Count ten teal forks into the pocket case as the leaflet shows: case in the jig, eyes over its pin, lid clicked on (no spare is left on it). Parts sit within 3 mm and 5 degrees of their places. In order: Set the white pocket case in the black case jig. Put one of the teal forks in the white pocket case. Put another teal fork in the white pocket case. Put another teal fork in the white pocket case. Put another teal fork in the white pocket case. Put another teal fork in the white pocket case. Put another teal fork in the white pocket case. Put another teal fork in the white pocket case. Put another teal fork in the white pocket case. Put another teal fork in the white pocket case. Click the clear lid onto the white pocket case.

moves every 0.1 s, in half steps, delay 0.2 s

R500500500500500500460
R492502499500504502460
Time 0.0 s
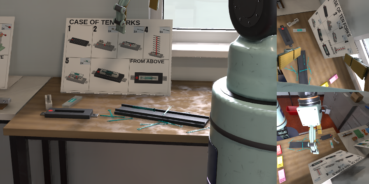C518 R502565641493590542559470575176e534388549

R480506496497510506460
R458512494494522509460
R438518492491532513460
R420522491489538514460
R414524490489538514460
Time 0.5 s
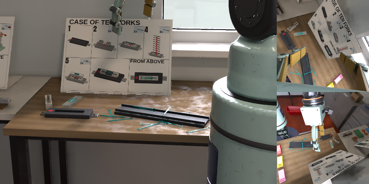C518 R496567640493591540569475568137e531389550

R411526487487536514460
R403526488485536513460
R393530486484536511460
R385534486482532511462
R381536485478528510500
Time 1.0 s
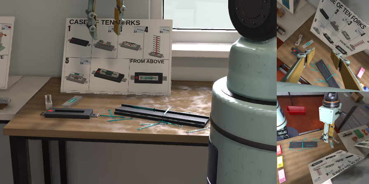C518 R472573637496595531591491540065e516396553

R381534485476522508500
R377536485475514505500
R385532486475508501500
R398530491478502500500
R420524493482498501500
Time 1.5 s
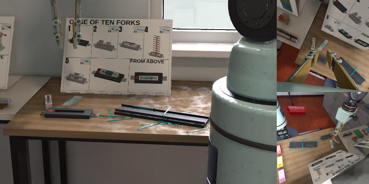C518 R440582632499599512598499520034e496411560

R448518496489496502500
R474508499495496503500
R492502500
hold
hold
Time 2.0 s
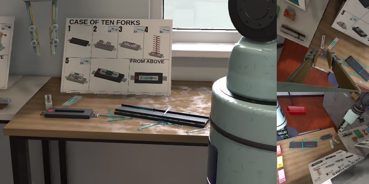C518 R424587630501600500598499520034e483424566

R502500502500500502500
hold
hold
R500502500
R500512500e500512500
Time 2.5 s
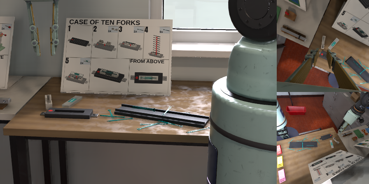C518 R424587631500600500598500521034e484424566

R500526500e500526500
R502540498e500538500
R500548500e500544502
R500550500e498548502
R500550500e500546502
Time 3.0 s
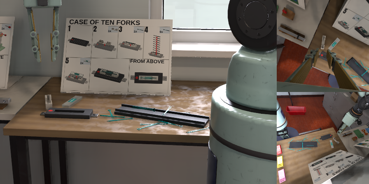C518 R424593630500600500598500521034e484429566

R500544500e500544500
R500542500e500542500
R500542500e500542500
R500540500e500542500
R500544500e500544500
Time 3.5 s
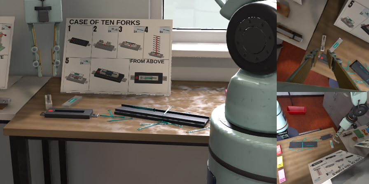C518 R424606630500600500598500521034e484441567

R500544500e500544500
R500544500e500544500
R500542500e500542500
R500540500e500540500
R500536500e502538498
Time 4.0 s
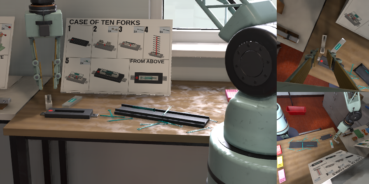C518 R424617630500600500598500521034e484452567

R500526500e505534495
R500514500
hold
hold
hold
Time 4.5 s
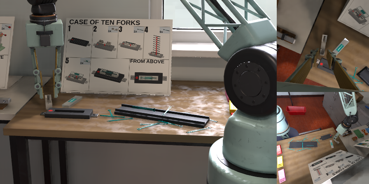C518 R424624631500600500598500521034e484461566

hold
R500508500
R498516502
R498528502
R500534500
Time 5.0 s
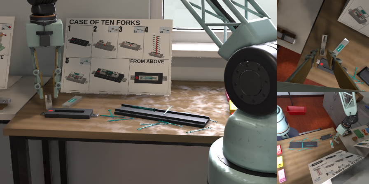C518 R424625631500600500598500521034e484461566

R500530500
R500518500
R500508500
hold
hold
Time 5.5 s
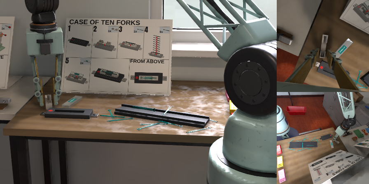C518 R424631631500600500598500521034e482465568

R500500500500500500480
hold
hold
hold
hold
hold
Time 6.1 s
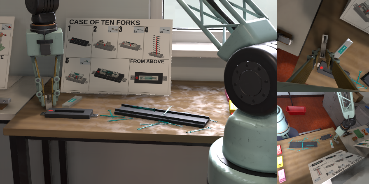C518 R424632631500600500598500521021e482465569

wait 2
R500492500
R500482500
R500466500
R500460500
R503464496500508500500
R505480493498520500500
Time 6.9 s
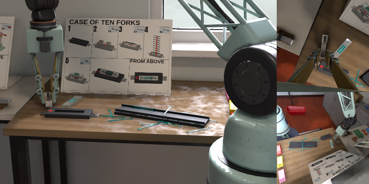C518 R424629631500600500598500521021e483463567

R509494485498540500500
R514498480500556500500
R517500477500568500500
R519500473500576500500
R520504471498580498500
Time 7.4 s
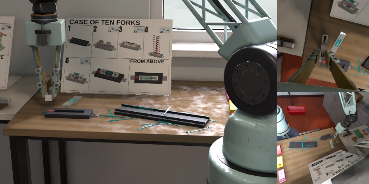C518 R425623629500600500600500499021e485459564

R520500471498580498500
R519500473498580500500
R522502472498582500500
R522502472498582500500
R520502471498580498500
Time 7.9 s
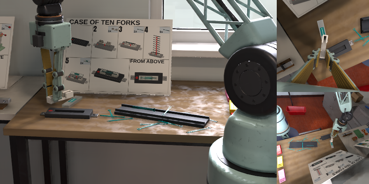C518 R431623621500600500570501428021e488454561

R519500473498578498500
R517502477498566498500
R514504482498550500500
R506510489500532500500
R503516494500516500500
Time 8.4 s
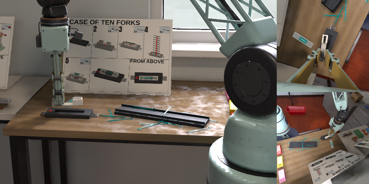C518 R436624614500600500505500400021e490450558

R500516498
R500510500
R500504500
hold
hold
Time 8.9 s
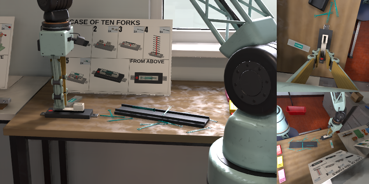C518 R437627612500600500490500401021e489451558

R500504498
R500508498500502500500
R498512498
R498514500
R500512500
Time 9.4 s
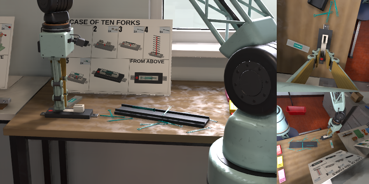C518 R438628612500600500490500401021e489451558

R500508500
R500504500
hold
hold
R500500500500500500514
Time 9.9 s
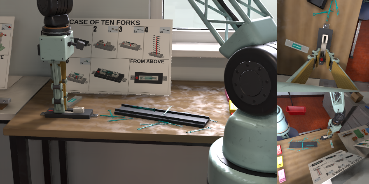C518 R437631612500600500489500401021e488453559

R500500500500500500510
hold
hold
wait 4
R500494500
R500484500
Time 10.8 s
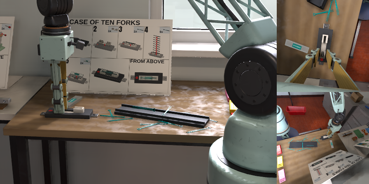C518 R437631612500600500489500401031e488453559

R500474500
R502468500500500500480
R506466499504500503500
R513466496509500508500
R519460496514500513500
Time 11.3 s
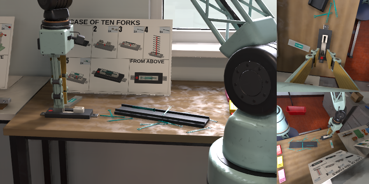C518 R438625612499600501489501401031e490450557

R523456494516500513500
R523454494516500513500
R522458494516500513500
R519466496512500510500
R513478498507500507500
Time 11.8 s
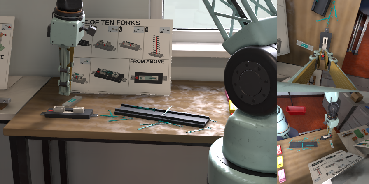C518 R443614611488598513488512401011e500438548

R506490499
R500496500500500500500
hold
R500502500
hold
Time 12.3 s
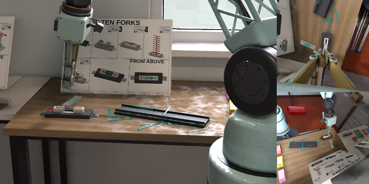C518 R445610610483597518488516402011e507432543

B495500500
B485500500
B473500500
B463500499
B455500499
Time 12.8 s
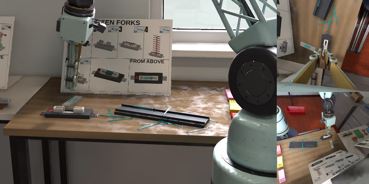C518 R449610610484597518488516402011e509433543

B448500499
B442499499
B438499499
B436500499
B436500499
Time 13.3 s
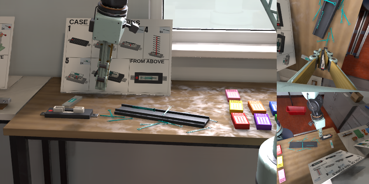C518 R476610608483597518487516402011e533433541

B437500499
B441499499
B446499500
B454500500
B462500500
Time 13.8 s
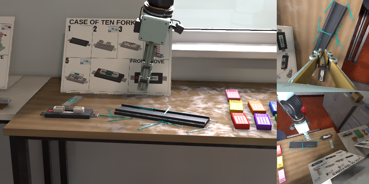C518 R509610605483597518487516402011e567433538

B472500499
B482500499
hold
hold
hold
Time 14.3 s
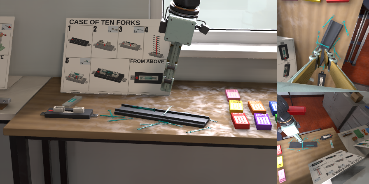C518 R525610603483597518487516402011e586432536

hold
hold
R500504502501490496503
R501508504500476492500
R500516508500454488500
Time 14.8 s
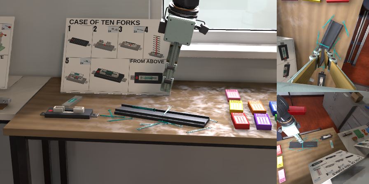C518 R525610603483597518488516402011e585433536

R502520511499438484500
R502524511499430482500
R502524513497428481500
R504524511497426483500
R504526513495424485500
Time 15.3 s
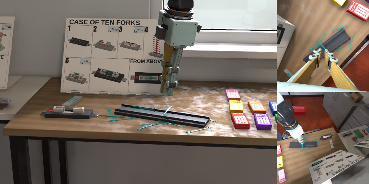C518 R525614605488599512532515407014e582437541

R504524513494424487500
R502524513494430489500
R503522507494444491500
R501522504497464493500
R500520502498482498500
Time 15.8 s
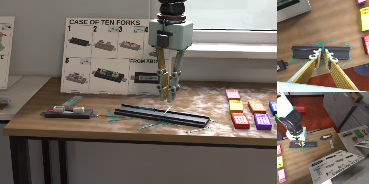C518 R526621608497600502586503448014e577445549

R500514500
R500510500
R500504500
hold
hold
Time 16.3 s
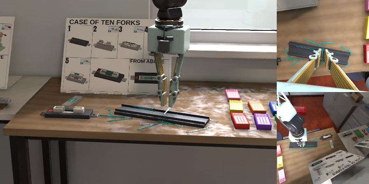C518 R526625609500600500593500464014e574449553

hold
hold
hold
R498500500
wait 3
R502508502493500503500
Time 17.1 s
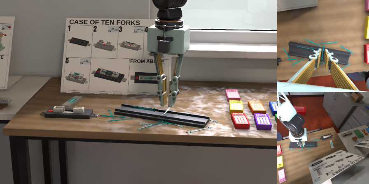C518 R526625609500600500593500464014e574449552

R503516505487500504500
R503520505489500504500
R500518502
R500514500
R500512500
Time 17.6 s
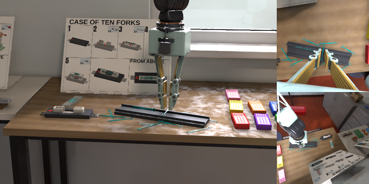C518 R526628609498600494593500464014e575452557

R500510500
R500510500
hold
R500510500500500500493
hold
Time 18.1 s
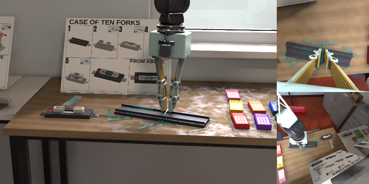C518 R526630609497600494593500464014e574453558

hold
hold
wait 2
R500500502
R500490502
R502474502
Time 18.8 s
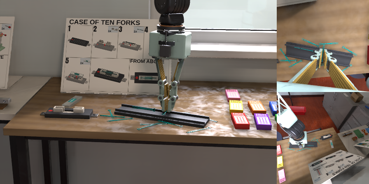C518 R526630609497600494593500464005e574453558

R500462502
R487462502506506503500
R472470499513514507500
R452476497520524514500
R434482496525532519500
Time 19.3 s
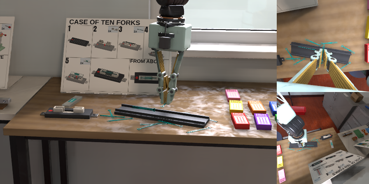C518 R525623610496600497592503461005e576449555

R419486497522538523500
R411488497518540524500
R404492500512544525500
R390494499503550525500
R379496503494552523500
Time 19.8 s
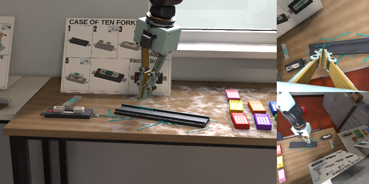C518 R508619609482597516576524439005e573443544

R373500504488552520500
R371502504483554515500
R369504504478554508500
R378508507476550499500
R393510506475542493500
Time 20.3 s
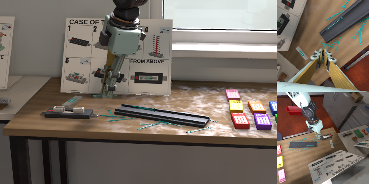C518 R473618610477595520529526408005e559451541

R409512507478536488500
R424516506481530484500
R438522506483526483500
R460528505488516488500
R479532502493508495500
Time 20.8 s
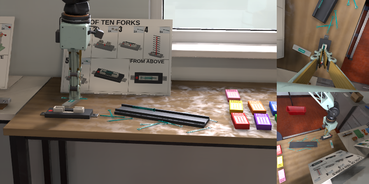C518 R448620611495600504495504400005e538475546

R494524501
R500516502
R502506500
hold
hold
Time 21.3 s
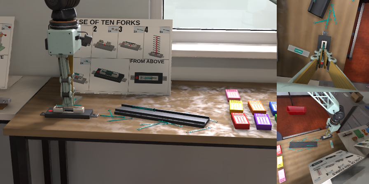C518 R444626611501600500489500401005e530490550

hold
R498502500
R498506500
R498510500
R500514500
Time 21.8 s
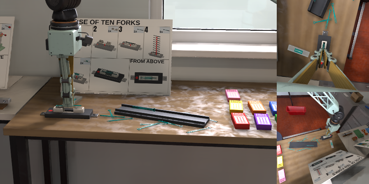C518 R444626611500600500489500401005e530489550

R500516500
R500516500
R500512500
hold
R500504500
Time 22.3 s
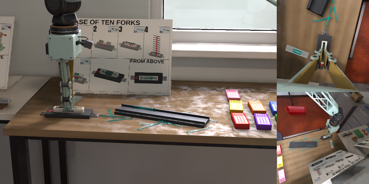C518 R444630611500600500490500401005e530491551

hold
hold
hold
R500500500500500500505
hold
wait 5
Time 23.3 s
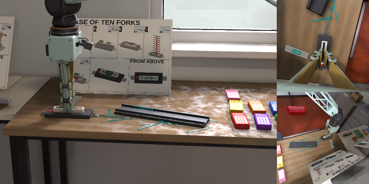C518 R444631611500600500490500401005e529492551

hold
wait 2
R500492500
R500482500
R500468498
R504464499502500500503
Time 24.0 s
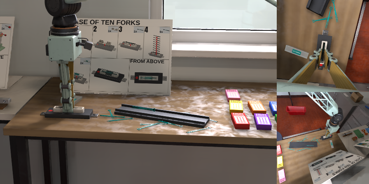C518 R444631611500600500490500401011e529491551

R515466499505500505500
R529476499508500510500
R549484501511502516500
R565488500516502521500
R584488500518502524500
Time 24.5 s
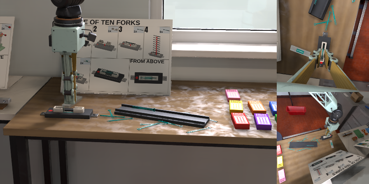C518 R447623611496600503489503401014e534481548

R598490498518502522500
R609492502515502517500
R618494502512502510500
R625498505508502501500
R628500504503504496500
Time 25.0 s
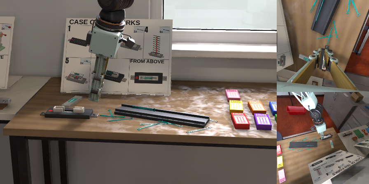C518 R469621611476595519486516402014e554456543

R625502505498504491500
R623502507494504489500
R621506507489504484500
R621506509484502479500
R610508511478502475500
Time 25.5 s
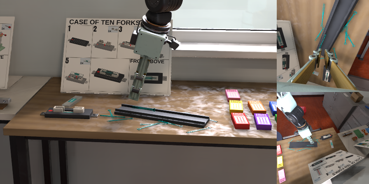C518 R503620613476594523483519403014e572445544

R596510510475502473500
R573514510476502475500
R555518508480502478500
R535524507485502483500
R518530503
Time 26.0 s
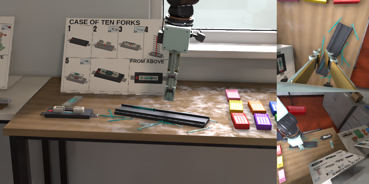C518 R530622615492599507484506401014e581445552

R506530501497500495500
R500522502
R500512502
R498506500500500498500
hold
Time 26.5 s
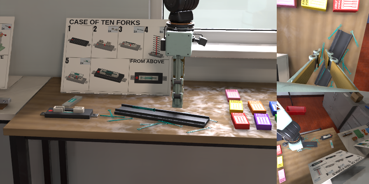C518 R535629616499600500483500401014e579451559

hold
hold
R502508500
R502516500
R502520500
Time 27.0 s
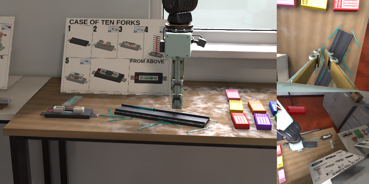C518 R535630616500600500483500401014e578451559

R500518500
R500514502
R500512500
R500510500
R500510500
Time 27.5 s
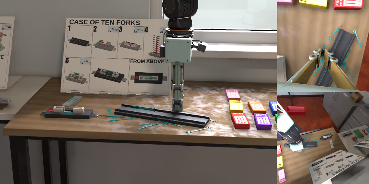C518 R535634616500600500483500401014e577454561

R500510500500500500493
hold
hold
hold
hold
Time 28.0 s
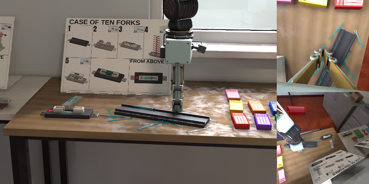C518 R535635616500600500483500401005e576454561

hold
R500498500
R500488500
R500468500
R500450500
R494446499502500502500
R486452497506500503500
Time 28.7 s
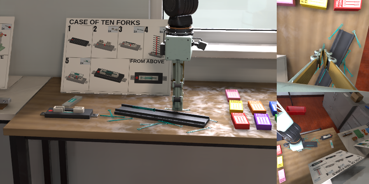C518 R535630616500600500483500401005e578452560

R468466496511500508500
R448476494516498513500
R426486492521498518500
R406486490525498521500
R390488491520498522500
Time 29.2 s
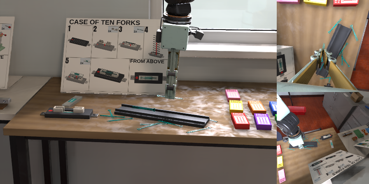C518 R527621616492599509484508402005e580445551

R377492493517496519500
R371496492510496514500
R367496491504496511500
R369500495499496508500
R367502495497496506500
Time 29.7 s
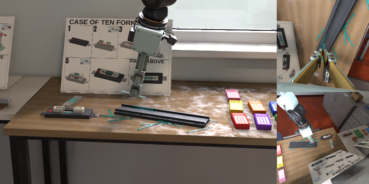C518 R496618613479595523484519403005e570445543

R364506497492496499500
R369506495485496491500
R384510498483496484500
R402512500483498483500
R418514501483498483500
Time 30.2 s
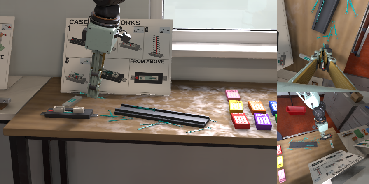C518 R462619611483598514487512402005e551459543

R433518501483498483500
R455526502488498488500
R476532499493500495500
R492526500498500500500
R498518502
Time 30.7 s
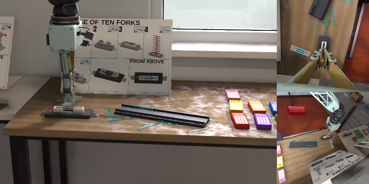C518 R445623611501600500490500401005e532486549

R500508500
hold
hold
hold
R500502502
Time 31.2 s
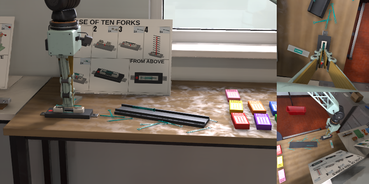C518 R444626611500600500490500401005e530489550

R500506502
R498512500
R498514500
R500516500
R502514500
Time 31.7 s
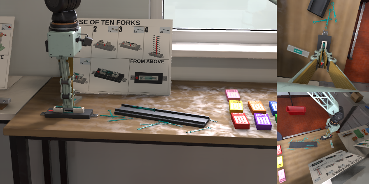C518 R444628611500600500490500401005e530490550

R500512500
R500508500
hold
hold
hold
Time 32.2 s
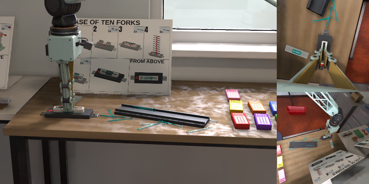C518 R444631611500600500489500401005e529492551

R500500500500500500505
hold
hold
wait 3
R500492500
R500482500
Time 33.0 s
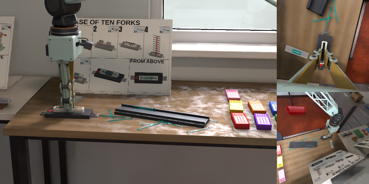C518 R444631611500600500490500401011e529492551

R500470500
R504466499502500502500
R518468499508502510500
R537474499517506517500
R557482499520508522500
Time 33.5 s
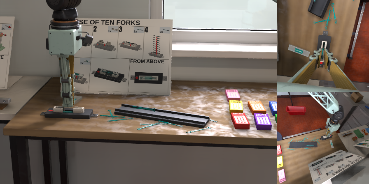C518 R444626611500600500490500401011e531488550

R571486499520510524500
R583490502518510524500
R602492501513514519500
R615494504506516511500
R621494507500518502500
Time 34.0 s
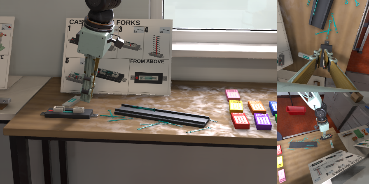C518 R462621612478596519479514403011e547463543

R615498508498518491500
R601502505498518479500
R587504504500518469500
R574508506503518462500
R566510506509518455500
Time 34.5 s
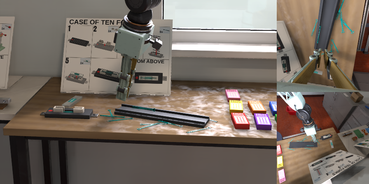C518 R489620613481595523466516407011e563450542

R546516507512514459500
R523520506512510470500
R509518504
R500516500504502491500
hold
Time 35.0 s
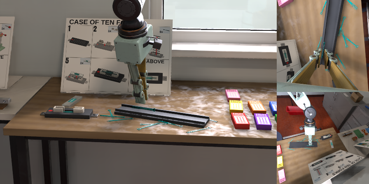C518 R505624614512595530461532414011e556454541

R498504502
hold
hold
hold
R500496500
R498492498
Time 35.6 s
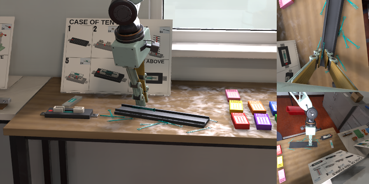C518 R505626614515594531462534414011e552457541

R499490494498496502500
R500492488496490501503
R505494474489474502500
R508498459483458505500
R513498452481450503500
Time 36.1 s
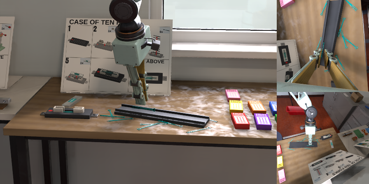C518 R505624613513594530464533413011e554455540

R512500449482446501500
R510502449482446499500
R510500449480446496500
R508500447481444494500
R508502447481444494500
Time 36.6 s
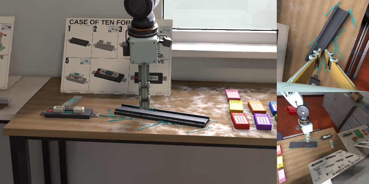C518 R507624601502598520506520402014e561448538

R508506449479446494500
R507508454479452494500
R503518472483470495500
R503524486490486498500
R501524496494496499500
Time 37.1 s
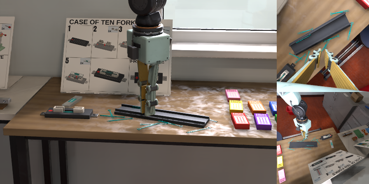C518 R509625587501600506553505415014e563446537

R500516498
hold
hold
R500500500
R502508500500500502500
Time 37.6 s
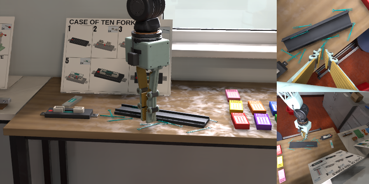C518 R510630585503600502558500419014e561449540

R504514503497500504500
R504516503
R502516500
R500514498
R500512500
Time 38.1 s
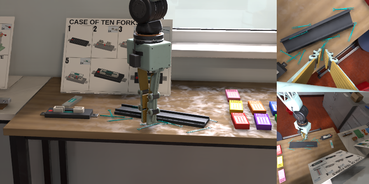C518 R510632586501600500558500418014e561450542

R500510500
R500508500
hold
hold
R500506498500500500493
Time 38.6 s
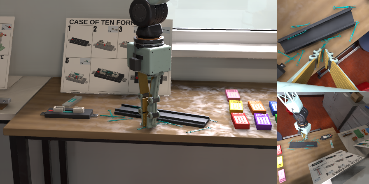C518 R510634586501600500558500419013e560452542

hold
hold
R500506500
hold
hold
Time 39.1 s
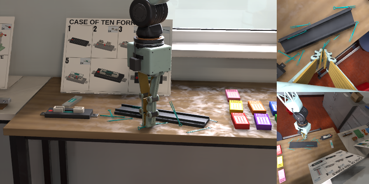C518 R510634586501600501558501419004e560451542

hold
hold
R500500500
hold
hold
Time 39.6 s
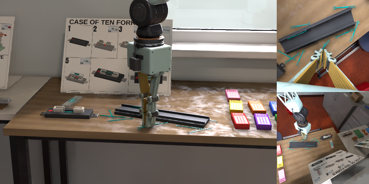C518 R510634586501600501558500419004e560452542

hold
hold
R500502500500500500510
hold
hold
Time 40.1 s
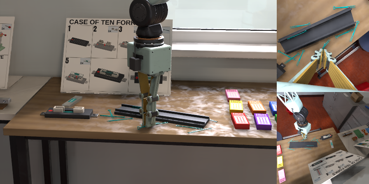C518 R510634586501600501558500419003e560452542

hold
hold
R500500500
R498498500
R498488500
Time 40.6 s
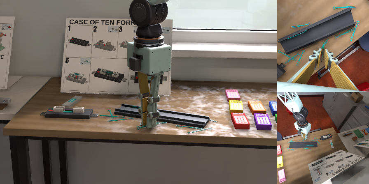C518 R510634586501600501558500419013e560452542

R498476500
R500476500
R500486500
R500494500
hold
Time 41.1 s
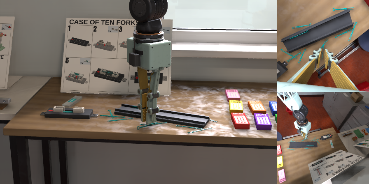C518 R510630586501600501558500419013e561449541

hold
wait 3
R502500500
hold
hold
hold
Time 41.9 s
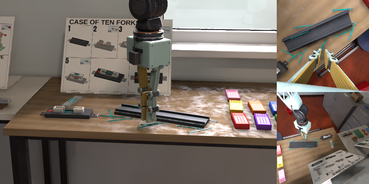C518 R510629586501600501558500419013e562449540

R500494500
R500484500
R498472500
R495466503502504502503
R481468515505516507500
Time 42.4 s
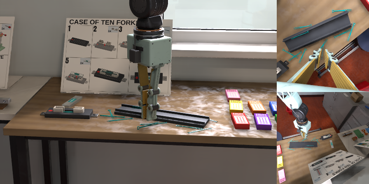C518 R510627586501600501558500419013e563448540

R464474528508532512500
R441484542508548514495
R427492551504560513500
R420500558498564510500
R419506560495564505505
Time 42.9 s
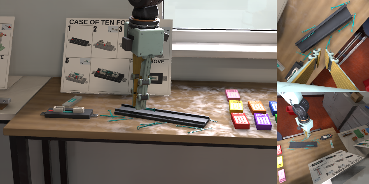C518 R501620592494600506533508406016e565445537

R424516555493558497500
R438526545489548492500
R460536529491530494500
R483538515496514497500
R495530503
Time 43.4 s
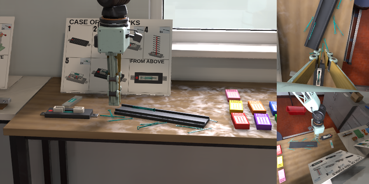C518 R482623606500600501482500402011e552461546

R500520500
R500508500
hold
hold
hold
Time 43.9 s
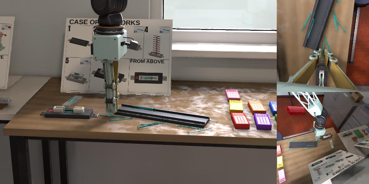C518 R480629607501600500479500402011e548467550

R500508500
R500516500
R500522498
R502518498
R500514500
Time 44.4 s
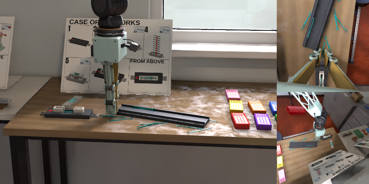C518 R480631607500600500479500402011e548468550

R500510500
R500510500
R500508500
R500508500
R500508500500500500496
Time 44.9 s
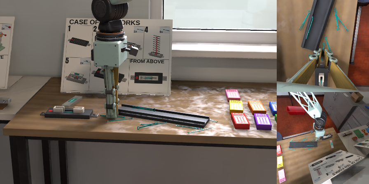C518 R480634607500600500479500402011e547470551

hold
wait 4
R500498500
R500486500
R500466500
R500452500
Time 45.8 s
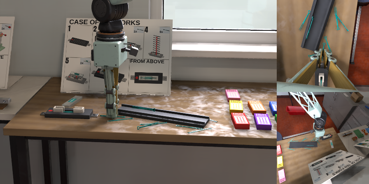C518 R480634607500600500479500402005e547469551

R498450500500504500500
R496458501500510500500
R491470502502518502500
R489480502503530505500
R484488501503544507500
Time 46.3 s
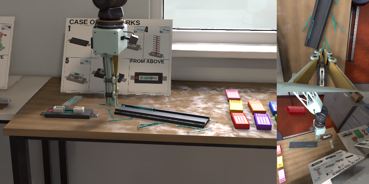C518 R480624607500600501476500403005e550464548

R479490502502554509500
R473490501502566511500
R469490502502574511500
R467492504500578510500
R469494504498576510500
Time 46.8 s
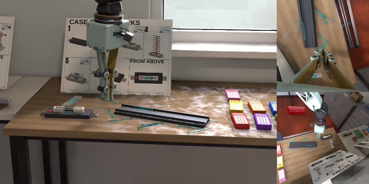C518 R475620607494600504437500422005e551461546

R469494504496578511500
R467496504496580511500
R466498506494580509500
R467498504492580509500
R466500506492580509500
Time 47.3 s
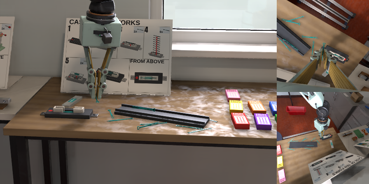C518 R467618608490599508402491484005e549462544

R465500503493580507500
R464502505491578506500
R466504506491578504500
R468504506491578504500
R467506504491578502500
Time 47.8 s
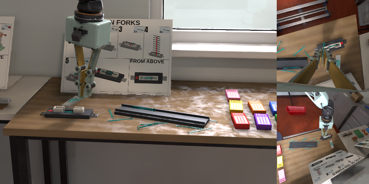C518 R457618609491599507418488556005e544468545

R466508506490578500500
R466508506490574498500
R470512507493564495500
R475512503493554495500
R481514503494540497500
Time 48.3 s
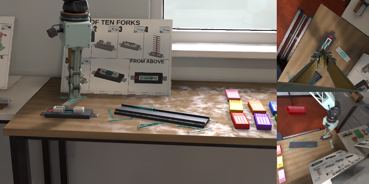C518 R449619610495600504476495597005e537478547

R487518502496528497500
R492522500498516498500
R496524501500506500500
R500520502
R500512500
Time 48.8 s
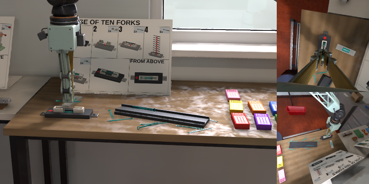C518 R444623611500600500509500600005e531488550

hold
hold
hold
hold
R500502500
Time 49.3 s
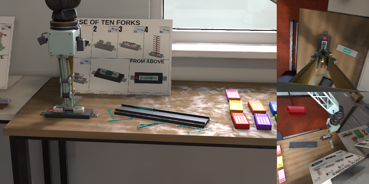C518 R444626611500600500510500599005e530489550

R502506500
R502510500
R500514500
R500516500
R500516500
R500512500
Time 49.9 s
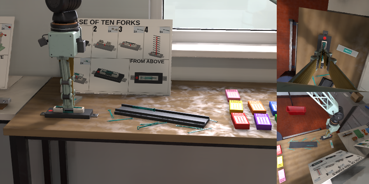C518 R444628611500600500510500599005e530490550

R500508500
hold
hold
hold
R500500500500500500505
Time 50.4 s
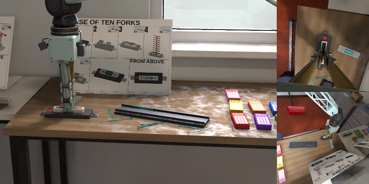C518 R444631611500600500510500599005e530491551

hold
hold
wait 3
R500492500
R500482500
R500470500
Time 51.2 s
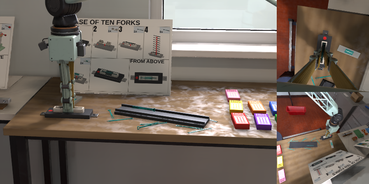C518 R444631611500600500510500599011e530491551

R502464500500498500503
R508466500502488502500
R516472499505476505500
R531482498509456508500
R543486500511438508500
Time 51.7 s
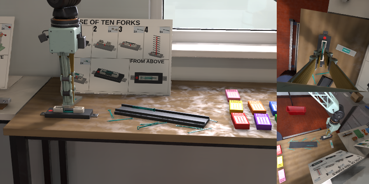C518 R444624611499600500509500600011e532486549

R551490501511428504500
R553492500510424502500
R551494500509424498500
R553496502507422493500
R551502501506422491500
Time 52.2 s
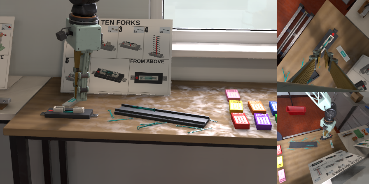C518 R456621611491599507453489588014e542471546

R551502501506424491500
R551504501504424489500
R548508503501422486500
R546508503497424485500
R540514502494436487500
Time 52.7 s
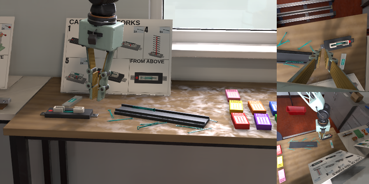C518 R469621612491599507407489534014e549464547

R532520502492450488500
R520528502494468491500
R508532501497484493500
R502530500
R500522500
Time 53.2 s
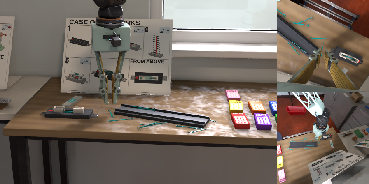C518 R479624613498600501401498483014e550467552

R500510500
hold
hold
R487504504
R476508508500498500500
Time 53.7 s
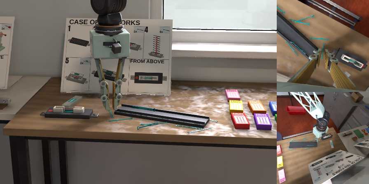C518 R479630613500600500402500479014e548470553

R480516506
R493516503
R500514500
R500512500
R500508500
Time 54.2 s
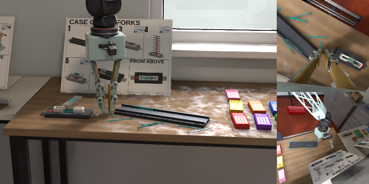C518 R476632614501600500402501479014e545474554

R500508500
hold
R500504500
R497504504
R493504505
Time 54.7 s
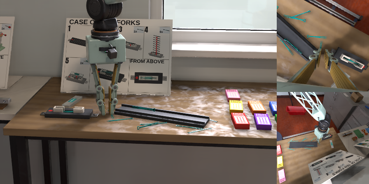C518 R476634614500600500402500479014e545475554

R488504510
R485504515
R483504517
R483504515
R485504513
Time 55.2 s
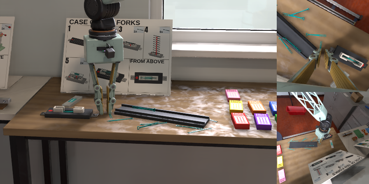C518 R474634616501600500402501479014e544477555

R490504508
R495504505
R498502502500500502503
R500498500
R502492498
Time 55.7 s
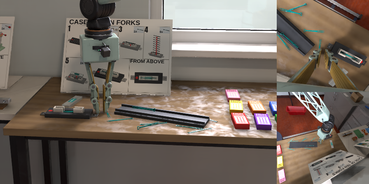C518 R471634618501600500402501479014e542480557

R509484496502500500495
R515480495
R516484493
R515492495
R509496498
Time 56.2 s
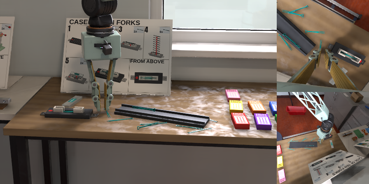C518 R472631618500600501402500479012e544477556

hold
hold
hold
R505506493
R510512488500498500500
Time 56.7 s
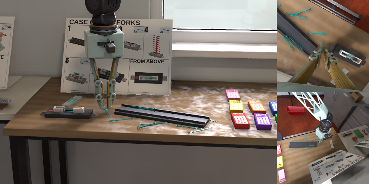C518 R474630617500600500402500479012e546475555

R510514492
R505514497
R500514500
R500512500
R500508500
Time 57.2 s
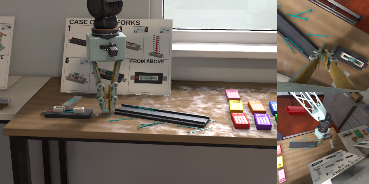C518 R476633616500600501402500478012e546474555

R500506500
R500506500500500500495
hold
hold
R500506500
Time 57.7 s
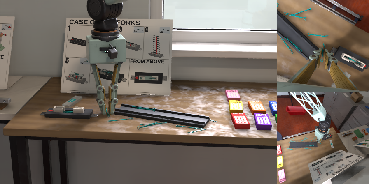C518 R476634616500600500402500478010e545476555

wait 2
R500496500
R500484500
R500464500
R498452500
R494454499502492502500
R484466497504482503500
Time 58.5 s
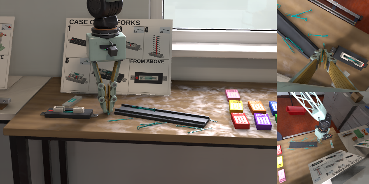C518 R476632615500600500402500478005e546474555

R467480494507462505500
R447494492509440508500
R434498492509424506500
R427498490508416501500
R421498489507414497500
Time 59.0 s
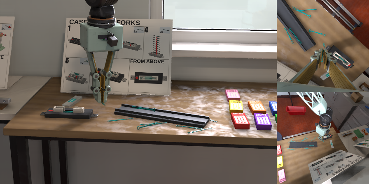C518 R469623614495600504412498452005e547469550

R422498493503414494500
R430500495498424491500
R442504495494438489500
R462512497495460493500
R482518499498480498500
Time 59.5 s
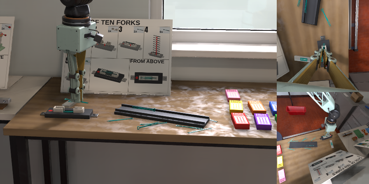C518 R449623612497600503470502405005e536480549

R496516499
R498512500500500502500
hold
hold
hold
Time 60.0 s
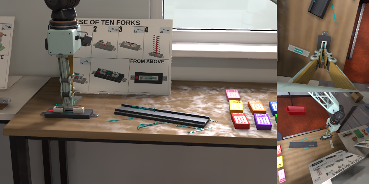C518 R444626611501600500490500401005e530489550

hold
hold
R500502500
R500506500
R500512500
R500514500
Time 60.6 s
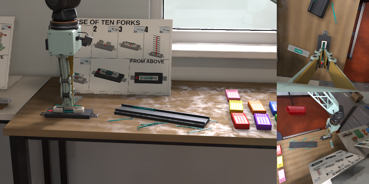C518 R444626611500600500489500401005e530489550

R500516500
R502516500
R502514500
R500508500
hold
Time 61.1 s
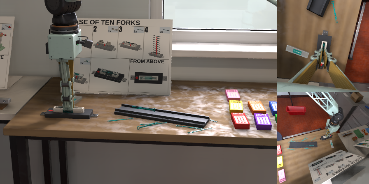C518 R444630611500600500489500401005e530491551

hold
hold
R500500500500500500505
hold
hold
hold
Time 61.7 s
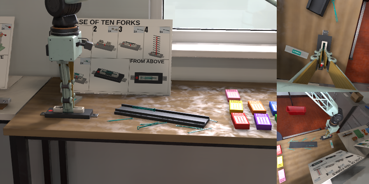C518 R444631611500600500489500401005e529491551

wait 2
R500492500
R500482500
R500470500
R504464499502498502503
R520464494507494507500
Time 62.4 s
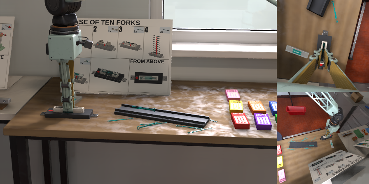C518 R444629611500600500489500401011e530491551

R539468487512490514500
R561478481513486517500
R578484476515482517500
R590490474512478510500
R599492472508476501500
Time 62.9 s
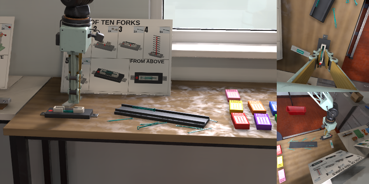C518 R450622610493600506495505400014e539473545

R599500474500474490500
R597506474493474482500
R583516479486478477500
R566522484482482474500
R541532489484488477500
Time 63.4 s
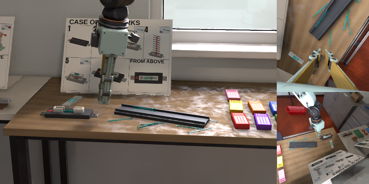C518 R477621602487599510518513403014e554455541

R519538496490494486500
R506534499495498493500
R502524500
R500510500
hold
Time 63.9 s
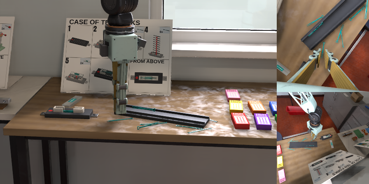C518 R487628600499600500529501404014e552460546

hold
hold
R498508502
R498514502
R500520500
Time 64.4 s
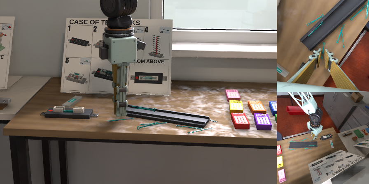C518 R487630600500600500529500404014e552461547

R500518500
R500514500
R500510500
R500506500
R500508500
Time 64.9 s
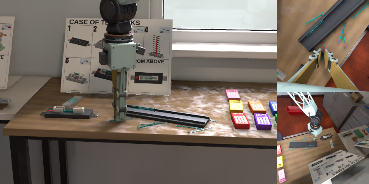C518 R487634600500600500529500404014e550464548

R500508500500500500493
hold
hold
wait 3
R500498500
R500486500
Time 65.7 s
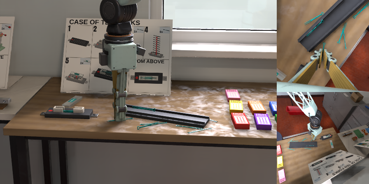C518 R487635600500600500529500404005e550464548

R500466500
R500450502
R498448502500504500500
R498458500500508500500
R494472501502516502500
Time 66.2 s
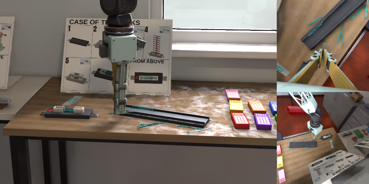C518 R487627600499600500528501404005e552461546

R489482502503526505500
R485490503503536507500
R481490504504546509500
R477490506504558511500
R473490505504568513500
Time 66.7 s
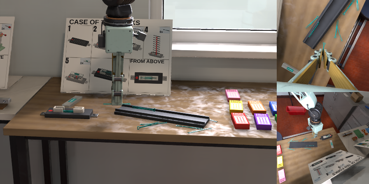C518 R485621600497600503510503401005e555456543

R470492507501574515500
R470494509499576516500
R470494509497576516500
R468494508495576513500
R466496508493578513500
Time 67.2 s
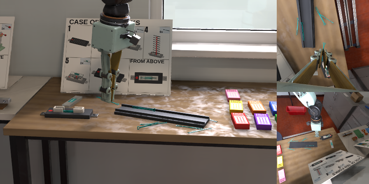C518 R477619602488599509443501418005e555455541

R466498510491580513500
R468498510490580512500
R466498510490580512500
R466500510490578512500
R466500508488578510500
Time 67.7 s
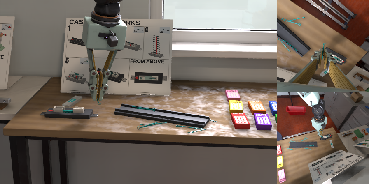C518 R468618605486598511403489478005e551457541

R466502510488580510500
R464502509488580510500
R466504510488578508500
R467504512487578506500
R465504512487576504500
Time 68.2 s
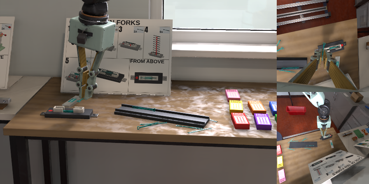C518 R459618607486599510415483551005e547463542

R466506510485576501500
R466508510486572497500
R470508510489568496500
R472510509491560494500
R477512506493552495500
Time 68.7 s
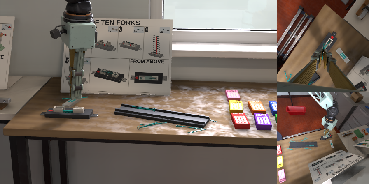C518 R450619610493600505468493595005e539473545

R481514504493540495500
R485514503495530495500
R491518504498518498500
R496522501500508500500
R498522500500504500500
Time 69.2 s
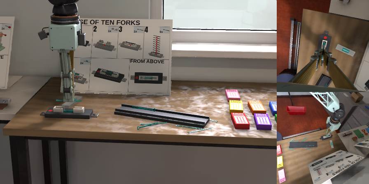C518 R444622611500600500508500600005e532486549

R498516500
R500506500
hold
hold
hold
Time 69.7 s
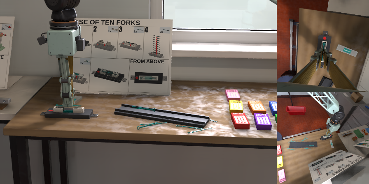C518 R444626611501600500511500599005e530490550

R500502502
R500506502
R500510500
R500512500
R500514500
R500514500
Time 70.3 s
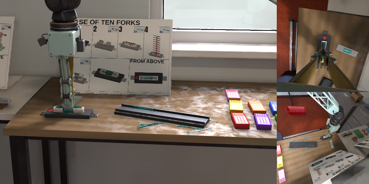C518 R444627611500600500511500599005e530490550

R500512500
hold
R500504500
hold
hold
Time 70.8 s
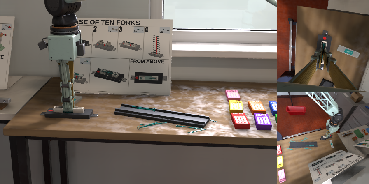C518 R444630611500600500511500599005e529491551

R500500500500500500505
hold
hold
hold
hold
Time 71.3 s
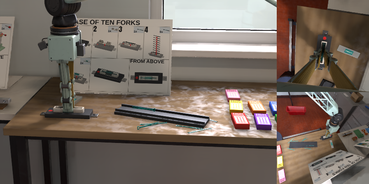C518 R444631611500600500511500599011e529492551

hold
R500492500
R500482500
R500470498
R502464498502498502505
R516468493506498509500
R531474488511498516500
R546482480516496521500
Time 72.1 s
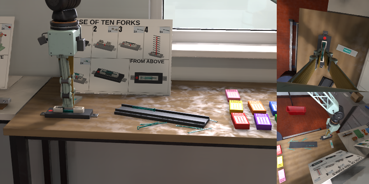C518 R444625611500600501510500599011e531488550

R555486476518494522500
R569490470518492522500
R586492463517490517500
R599494460514490513500
R602496458507490503500
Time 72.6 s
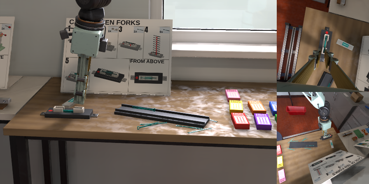C518 R457621606481597514507487599016e546463541

R601502460501490492500
R599504462495488485500
R595506463488488477500
R588508468481490470500
R575512471478492467500
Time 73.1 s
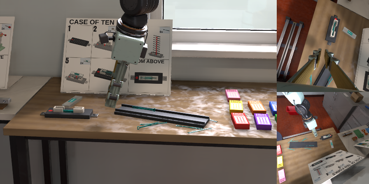C518 R483620596475595519498479598016e561446535

R557518480475492469500
R537526487479494474500
R519532496487498481500
R508534500494500491500
R502526500497500495500
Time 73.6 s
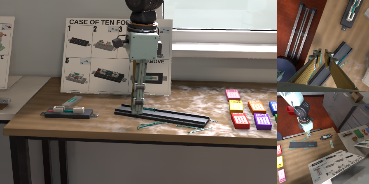C518 R502624589495600503487497599016e562448539

R500516500
hold
hold
hold
hold
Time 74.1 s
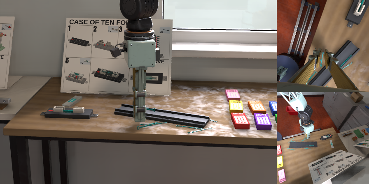C518 R503630589500600500487500599016e558453542

R500508502
R500516502
R500520502
R500516500
R500514500
R500512500
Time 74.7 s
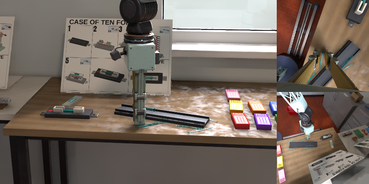C518 R502633589500600500487500599016e557454543

R500508500
R500508500
hold
R500508500500500500494
hold
R500508500500500500494
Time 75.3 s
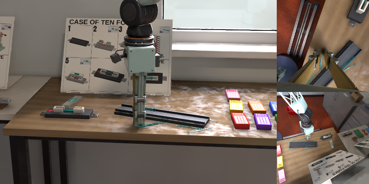C518 R502634589500600500487500599016e556455544

hold
hold
R500506500500500500497
hold
hold
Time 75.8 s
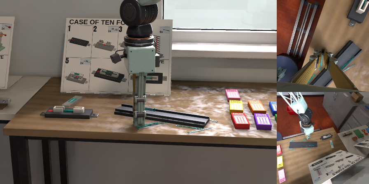C518 R502634589500600500487500599010e556455544

hold
hold
R500506500
R498504502
R493504503
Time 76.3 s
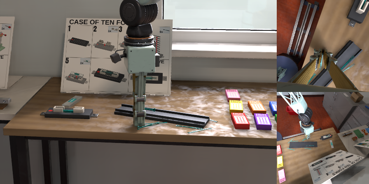C518 R502634589500600500487500599009e556455544

R487504504
R481504504
R475506503
R471506503
R469504502500500502503
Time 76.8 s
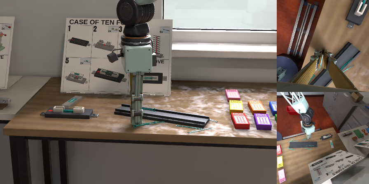C518 R500634590500600500487500599006e555456544

R471504503
R482504501
hold
hold
R500500500500500500500
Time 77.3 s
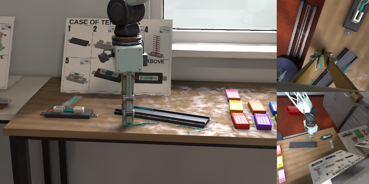C518 R494634590501600500487500599009e552459543

hold
hold
hold
hold
hold
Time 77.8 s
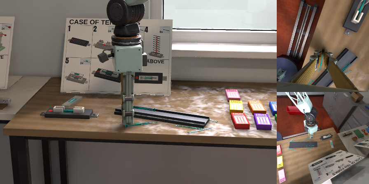C518 R494634590501600500487500599009e552459543

hold
hold
R500496500
R500490500500500500504
R500484498500496500500
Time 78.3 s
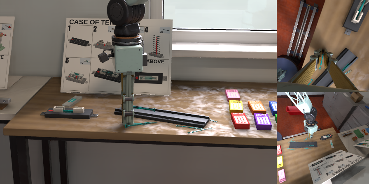C518 R494634590501600500487500599009e552459543

R501482494500490500500
R505484487500480500500
R508486481500472500500
R506492479500470500500
R506496481500472500500
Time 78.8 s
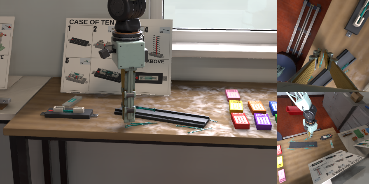C518 R494630588501600500476500597013e554456541

R505500487500480500500
R503498493498490500500
R501500496498496500500
hold
hold
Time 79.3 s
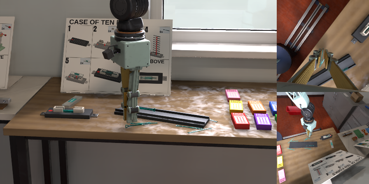C518 R496629585500600500459500591013e555453539

hold
R498504500
R494508499500502500500
R496516497
R498520498
R500518500
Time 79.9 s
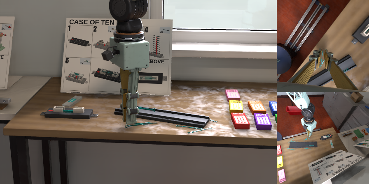C518 R495630584500600500460500591013e554454539

R500510502
R500504500
hold
hold
R500500500500500500486
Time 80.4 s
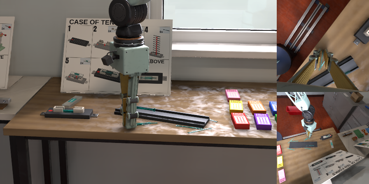C518 R495634584500600500460500591013e552456540

hold
hold
hold
hold
hold
R500496500499500504500
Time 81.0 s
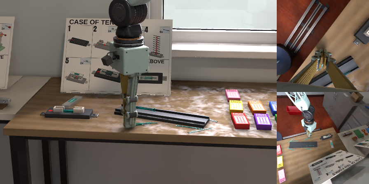C518 R495634584500600500460500591001e552456540

R502492500496500509500
R506488501492500519500
R507484503487500526500
R511480506486500530500
R511480506486500530500
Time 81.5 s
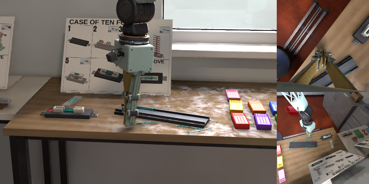C518 R495632584492600497460500591001e556454541

R509482506486500530500
R506484503486500530500
R498488502487500524500
R490490498491500517500
R485498495
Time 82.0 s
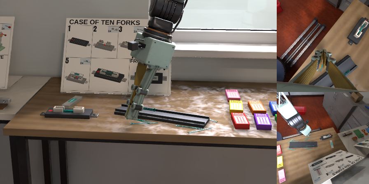C518 R497627585468594486460499592001e569450549

R483500493
R481500492
R481500492
R485500493
R491500496
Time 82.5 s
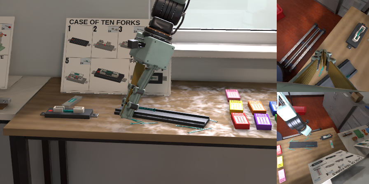C518 R493626583463592483460501592001e569451550

hold
R498500500500500502500
R500500500
hold
R500500500
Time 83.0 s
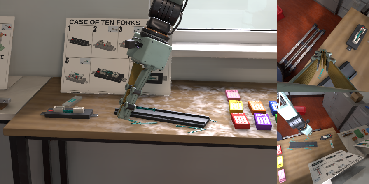C518 R491626583463591483460500592001e568451550

R491502502501504494500
R480502506502508488500
R470504510503510482500
R464506516504514478500
R460506517506516477500
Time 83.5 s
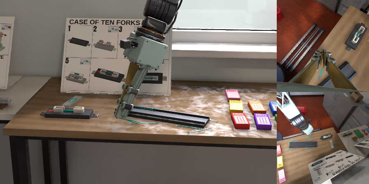C518 R489627583467593485463502593001e566451549

R458506516508516477500
R454508516509518475500
R452508515509518475500
R452508517511518476500
R456512518513518476500
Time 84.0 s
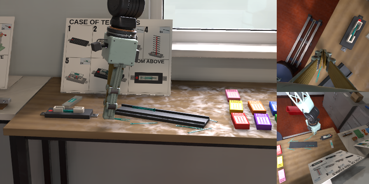C518 R478628588486599492478505597001e554458544

R469518512511514484500
R485522505
R496518501504502501500
R500512500502500500514
R500506500500500500508
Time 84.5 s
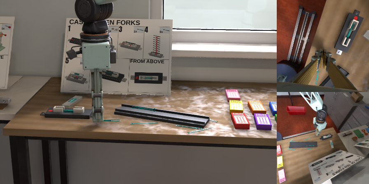C518 R470633591500600500489500599001e541468541

hold
hold
hold
R499500504
R500498508
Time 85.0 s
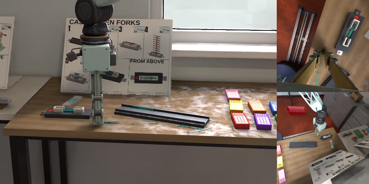C518 R470634591500600500489500599014e541469542

R500498508
R499500508
R499500508
R501500506
R502492502
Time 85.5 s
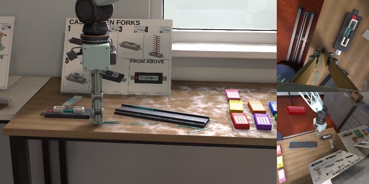C518 R469633593500600500489500599014e541469542

R504488501
R515482499
R523484496
R527488497
R527496499
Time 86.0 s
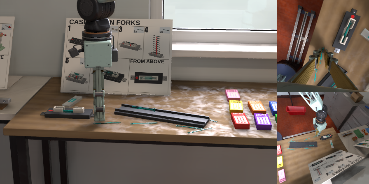C518 R472631593500600500489500599014e542467542

R522500500
R515498499
R508500500
hold
hold
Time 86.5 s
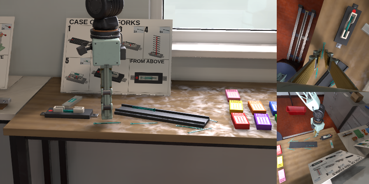C518 R477630593500600500489500599014e546463542

hold
R498506500500502500500
R498514500500504500500
R498520500500504500500
R500518500
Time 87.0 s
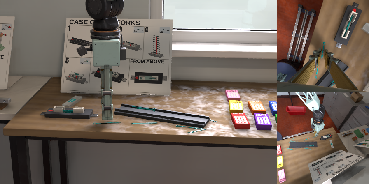C518 R477630593500600500490500599014e546464542

R500514500
R500512500
R500510500
R500508500
R500508500500500500493
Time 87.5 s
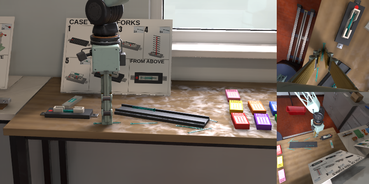C518 R477634593500600500492500600014e544466543

hold
hold
hold
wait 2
R500496500
R500486500
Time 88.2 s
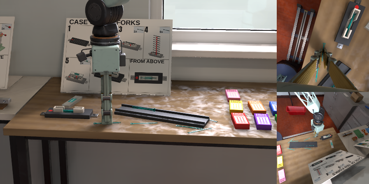C518 R477635593500600500492500600005e544467544

R500466500
R500450500
R491440504503502505500
R477440512506504509500
R452454528510508514500
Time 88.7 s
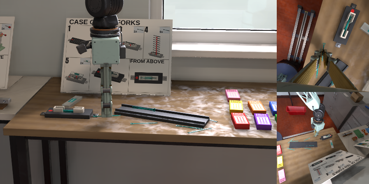C518 R477627593499600500492500600005e546463542

R427470543509512516500
R411488552506516509500
R404498555501516504500
R411512550495514495500
R422520544492512490500
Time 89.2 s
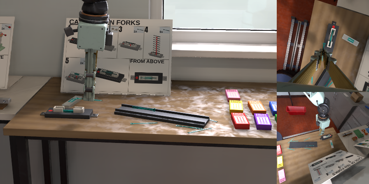C518 R463618601490599507501493600005e546462540

R441530534492508490500
R464536520493504493500
R482536509496502497500
R493526503
R498512500
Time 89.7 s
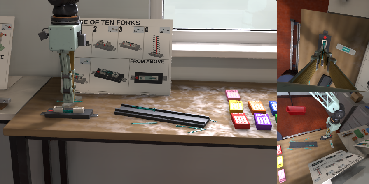C518 R444624611501600499510501599005e532487550

hold
R500502500502500500500
hold
hold
R500504500
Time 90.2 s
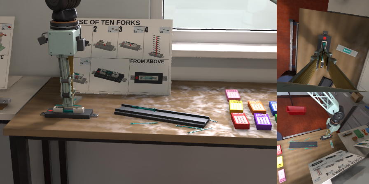C518 R444626611500600500510500599005e530489550

R500506500
R500514500
R500516500
R500516500
R500510500
hold
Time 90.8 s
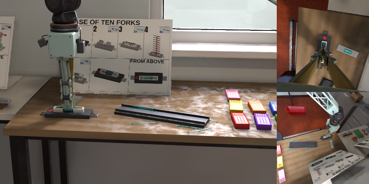C518 R444629611500600500510500599005e530491551

hold
hold
R500500500500500500505
hold
hold
hold
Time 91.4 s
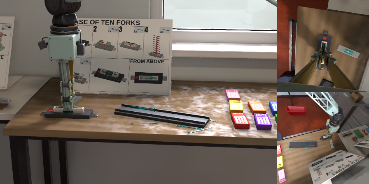C518 R444630611500600500510500599005e530491551

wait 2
R500492500
R500484500
R500472500
R504466499502500502503
R517468495506498509500
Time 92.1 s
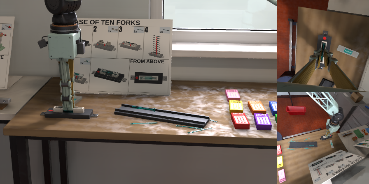C518 R444628611500600500510500599011e530490550

R533474488513498517500
R548484483516496521500
R559488479520496524500
R570492475518494524500
R588492468517492519500
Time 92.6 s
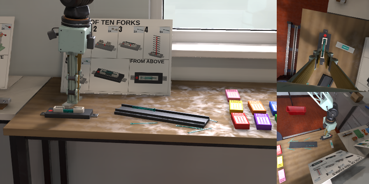C518 R450622609489599508509493599014e539473545

R604492465516492513500
R611494464509492504500
R608500466501492494500
R604506467493490484500
R600506468488492477500
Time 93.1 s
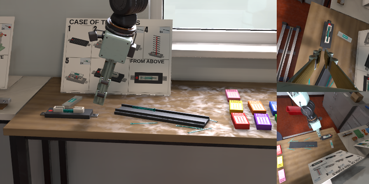C518 R474620601471593522505479598014e558450537

R593508471481492470500
R582512477476492465500
R562520485474494467500
R541524489477496471500
R522530494485498481500
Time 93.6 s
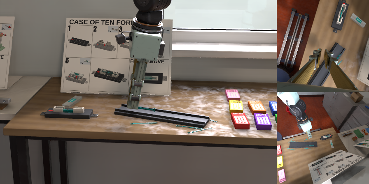C518 R500621594486598511494488599014e566444537

R509534498
R502528502497500495500
R500516500
R500506500
hold
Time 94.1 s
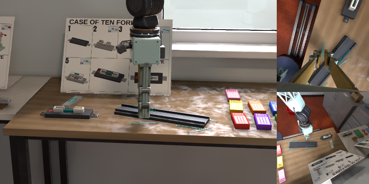C518 R506629592499600500491500600014e561451544

R500500502
hold
hold
R502508500
R502516498500502500500
R502520498
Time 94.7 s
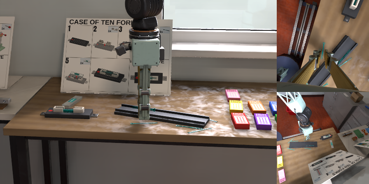C518 R506630592500600500491500600014e561452544

R500516500
R500514500
R500512500
R500510500
R500508500
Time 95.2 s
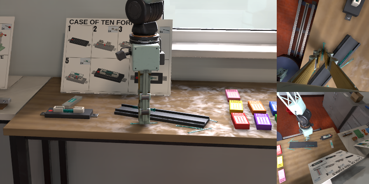C518 R506634592500600500492500600014e559454546

R500508500500500500493
hold
hold
hold
hold
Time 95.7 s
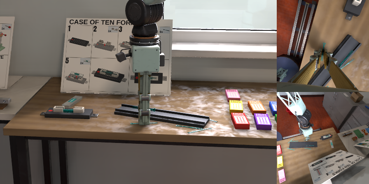C518 R506635592500600500492500600009e559455546

hold
R500498500
R500486500
R500466500
R500450500
R494446501504500503500
R485450503507500507500
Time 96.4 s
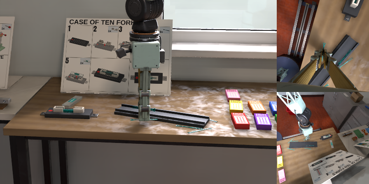C518 R506630592500600500492500600005e560453545

R466462508513502517500
R446474516520506524500
R423482522523508529500
R405486527521508530500
R392490532514508523500
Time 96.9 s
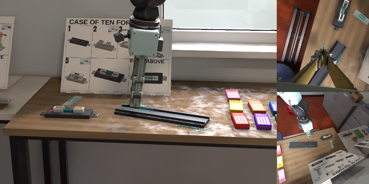C518 R498620594487598511496488599005e565445538

R387496536507508516500
R383500537500508508500
R389502538496508501500
R398506534489508494500
R409510529484506487500
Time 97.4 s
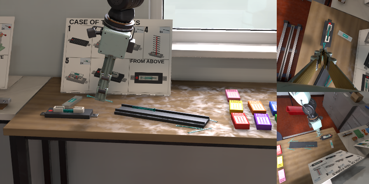C518 R469618603476595519505482598005e556451537

R421512528483506483500
R437516523483504481500
R448518519483504481500
R463524513488502486500
R478532508494500491500
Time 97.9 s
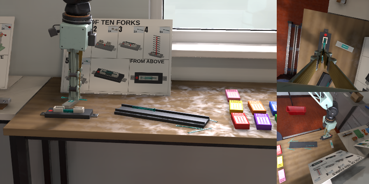C518 R448620610494600505509496600005e539474545

R491528502498500498500
R496520501
R500508500
R500502500
hold
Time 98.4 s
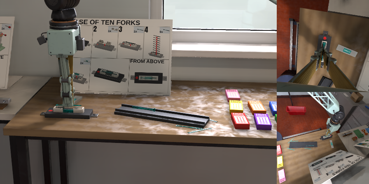C518 R444626611501600500510500600005e530490550

hold
R500502500
R500506500
R500512500
R500514500
R500512500
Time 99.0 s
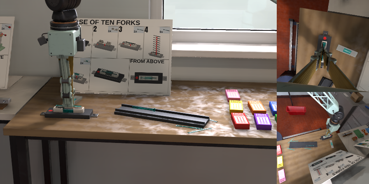C518 R444627611500600500510500600005e530489550

R500508500
hold
hold
hold
R500502500500500500505
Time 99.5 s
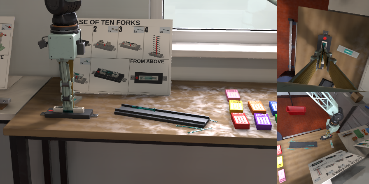C518 R444629611500600500510500600005e530491550

hold
hold
hold
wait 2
R500492500
R500484500
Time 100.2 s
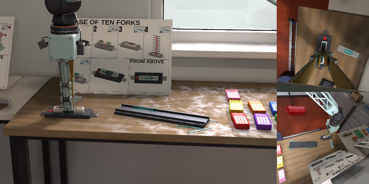C518 R444630611500600500510500600011e530491550

R502472498
R504468499
R517470495503502505500
R532480490506504509500
R554486482511504516500
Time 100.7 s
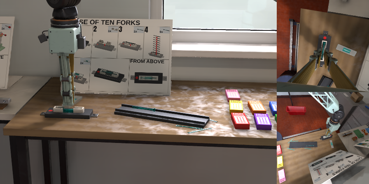C518 R444625611500600500510500600011e531488550

R568488476513504519500
R587490472513506519500
R600492468513508517500
R615492465510510514500
R626494461506510509500
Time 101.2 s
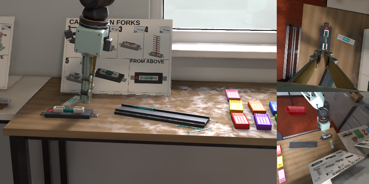C518 R462621606484598512515491598011e546464543

R632498460502512502500
R632500458496512497500
R632500460493512493500
R631504462492510490500
R629506462488510486500
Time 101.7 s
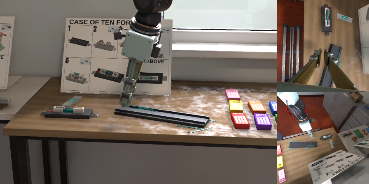C518 R496620596477595519526487596011e565444536

R627508463483512481500
R616508467480510476500
R601510472478510475500
R581512479478508475500
R562516485482506478500
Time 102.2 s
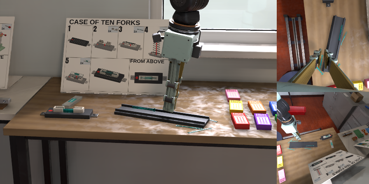C518 R529621586489599511534494594011e579435535

R538524491485504483500
R519530496
R506530499495500493500
R500522500
R500514502
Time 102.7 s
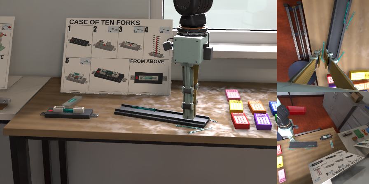C518 R541627583501600499538500593011e580438541

hold
R500502500
hold
hold
R496504489502500502500
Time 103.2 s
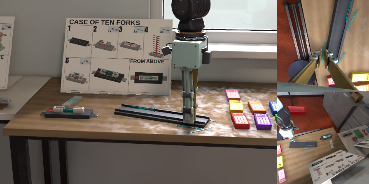C518 R541629583502600499537500593011e577441543

R492508480501500504500
R493514482
R497518493
R500516498
R500510500
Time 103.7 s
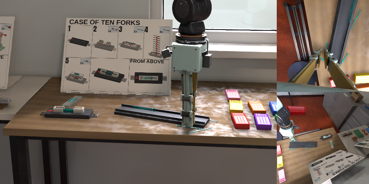C518 R540632580500600500537500593011e576441542

R500508500
R500508500
R500506500
hold
R494506499
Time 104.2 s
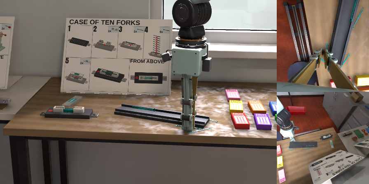C518 R540634580500600500537500593011e575443544

R490504498
R484504497
R481504494
R481504494
R486504497
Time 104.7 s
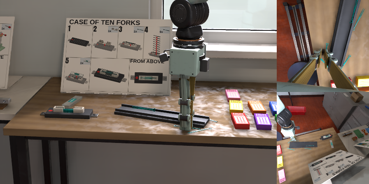C518 R538634580500600500537500593011e574443543

R494504499
R498504500500500502504
R500498498
R502492500
R505486505
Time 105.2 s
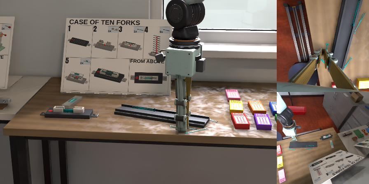C518 R536634579500600500537500593014e572443543

R506482511
R508486514
R506492513
R502496509500500500503
R500498502500500498503
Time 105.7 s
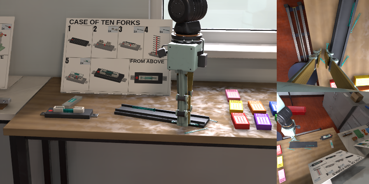C518 R537631581500600500537501593015e575441542

R500500500500500498497
hold
hold
hold
hold
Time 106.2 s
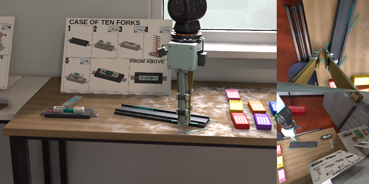C518 R537630582500600500537500593012e575442542

R502506498500502500500
R505512497500504500500
R503516496
R500514498
R500514500
R500510500
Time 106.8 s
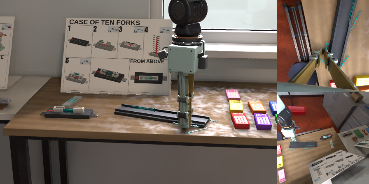C518 R538633582500600500539500592012e574443543

R500506500
hold
R498504498
R495504495
R487504491
R483504491
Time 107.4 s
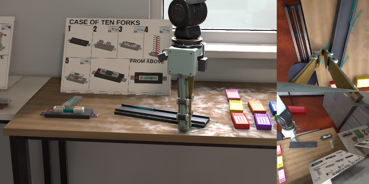C518 R538634582500600500539500592012e573444544

R481504490
R483504491
R485504491500500502500
R489504494
R495504495
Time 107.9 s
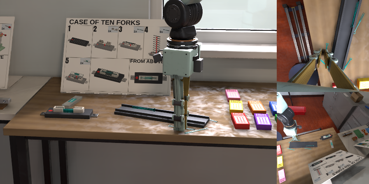C518 R534634580501600500539500592012e571444542

R496504497
R500498500
R502492502
R504484509
R508480514
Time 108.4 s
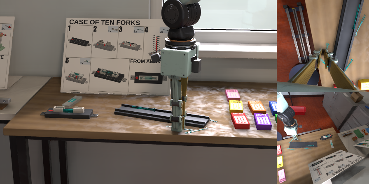C518 R532634578500600500539500592012e570444541

R509486518
R507492518
hold
hold
hold
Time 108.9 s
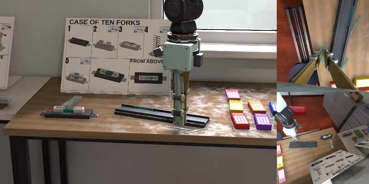C518 R534630582500600500539501592012e574442542

hold
R500506498
R501514496
R500518498
R500516500500502500500
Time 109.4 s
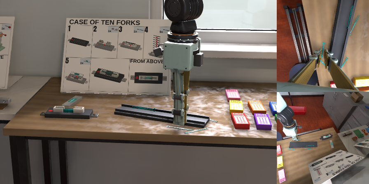C518 R534630582500600500539500592012e574442542

R500512500
R500510500
R500508500
R500508500
R500508500500500500495
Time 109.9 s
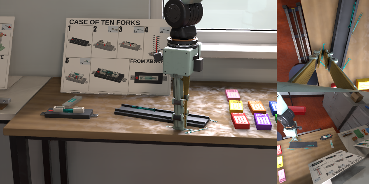C518 R534634582500600500540500592012e572445544

hold
hold
hold
hold
hold
R500498500
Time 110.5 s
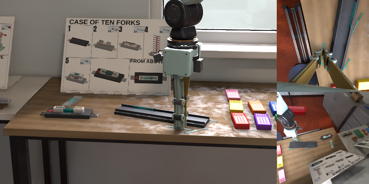C518 R534635582500600500540500592005e572445544

R500486498
R500466498
R498450500
R493448503502498500500
R487454506506498503500
R470468510510498510500
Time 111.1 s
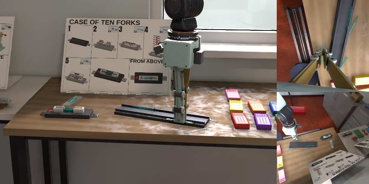C518 R534628582500600500540500592005e575441541

R450478515515496515500
R426486523519492520500
R405486529520490522500
R389488536521490520500
R378490540517488517500
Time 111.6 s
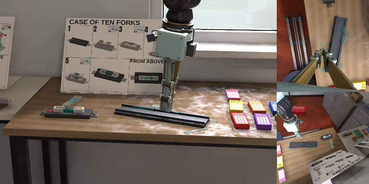C518 R521620585488599512536494593005e577436534

R374494543512488514500
R371496545508488510500
R367498544505486505500
R369502544504486503500
R374506543498488498500
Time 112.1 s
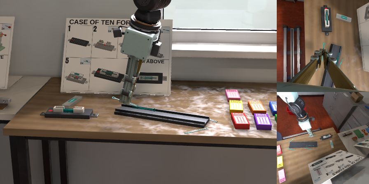C518 R489618596477595520527487595005e566442534

R378506542494490491500
R391510538488490486500
R408510533487492483500
R423512530487492485500
R432516526487494485500
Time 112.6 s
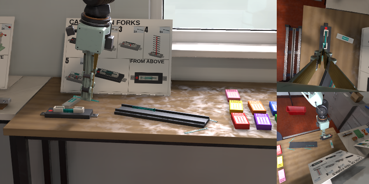C518 R458619606487599510516492598005e547461541

R447522521488496486500
R467528512494496491500
R485530505498498498500
R496522501
R498514502502500502500
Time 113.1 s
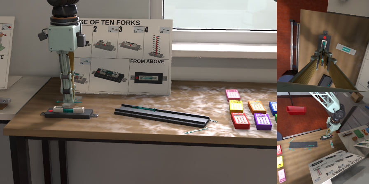C518 R444624611501600499511500599005e531487550

hold
hold
hold
hold
R500502500
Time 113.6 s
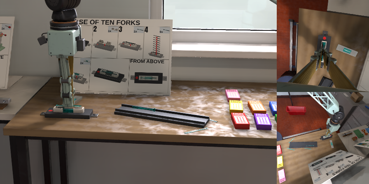C518 R444626611500600500511500599005e530489550

R500506500
R500510500
R500512500
R500510500
R500508500
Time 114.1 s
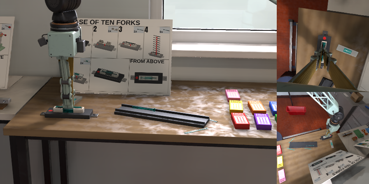C518 R444628611500600500511500599005e530490550

hold
hold
hold
R500500500500500500505
hold
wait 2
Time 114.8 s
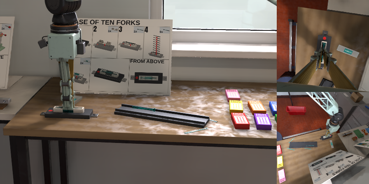C518 R444629611500600500511500599005e530491551

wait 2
R500494500
R502484500
R502474498
R504470499500498500500
R513476498503492505500
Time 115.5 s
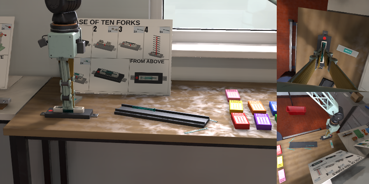C518 R444628611500600500511500599011e530490550

R527484497507482507503
R548488493510472510500
R565488492514462513500
R585488490518450514500
R600490488520440510500
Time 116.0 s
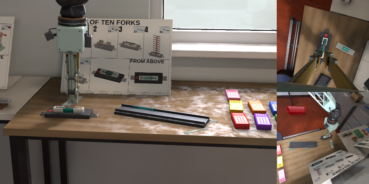C518 R450623611495600504499496600014e537478547

R609494486522436504500
R609494486520436500500
R608496488520436494500
R610496490519434487500
R610500488517434483500
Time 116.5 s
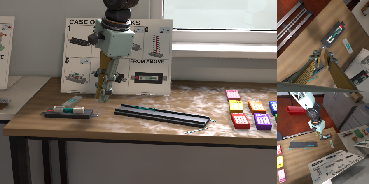C518 R476621608479596516449475583014e557454542

R612500489514434480500
R610502488512434478500
R607502492510434478500
R606504490508436477500
R603504491506438477500
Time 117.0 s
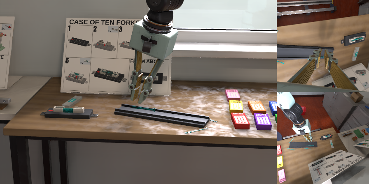C518 R505620605478595520409472532014e572442541

R597504492503440476500
R593504493499442475500
R591506493495442475500
R591508495493442474500
R586508498490446476500
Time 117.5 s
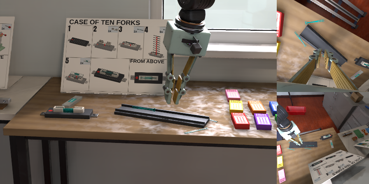C518 R532621603484597516404489475014e584437543

R576508498488452479500
R562512497485460483500
R545516498487470485500
R526524501492482490500
R512532502495492493500
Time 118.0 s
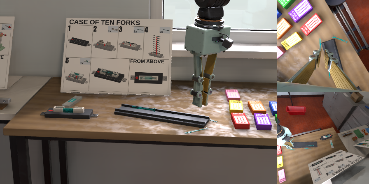C518 R552622602494600505423499436014e592437548

R506530503
R500520500
R500510500
hold
hold
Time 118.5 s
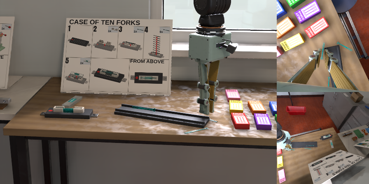C518 R558629602500600499431499427014e590442554

hold
R505502517
R509504530
R507510526
R502512509
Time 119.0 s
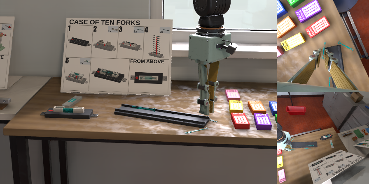C518 R558630603500600500431500427014e590442555

R500514500
R500514498
R500510498
R500506500
R500506500
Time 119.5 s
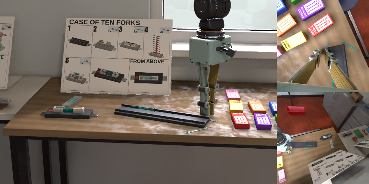C518 R559633606500600499431500427014e589445558

R500508500
hold
R502504500
R504504503
R505504505
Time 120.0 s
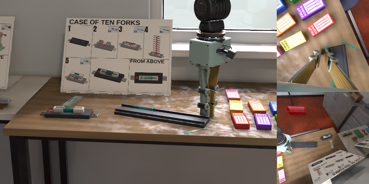C518 R559634606500600500431500427014e589446559

R510504510
R515506515
R515504515
R514502513
R512502512
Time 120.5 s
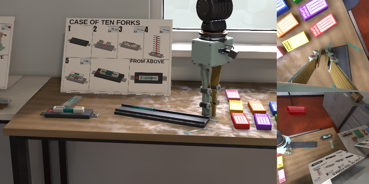C518 R561634608500600499431499427014e590446561

R508502510
hold
R502500502502500498497
R500496500502500500496
R498490498500500500509
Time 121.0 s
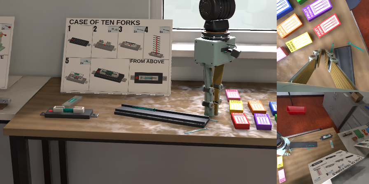C518 R563634611500600500431500427013e592446562

R496482491
R493480482
R494484480
R494492480
hold
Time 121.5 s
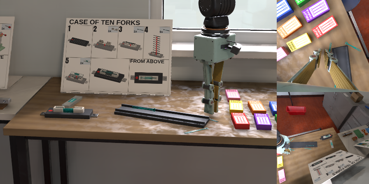C518 R562631608500600500431500427012e592444559

R499500496
hold
hold
R496506497
R493512495
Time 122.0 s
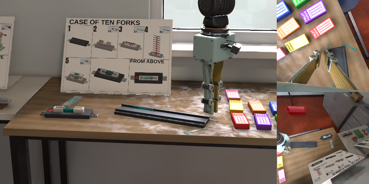C518 R562630606500600500431500427012e592443557

R495516495
R498514498
R500512500
R500510500
hold
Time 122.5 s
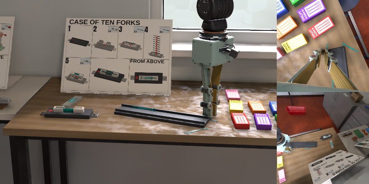C518 R561633605500600500431500427012e590444558

hold
R504504503
R505504505
R508504510
R512504512
R513504515
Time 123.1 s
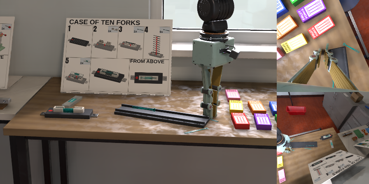C518 R561634606500600500431500427012e590445559

R513504515
R510500510
R507502507
R504500503
hold
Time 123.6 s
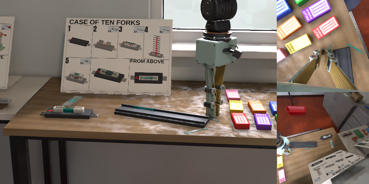C518 R564634609500600499431499427012e592446561

R500496500
R496488497
R493482493
R490480488
R488486486
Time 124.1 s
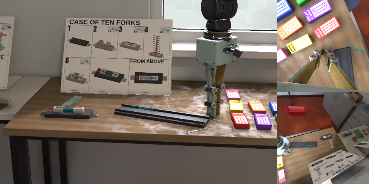C518 R564633609500600500431500427012e593445561

R486492487
R491498492
R496500497
hold
hold
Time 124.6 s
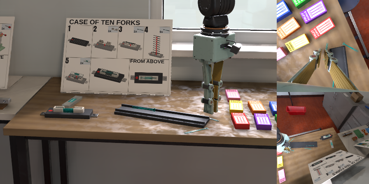C518 R562630606500600500431500427012e592443557

R500492500
R500482500
R500472500
R500470500500502500505
R497478493502514500500
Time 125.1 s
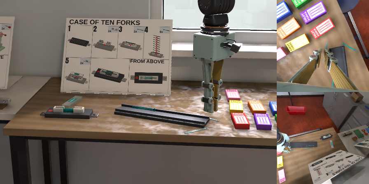C518 R562629606500600500431500427012e593442556

R493488484504528503500
R487496473505546505500
R482498464507562507497
R479502459504570509500
R481502460500572508500
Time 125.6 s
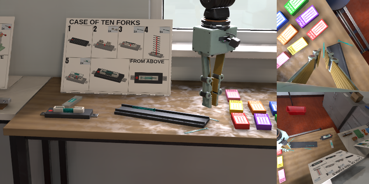C518 R560624603498600503418500443017e594437550

R481500462499572508500
R477500459497574507500
R479500459495576507500
R479502459493574505500
R479500459493574505500
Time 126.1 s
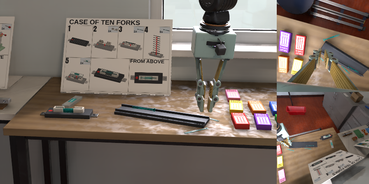C518 R555624592495600508400495506014e591434543

R479502461491572502500
R478500463490570500500
R478502465490568500500
R481504470490558498500
R488508477491544496500
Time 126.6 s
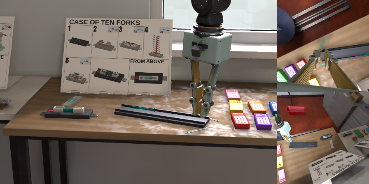C518 R550624583496600506422494563014e586434538

R492518486494526497500
R497524495498510500500
R498524500498502502500
R500516500
R500508500
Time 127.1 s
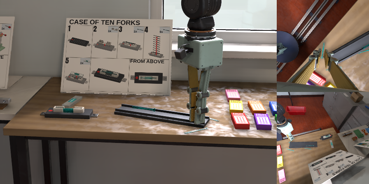C518 R546628577501600501454500589014e581436539

hold
hold
R500508500
R500516500
R500520502
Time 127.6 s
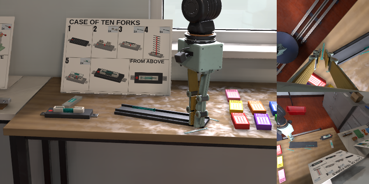C518 R546630577500600500454500589014e580438541

R500516502
R500512500
R500510498
R500510500
R500508500
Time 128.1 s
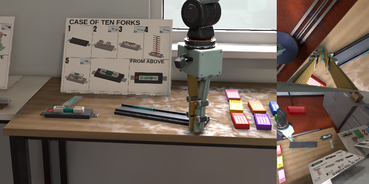C518 R546634577500600500454500589014e578441543

R500508500500500500493
hold
hold
hold
hold
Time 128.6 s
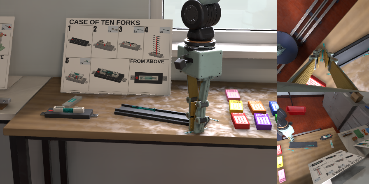C518 R546634577500600500454500589012e577441543

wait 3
R500498500
R500486500
R500466500
R498450500
R493448503502496500500
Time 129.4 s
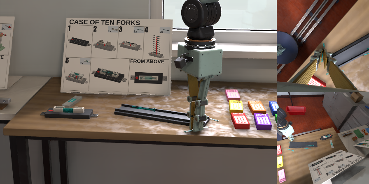C518 R546633577500600500454500589005e578440543

R487454506504490503500
R470468510507478505500
R454480516511464508500
R431488521517448509500
R416488527520436510500
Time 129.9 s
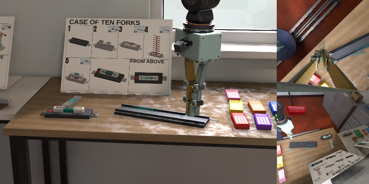C518 R542621578497600504444495583005e583433535

R400488532523428508500
R395492537523426506500
R391494538522422504500
R387496540520418500500
R380496540519416496500
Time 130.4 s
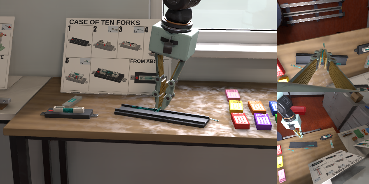C518 R518619586485598515408481533005e577435532

R378498540520416494500
R380500542520418494500
R380502544516418491500
R378504544514416488500
R380506542509418485500
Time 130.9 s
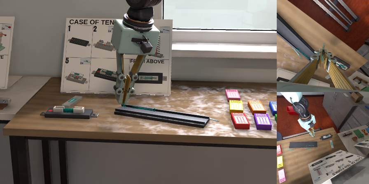C518 R487618596480597516410489457005e564444535

R386506541505422483500
R395510539499430482500
R408512533495438483500
R423514530495448485500
R436518525494458487500
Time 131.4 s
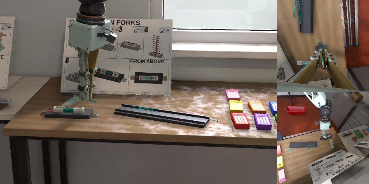C518 R457619607490599507460503408005e545465543

R454524518494470491500
R474530509497484495500
R489528504500494500500
R496518501502498502500
R500510502
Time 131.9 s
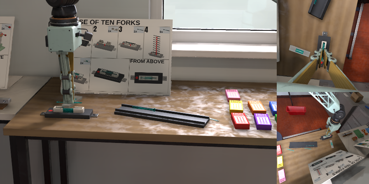C518 R445624611501600499489500401005e531488550

hold
hold
R500500500
hold
hold
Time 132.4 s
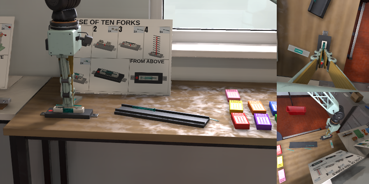C518 R444626611500600500490500401005e530489550

R500502500
R500506500
R500512498
R500512500
R500508500
R500504500
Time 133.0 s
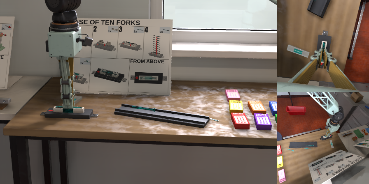C518 R444628611500600500489500401005e530490550

hold
hold
hold
R500500500500500500505
hold
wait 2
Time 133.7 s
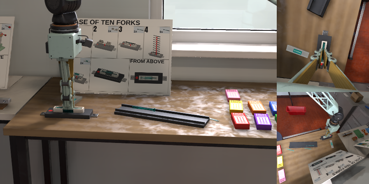C518 R444629611500600500489500401005e530490550

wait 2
R500494500
R500486500
R502474500
R506470501501502504500
R524474504508506514500
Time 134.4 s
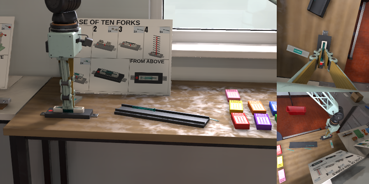C518 R444627611500600500489500401011e530490550

R542480506516508521500
R561484510519512526500
R577488513519518528500
R590492517517520528500
R605492518512524521500
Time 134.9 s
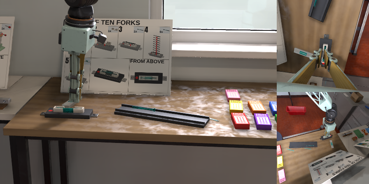C518 R452622613487599510483508402011e541472546

R619494525504528511500
R625498530495530503500
R624502534489530494500
R618508533479528482500
R608512533470526474500
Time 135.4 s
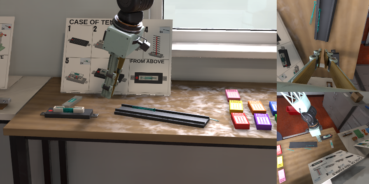C518 R480620619473593523459511409011e561453546

R586518529465522469500
R563522522467518469500
R534532515478510477500
R515536507490504486500
R504530503
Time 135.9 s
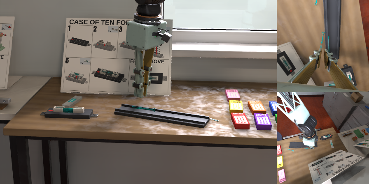C518 R506624627494600504441500419011e567458558

R500520500
hold
hold
hold
R500508500
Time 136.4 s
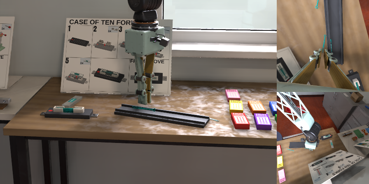C518 R507630628500600500440500420011e564464563

R500516500
R500520500
R500518500
R500514500
R500510500
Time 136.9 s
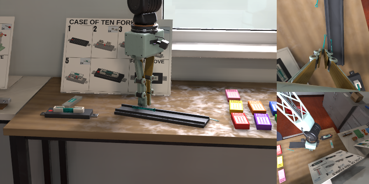C518 R507632628500600500440500420011e563466564

R500508500
R500508500
R500508500500500500496
hold
hold
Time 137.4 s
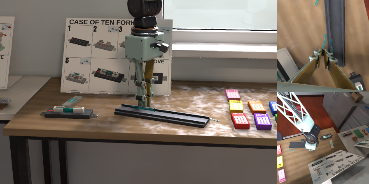C518 R507635628500600500440500420011e563467564

hold
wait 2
R502498500
R502486500
R500466500
R498450500500502500500
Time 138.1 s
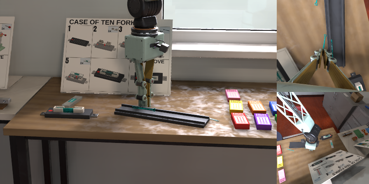C518 R507635628500600500440500420005e563467564

R496448499502504502500
R494456499504510503500
R485468493507522507500
R476480489510536512500
R464484485513552519500
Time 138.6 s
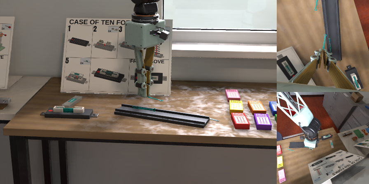C518 R506623627498600502435501424005e566460560

R455488481512564523500
R451490480506568523500
R450492482502568523500
R450494484497568524500
R448492482494568521500
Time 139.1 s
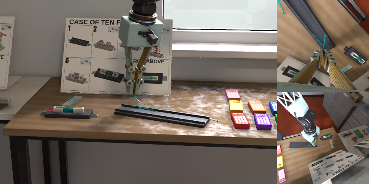C518 R497619623487598514408493461005e566453551

R448494484490570520500
R444498483488570520500
R446498484484572519500
R445500481483572517500
R444502483481570513500
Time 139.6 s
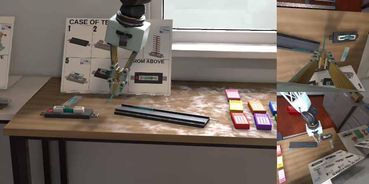C518 R482618618480596519409474532005e562453546

R446502484482568511500
R446502486480566506500
R447504488479566502500
R445508488478566498500
R447508488479566492500
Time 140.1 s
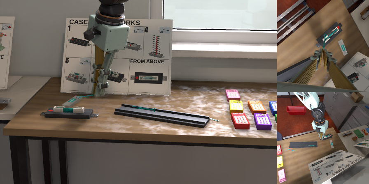C518 R469618614482597516445477580005e553459544

R449510490480564488500
R455516491483554484500
R465518493487540485500
R478522496492526490500
R490528498497512495500
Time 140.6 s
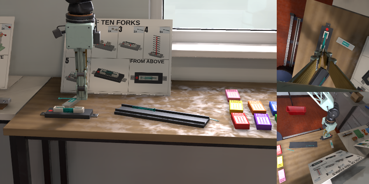C518 R455621611500600503502498600005e539475548

R498524500498504500500
R500516500
R500506502
hold
hold
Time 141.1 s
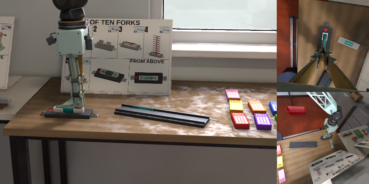C518 R453626610504600499511501599005e533485550

hold
R502502500
R502506500
R502508500
R500508500
hold
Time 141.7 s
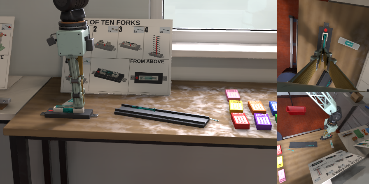C518 R453626610503600499511500599005e534485550

R500502500
hold
hold
R500500500500500500505
hold
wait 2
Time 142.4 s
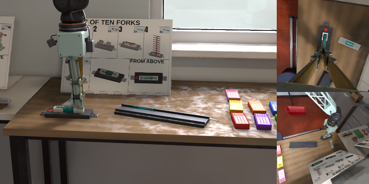C518 R453628610503600499511500599005e533485550

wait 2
R500494500
R500488500
R500482502502498500500
R499482506506490503530
R494486523513470505500
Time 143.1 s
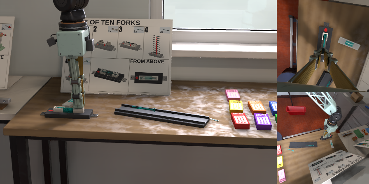C518 R453626610503600499511500599011e534485550

R488492542519446506500
R483500560524424501500
R480500572526412493500
R477498577524408482500
R477500579523408474500
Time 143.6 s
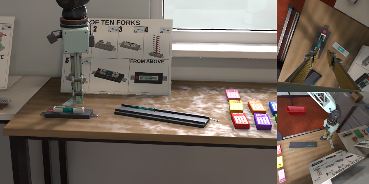C518 R451624619498599512474488596041e535481549

R474502574521414465500
R476504565520426457500
R481510545517450465500
R489516524514474478500
R498514512510490490500
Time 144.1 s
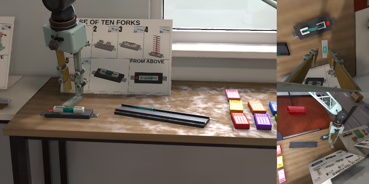C518 R444623638507596528411493546041e527496552

R497514504
hold
R500502500
hold
hold
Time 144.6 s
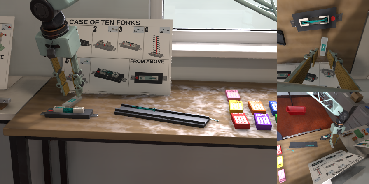C518 R443626641513593535406500534041e523503551

R498506498
R498512498
R498522500
R500526500
R500524500
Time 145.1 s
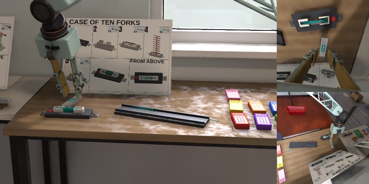C518 R443628641513593535406500534041e522504551

R500516500
hold
R500502500
R500500500500500500475
hold
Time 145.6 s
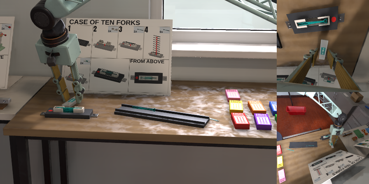C518 R443633641513593535406500534041e522506551

hold
hold
hold
hold
hold
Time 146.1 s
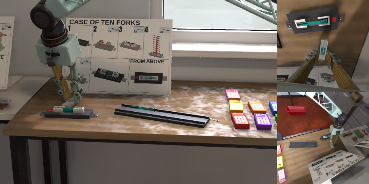C518 R443633641513593535406500534027e522506551

hold
R500490500
R500480500
R500462500
R500454500
R501454496498496500500
R501466494496488499500
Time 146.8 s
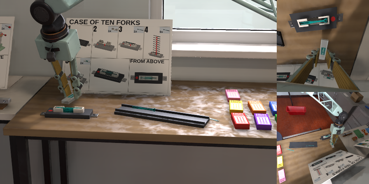C518 R443627641513593535406500534027e522504551

R501482486492476499500
R500494478488464498500
R500498469486448497500
R502500466486438499500
R503498464485436501500
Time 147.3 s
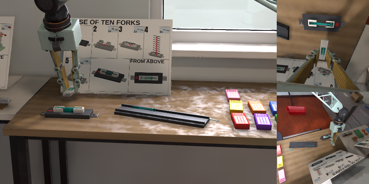C518 R443621637507594532401503513027e526495549

R503496464485436503500
R503498464487436504500
R502498466491438504500
R502500466493440505500
R502500468495442505500
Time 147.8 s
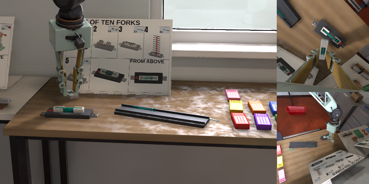C518 R443621629492597524408502460027e534482548

R502500470497444507500
R501500472499446508500
R501500472500448508500
R501500472500448510500
R501500472502450511500
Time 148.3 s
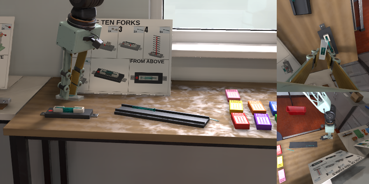C518 R444621619476596514445498416027e541474548

R501500474504454511500
R500502478504460509500
R501508484503470507500
R502512490501482504500
R501516494500492502500
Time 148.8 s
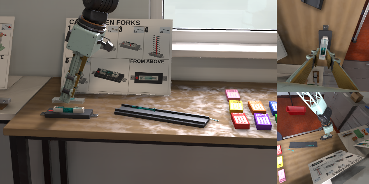C518 R444621612464593506483500401027e546469549

R500514498
R500508500
hold
R500500500
hold
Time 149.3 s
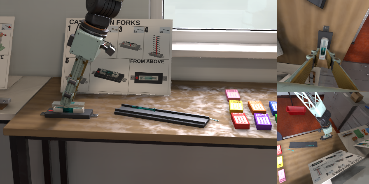C518 R444624611463593504489500401027e546470550

hold
R498502500500498500500
R498506500
R500512500
R500514500
R500512500
R500510500
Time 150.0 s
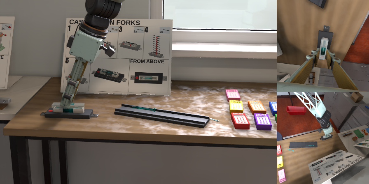C518 R444625611463593504490500401027e545471551

R500508500
R500510500
R500512500
R500516500
R500518500
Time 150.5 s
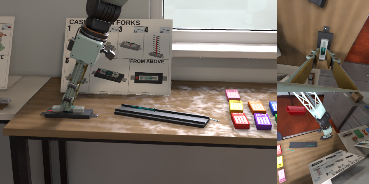C518 R444628611463593504490500401027e545472551

R500522500
R498522500
hold
R498524500
hold
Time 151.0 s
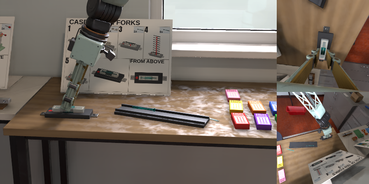C518 R444628611462593504490500401027e544473552

hold
R500514500
R500506500500500500515
R500504500
hold
hold
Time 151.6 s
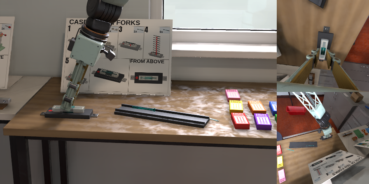C518 R444628611462593504490500401031e545472551

R500496500
R500492500
R500484500
R502470498502500498500
R507458495
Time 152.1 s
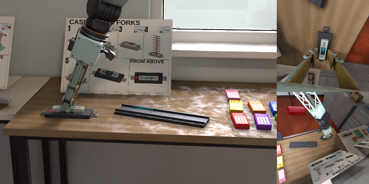C518 R444628611462593504490500401042e545472551

R512446488505500497500
R519444485507502495500
R523438478509502494500
R526438479510502492500
R526438479510502492500
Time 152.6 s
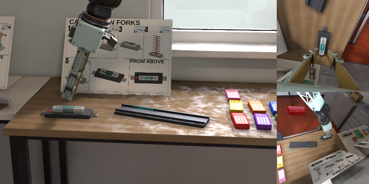C518 R447615609464593508489505401042e549463546

R526440479510502492500
R524446480510502492500
R522454482508502491500
R517468487505502493500
R510482492
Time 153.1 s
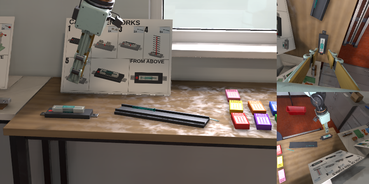C518 R454599603469593518488515402042e556450534

R505494497
R500500500500500498500
R500500500
hold
hold
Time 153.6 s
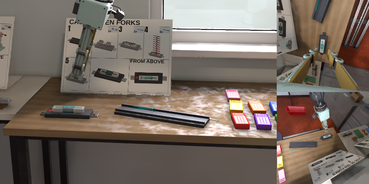C518 R456596602471594520488517402042e558446530

hold
hold
hold
hold
hold
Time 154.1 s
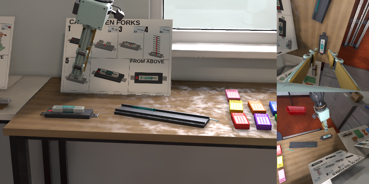C518 R456596602471594520488517402042e558446530

hold
hold
hold
hold
hold
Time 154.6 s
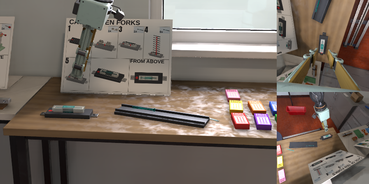C518 R456596602471594520488517402042e558446530

done
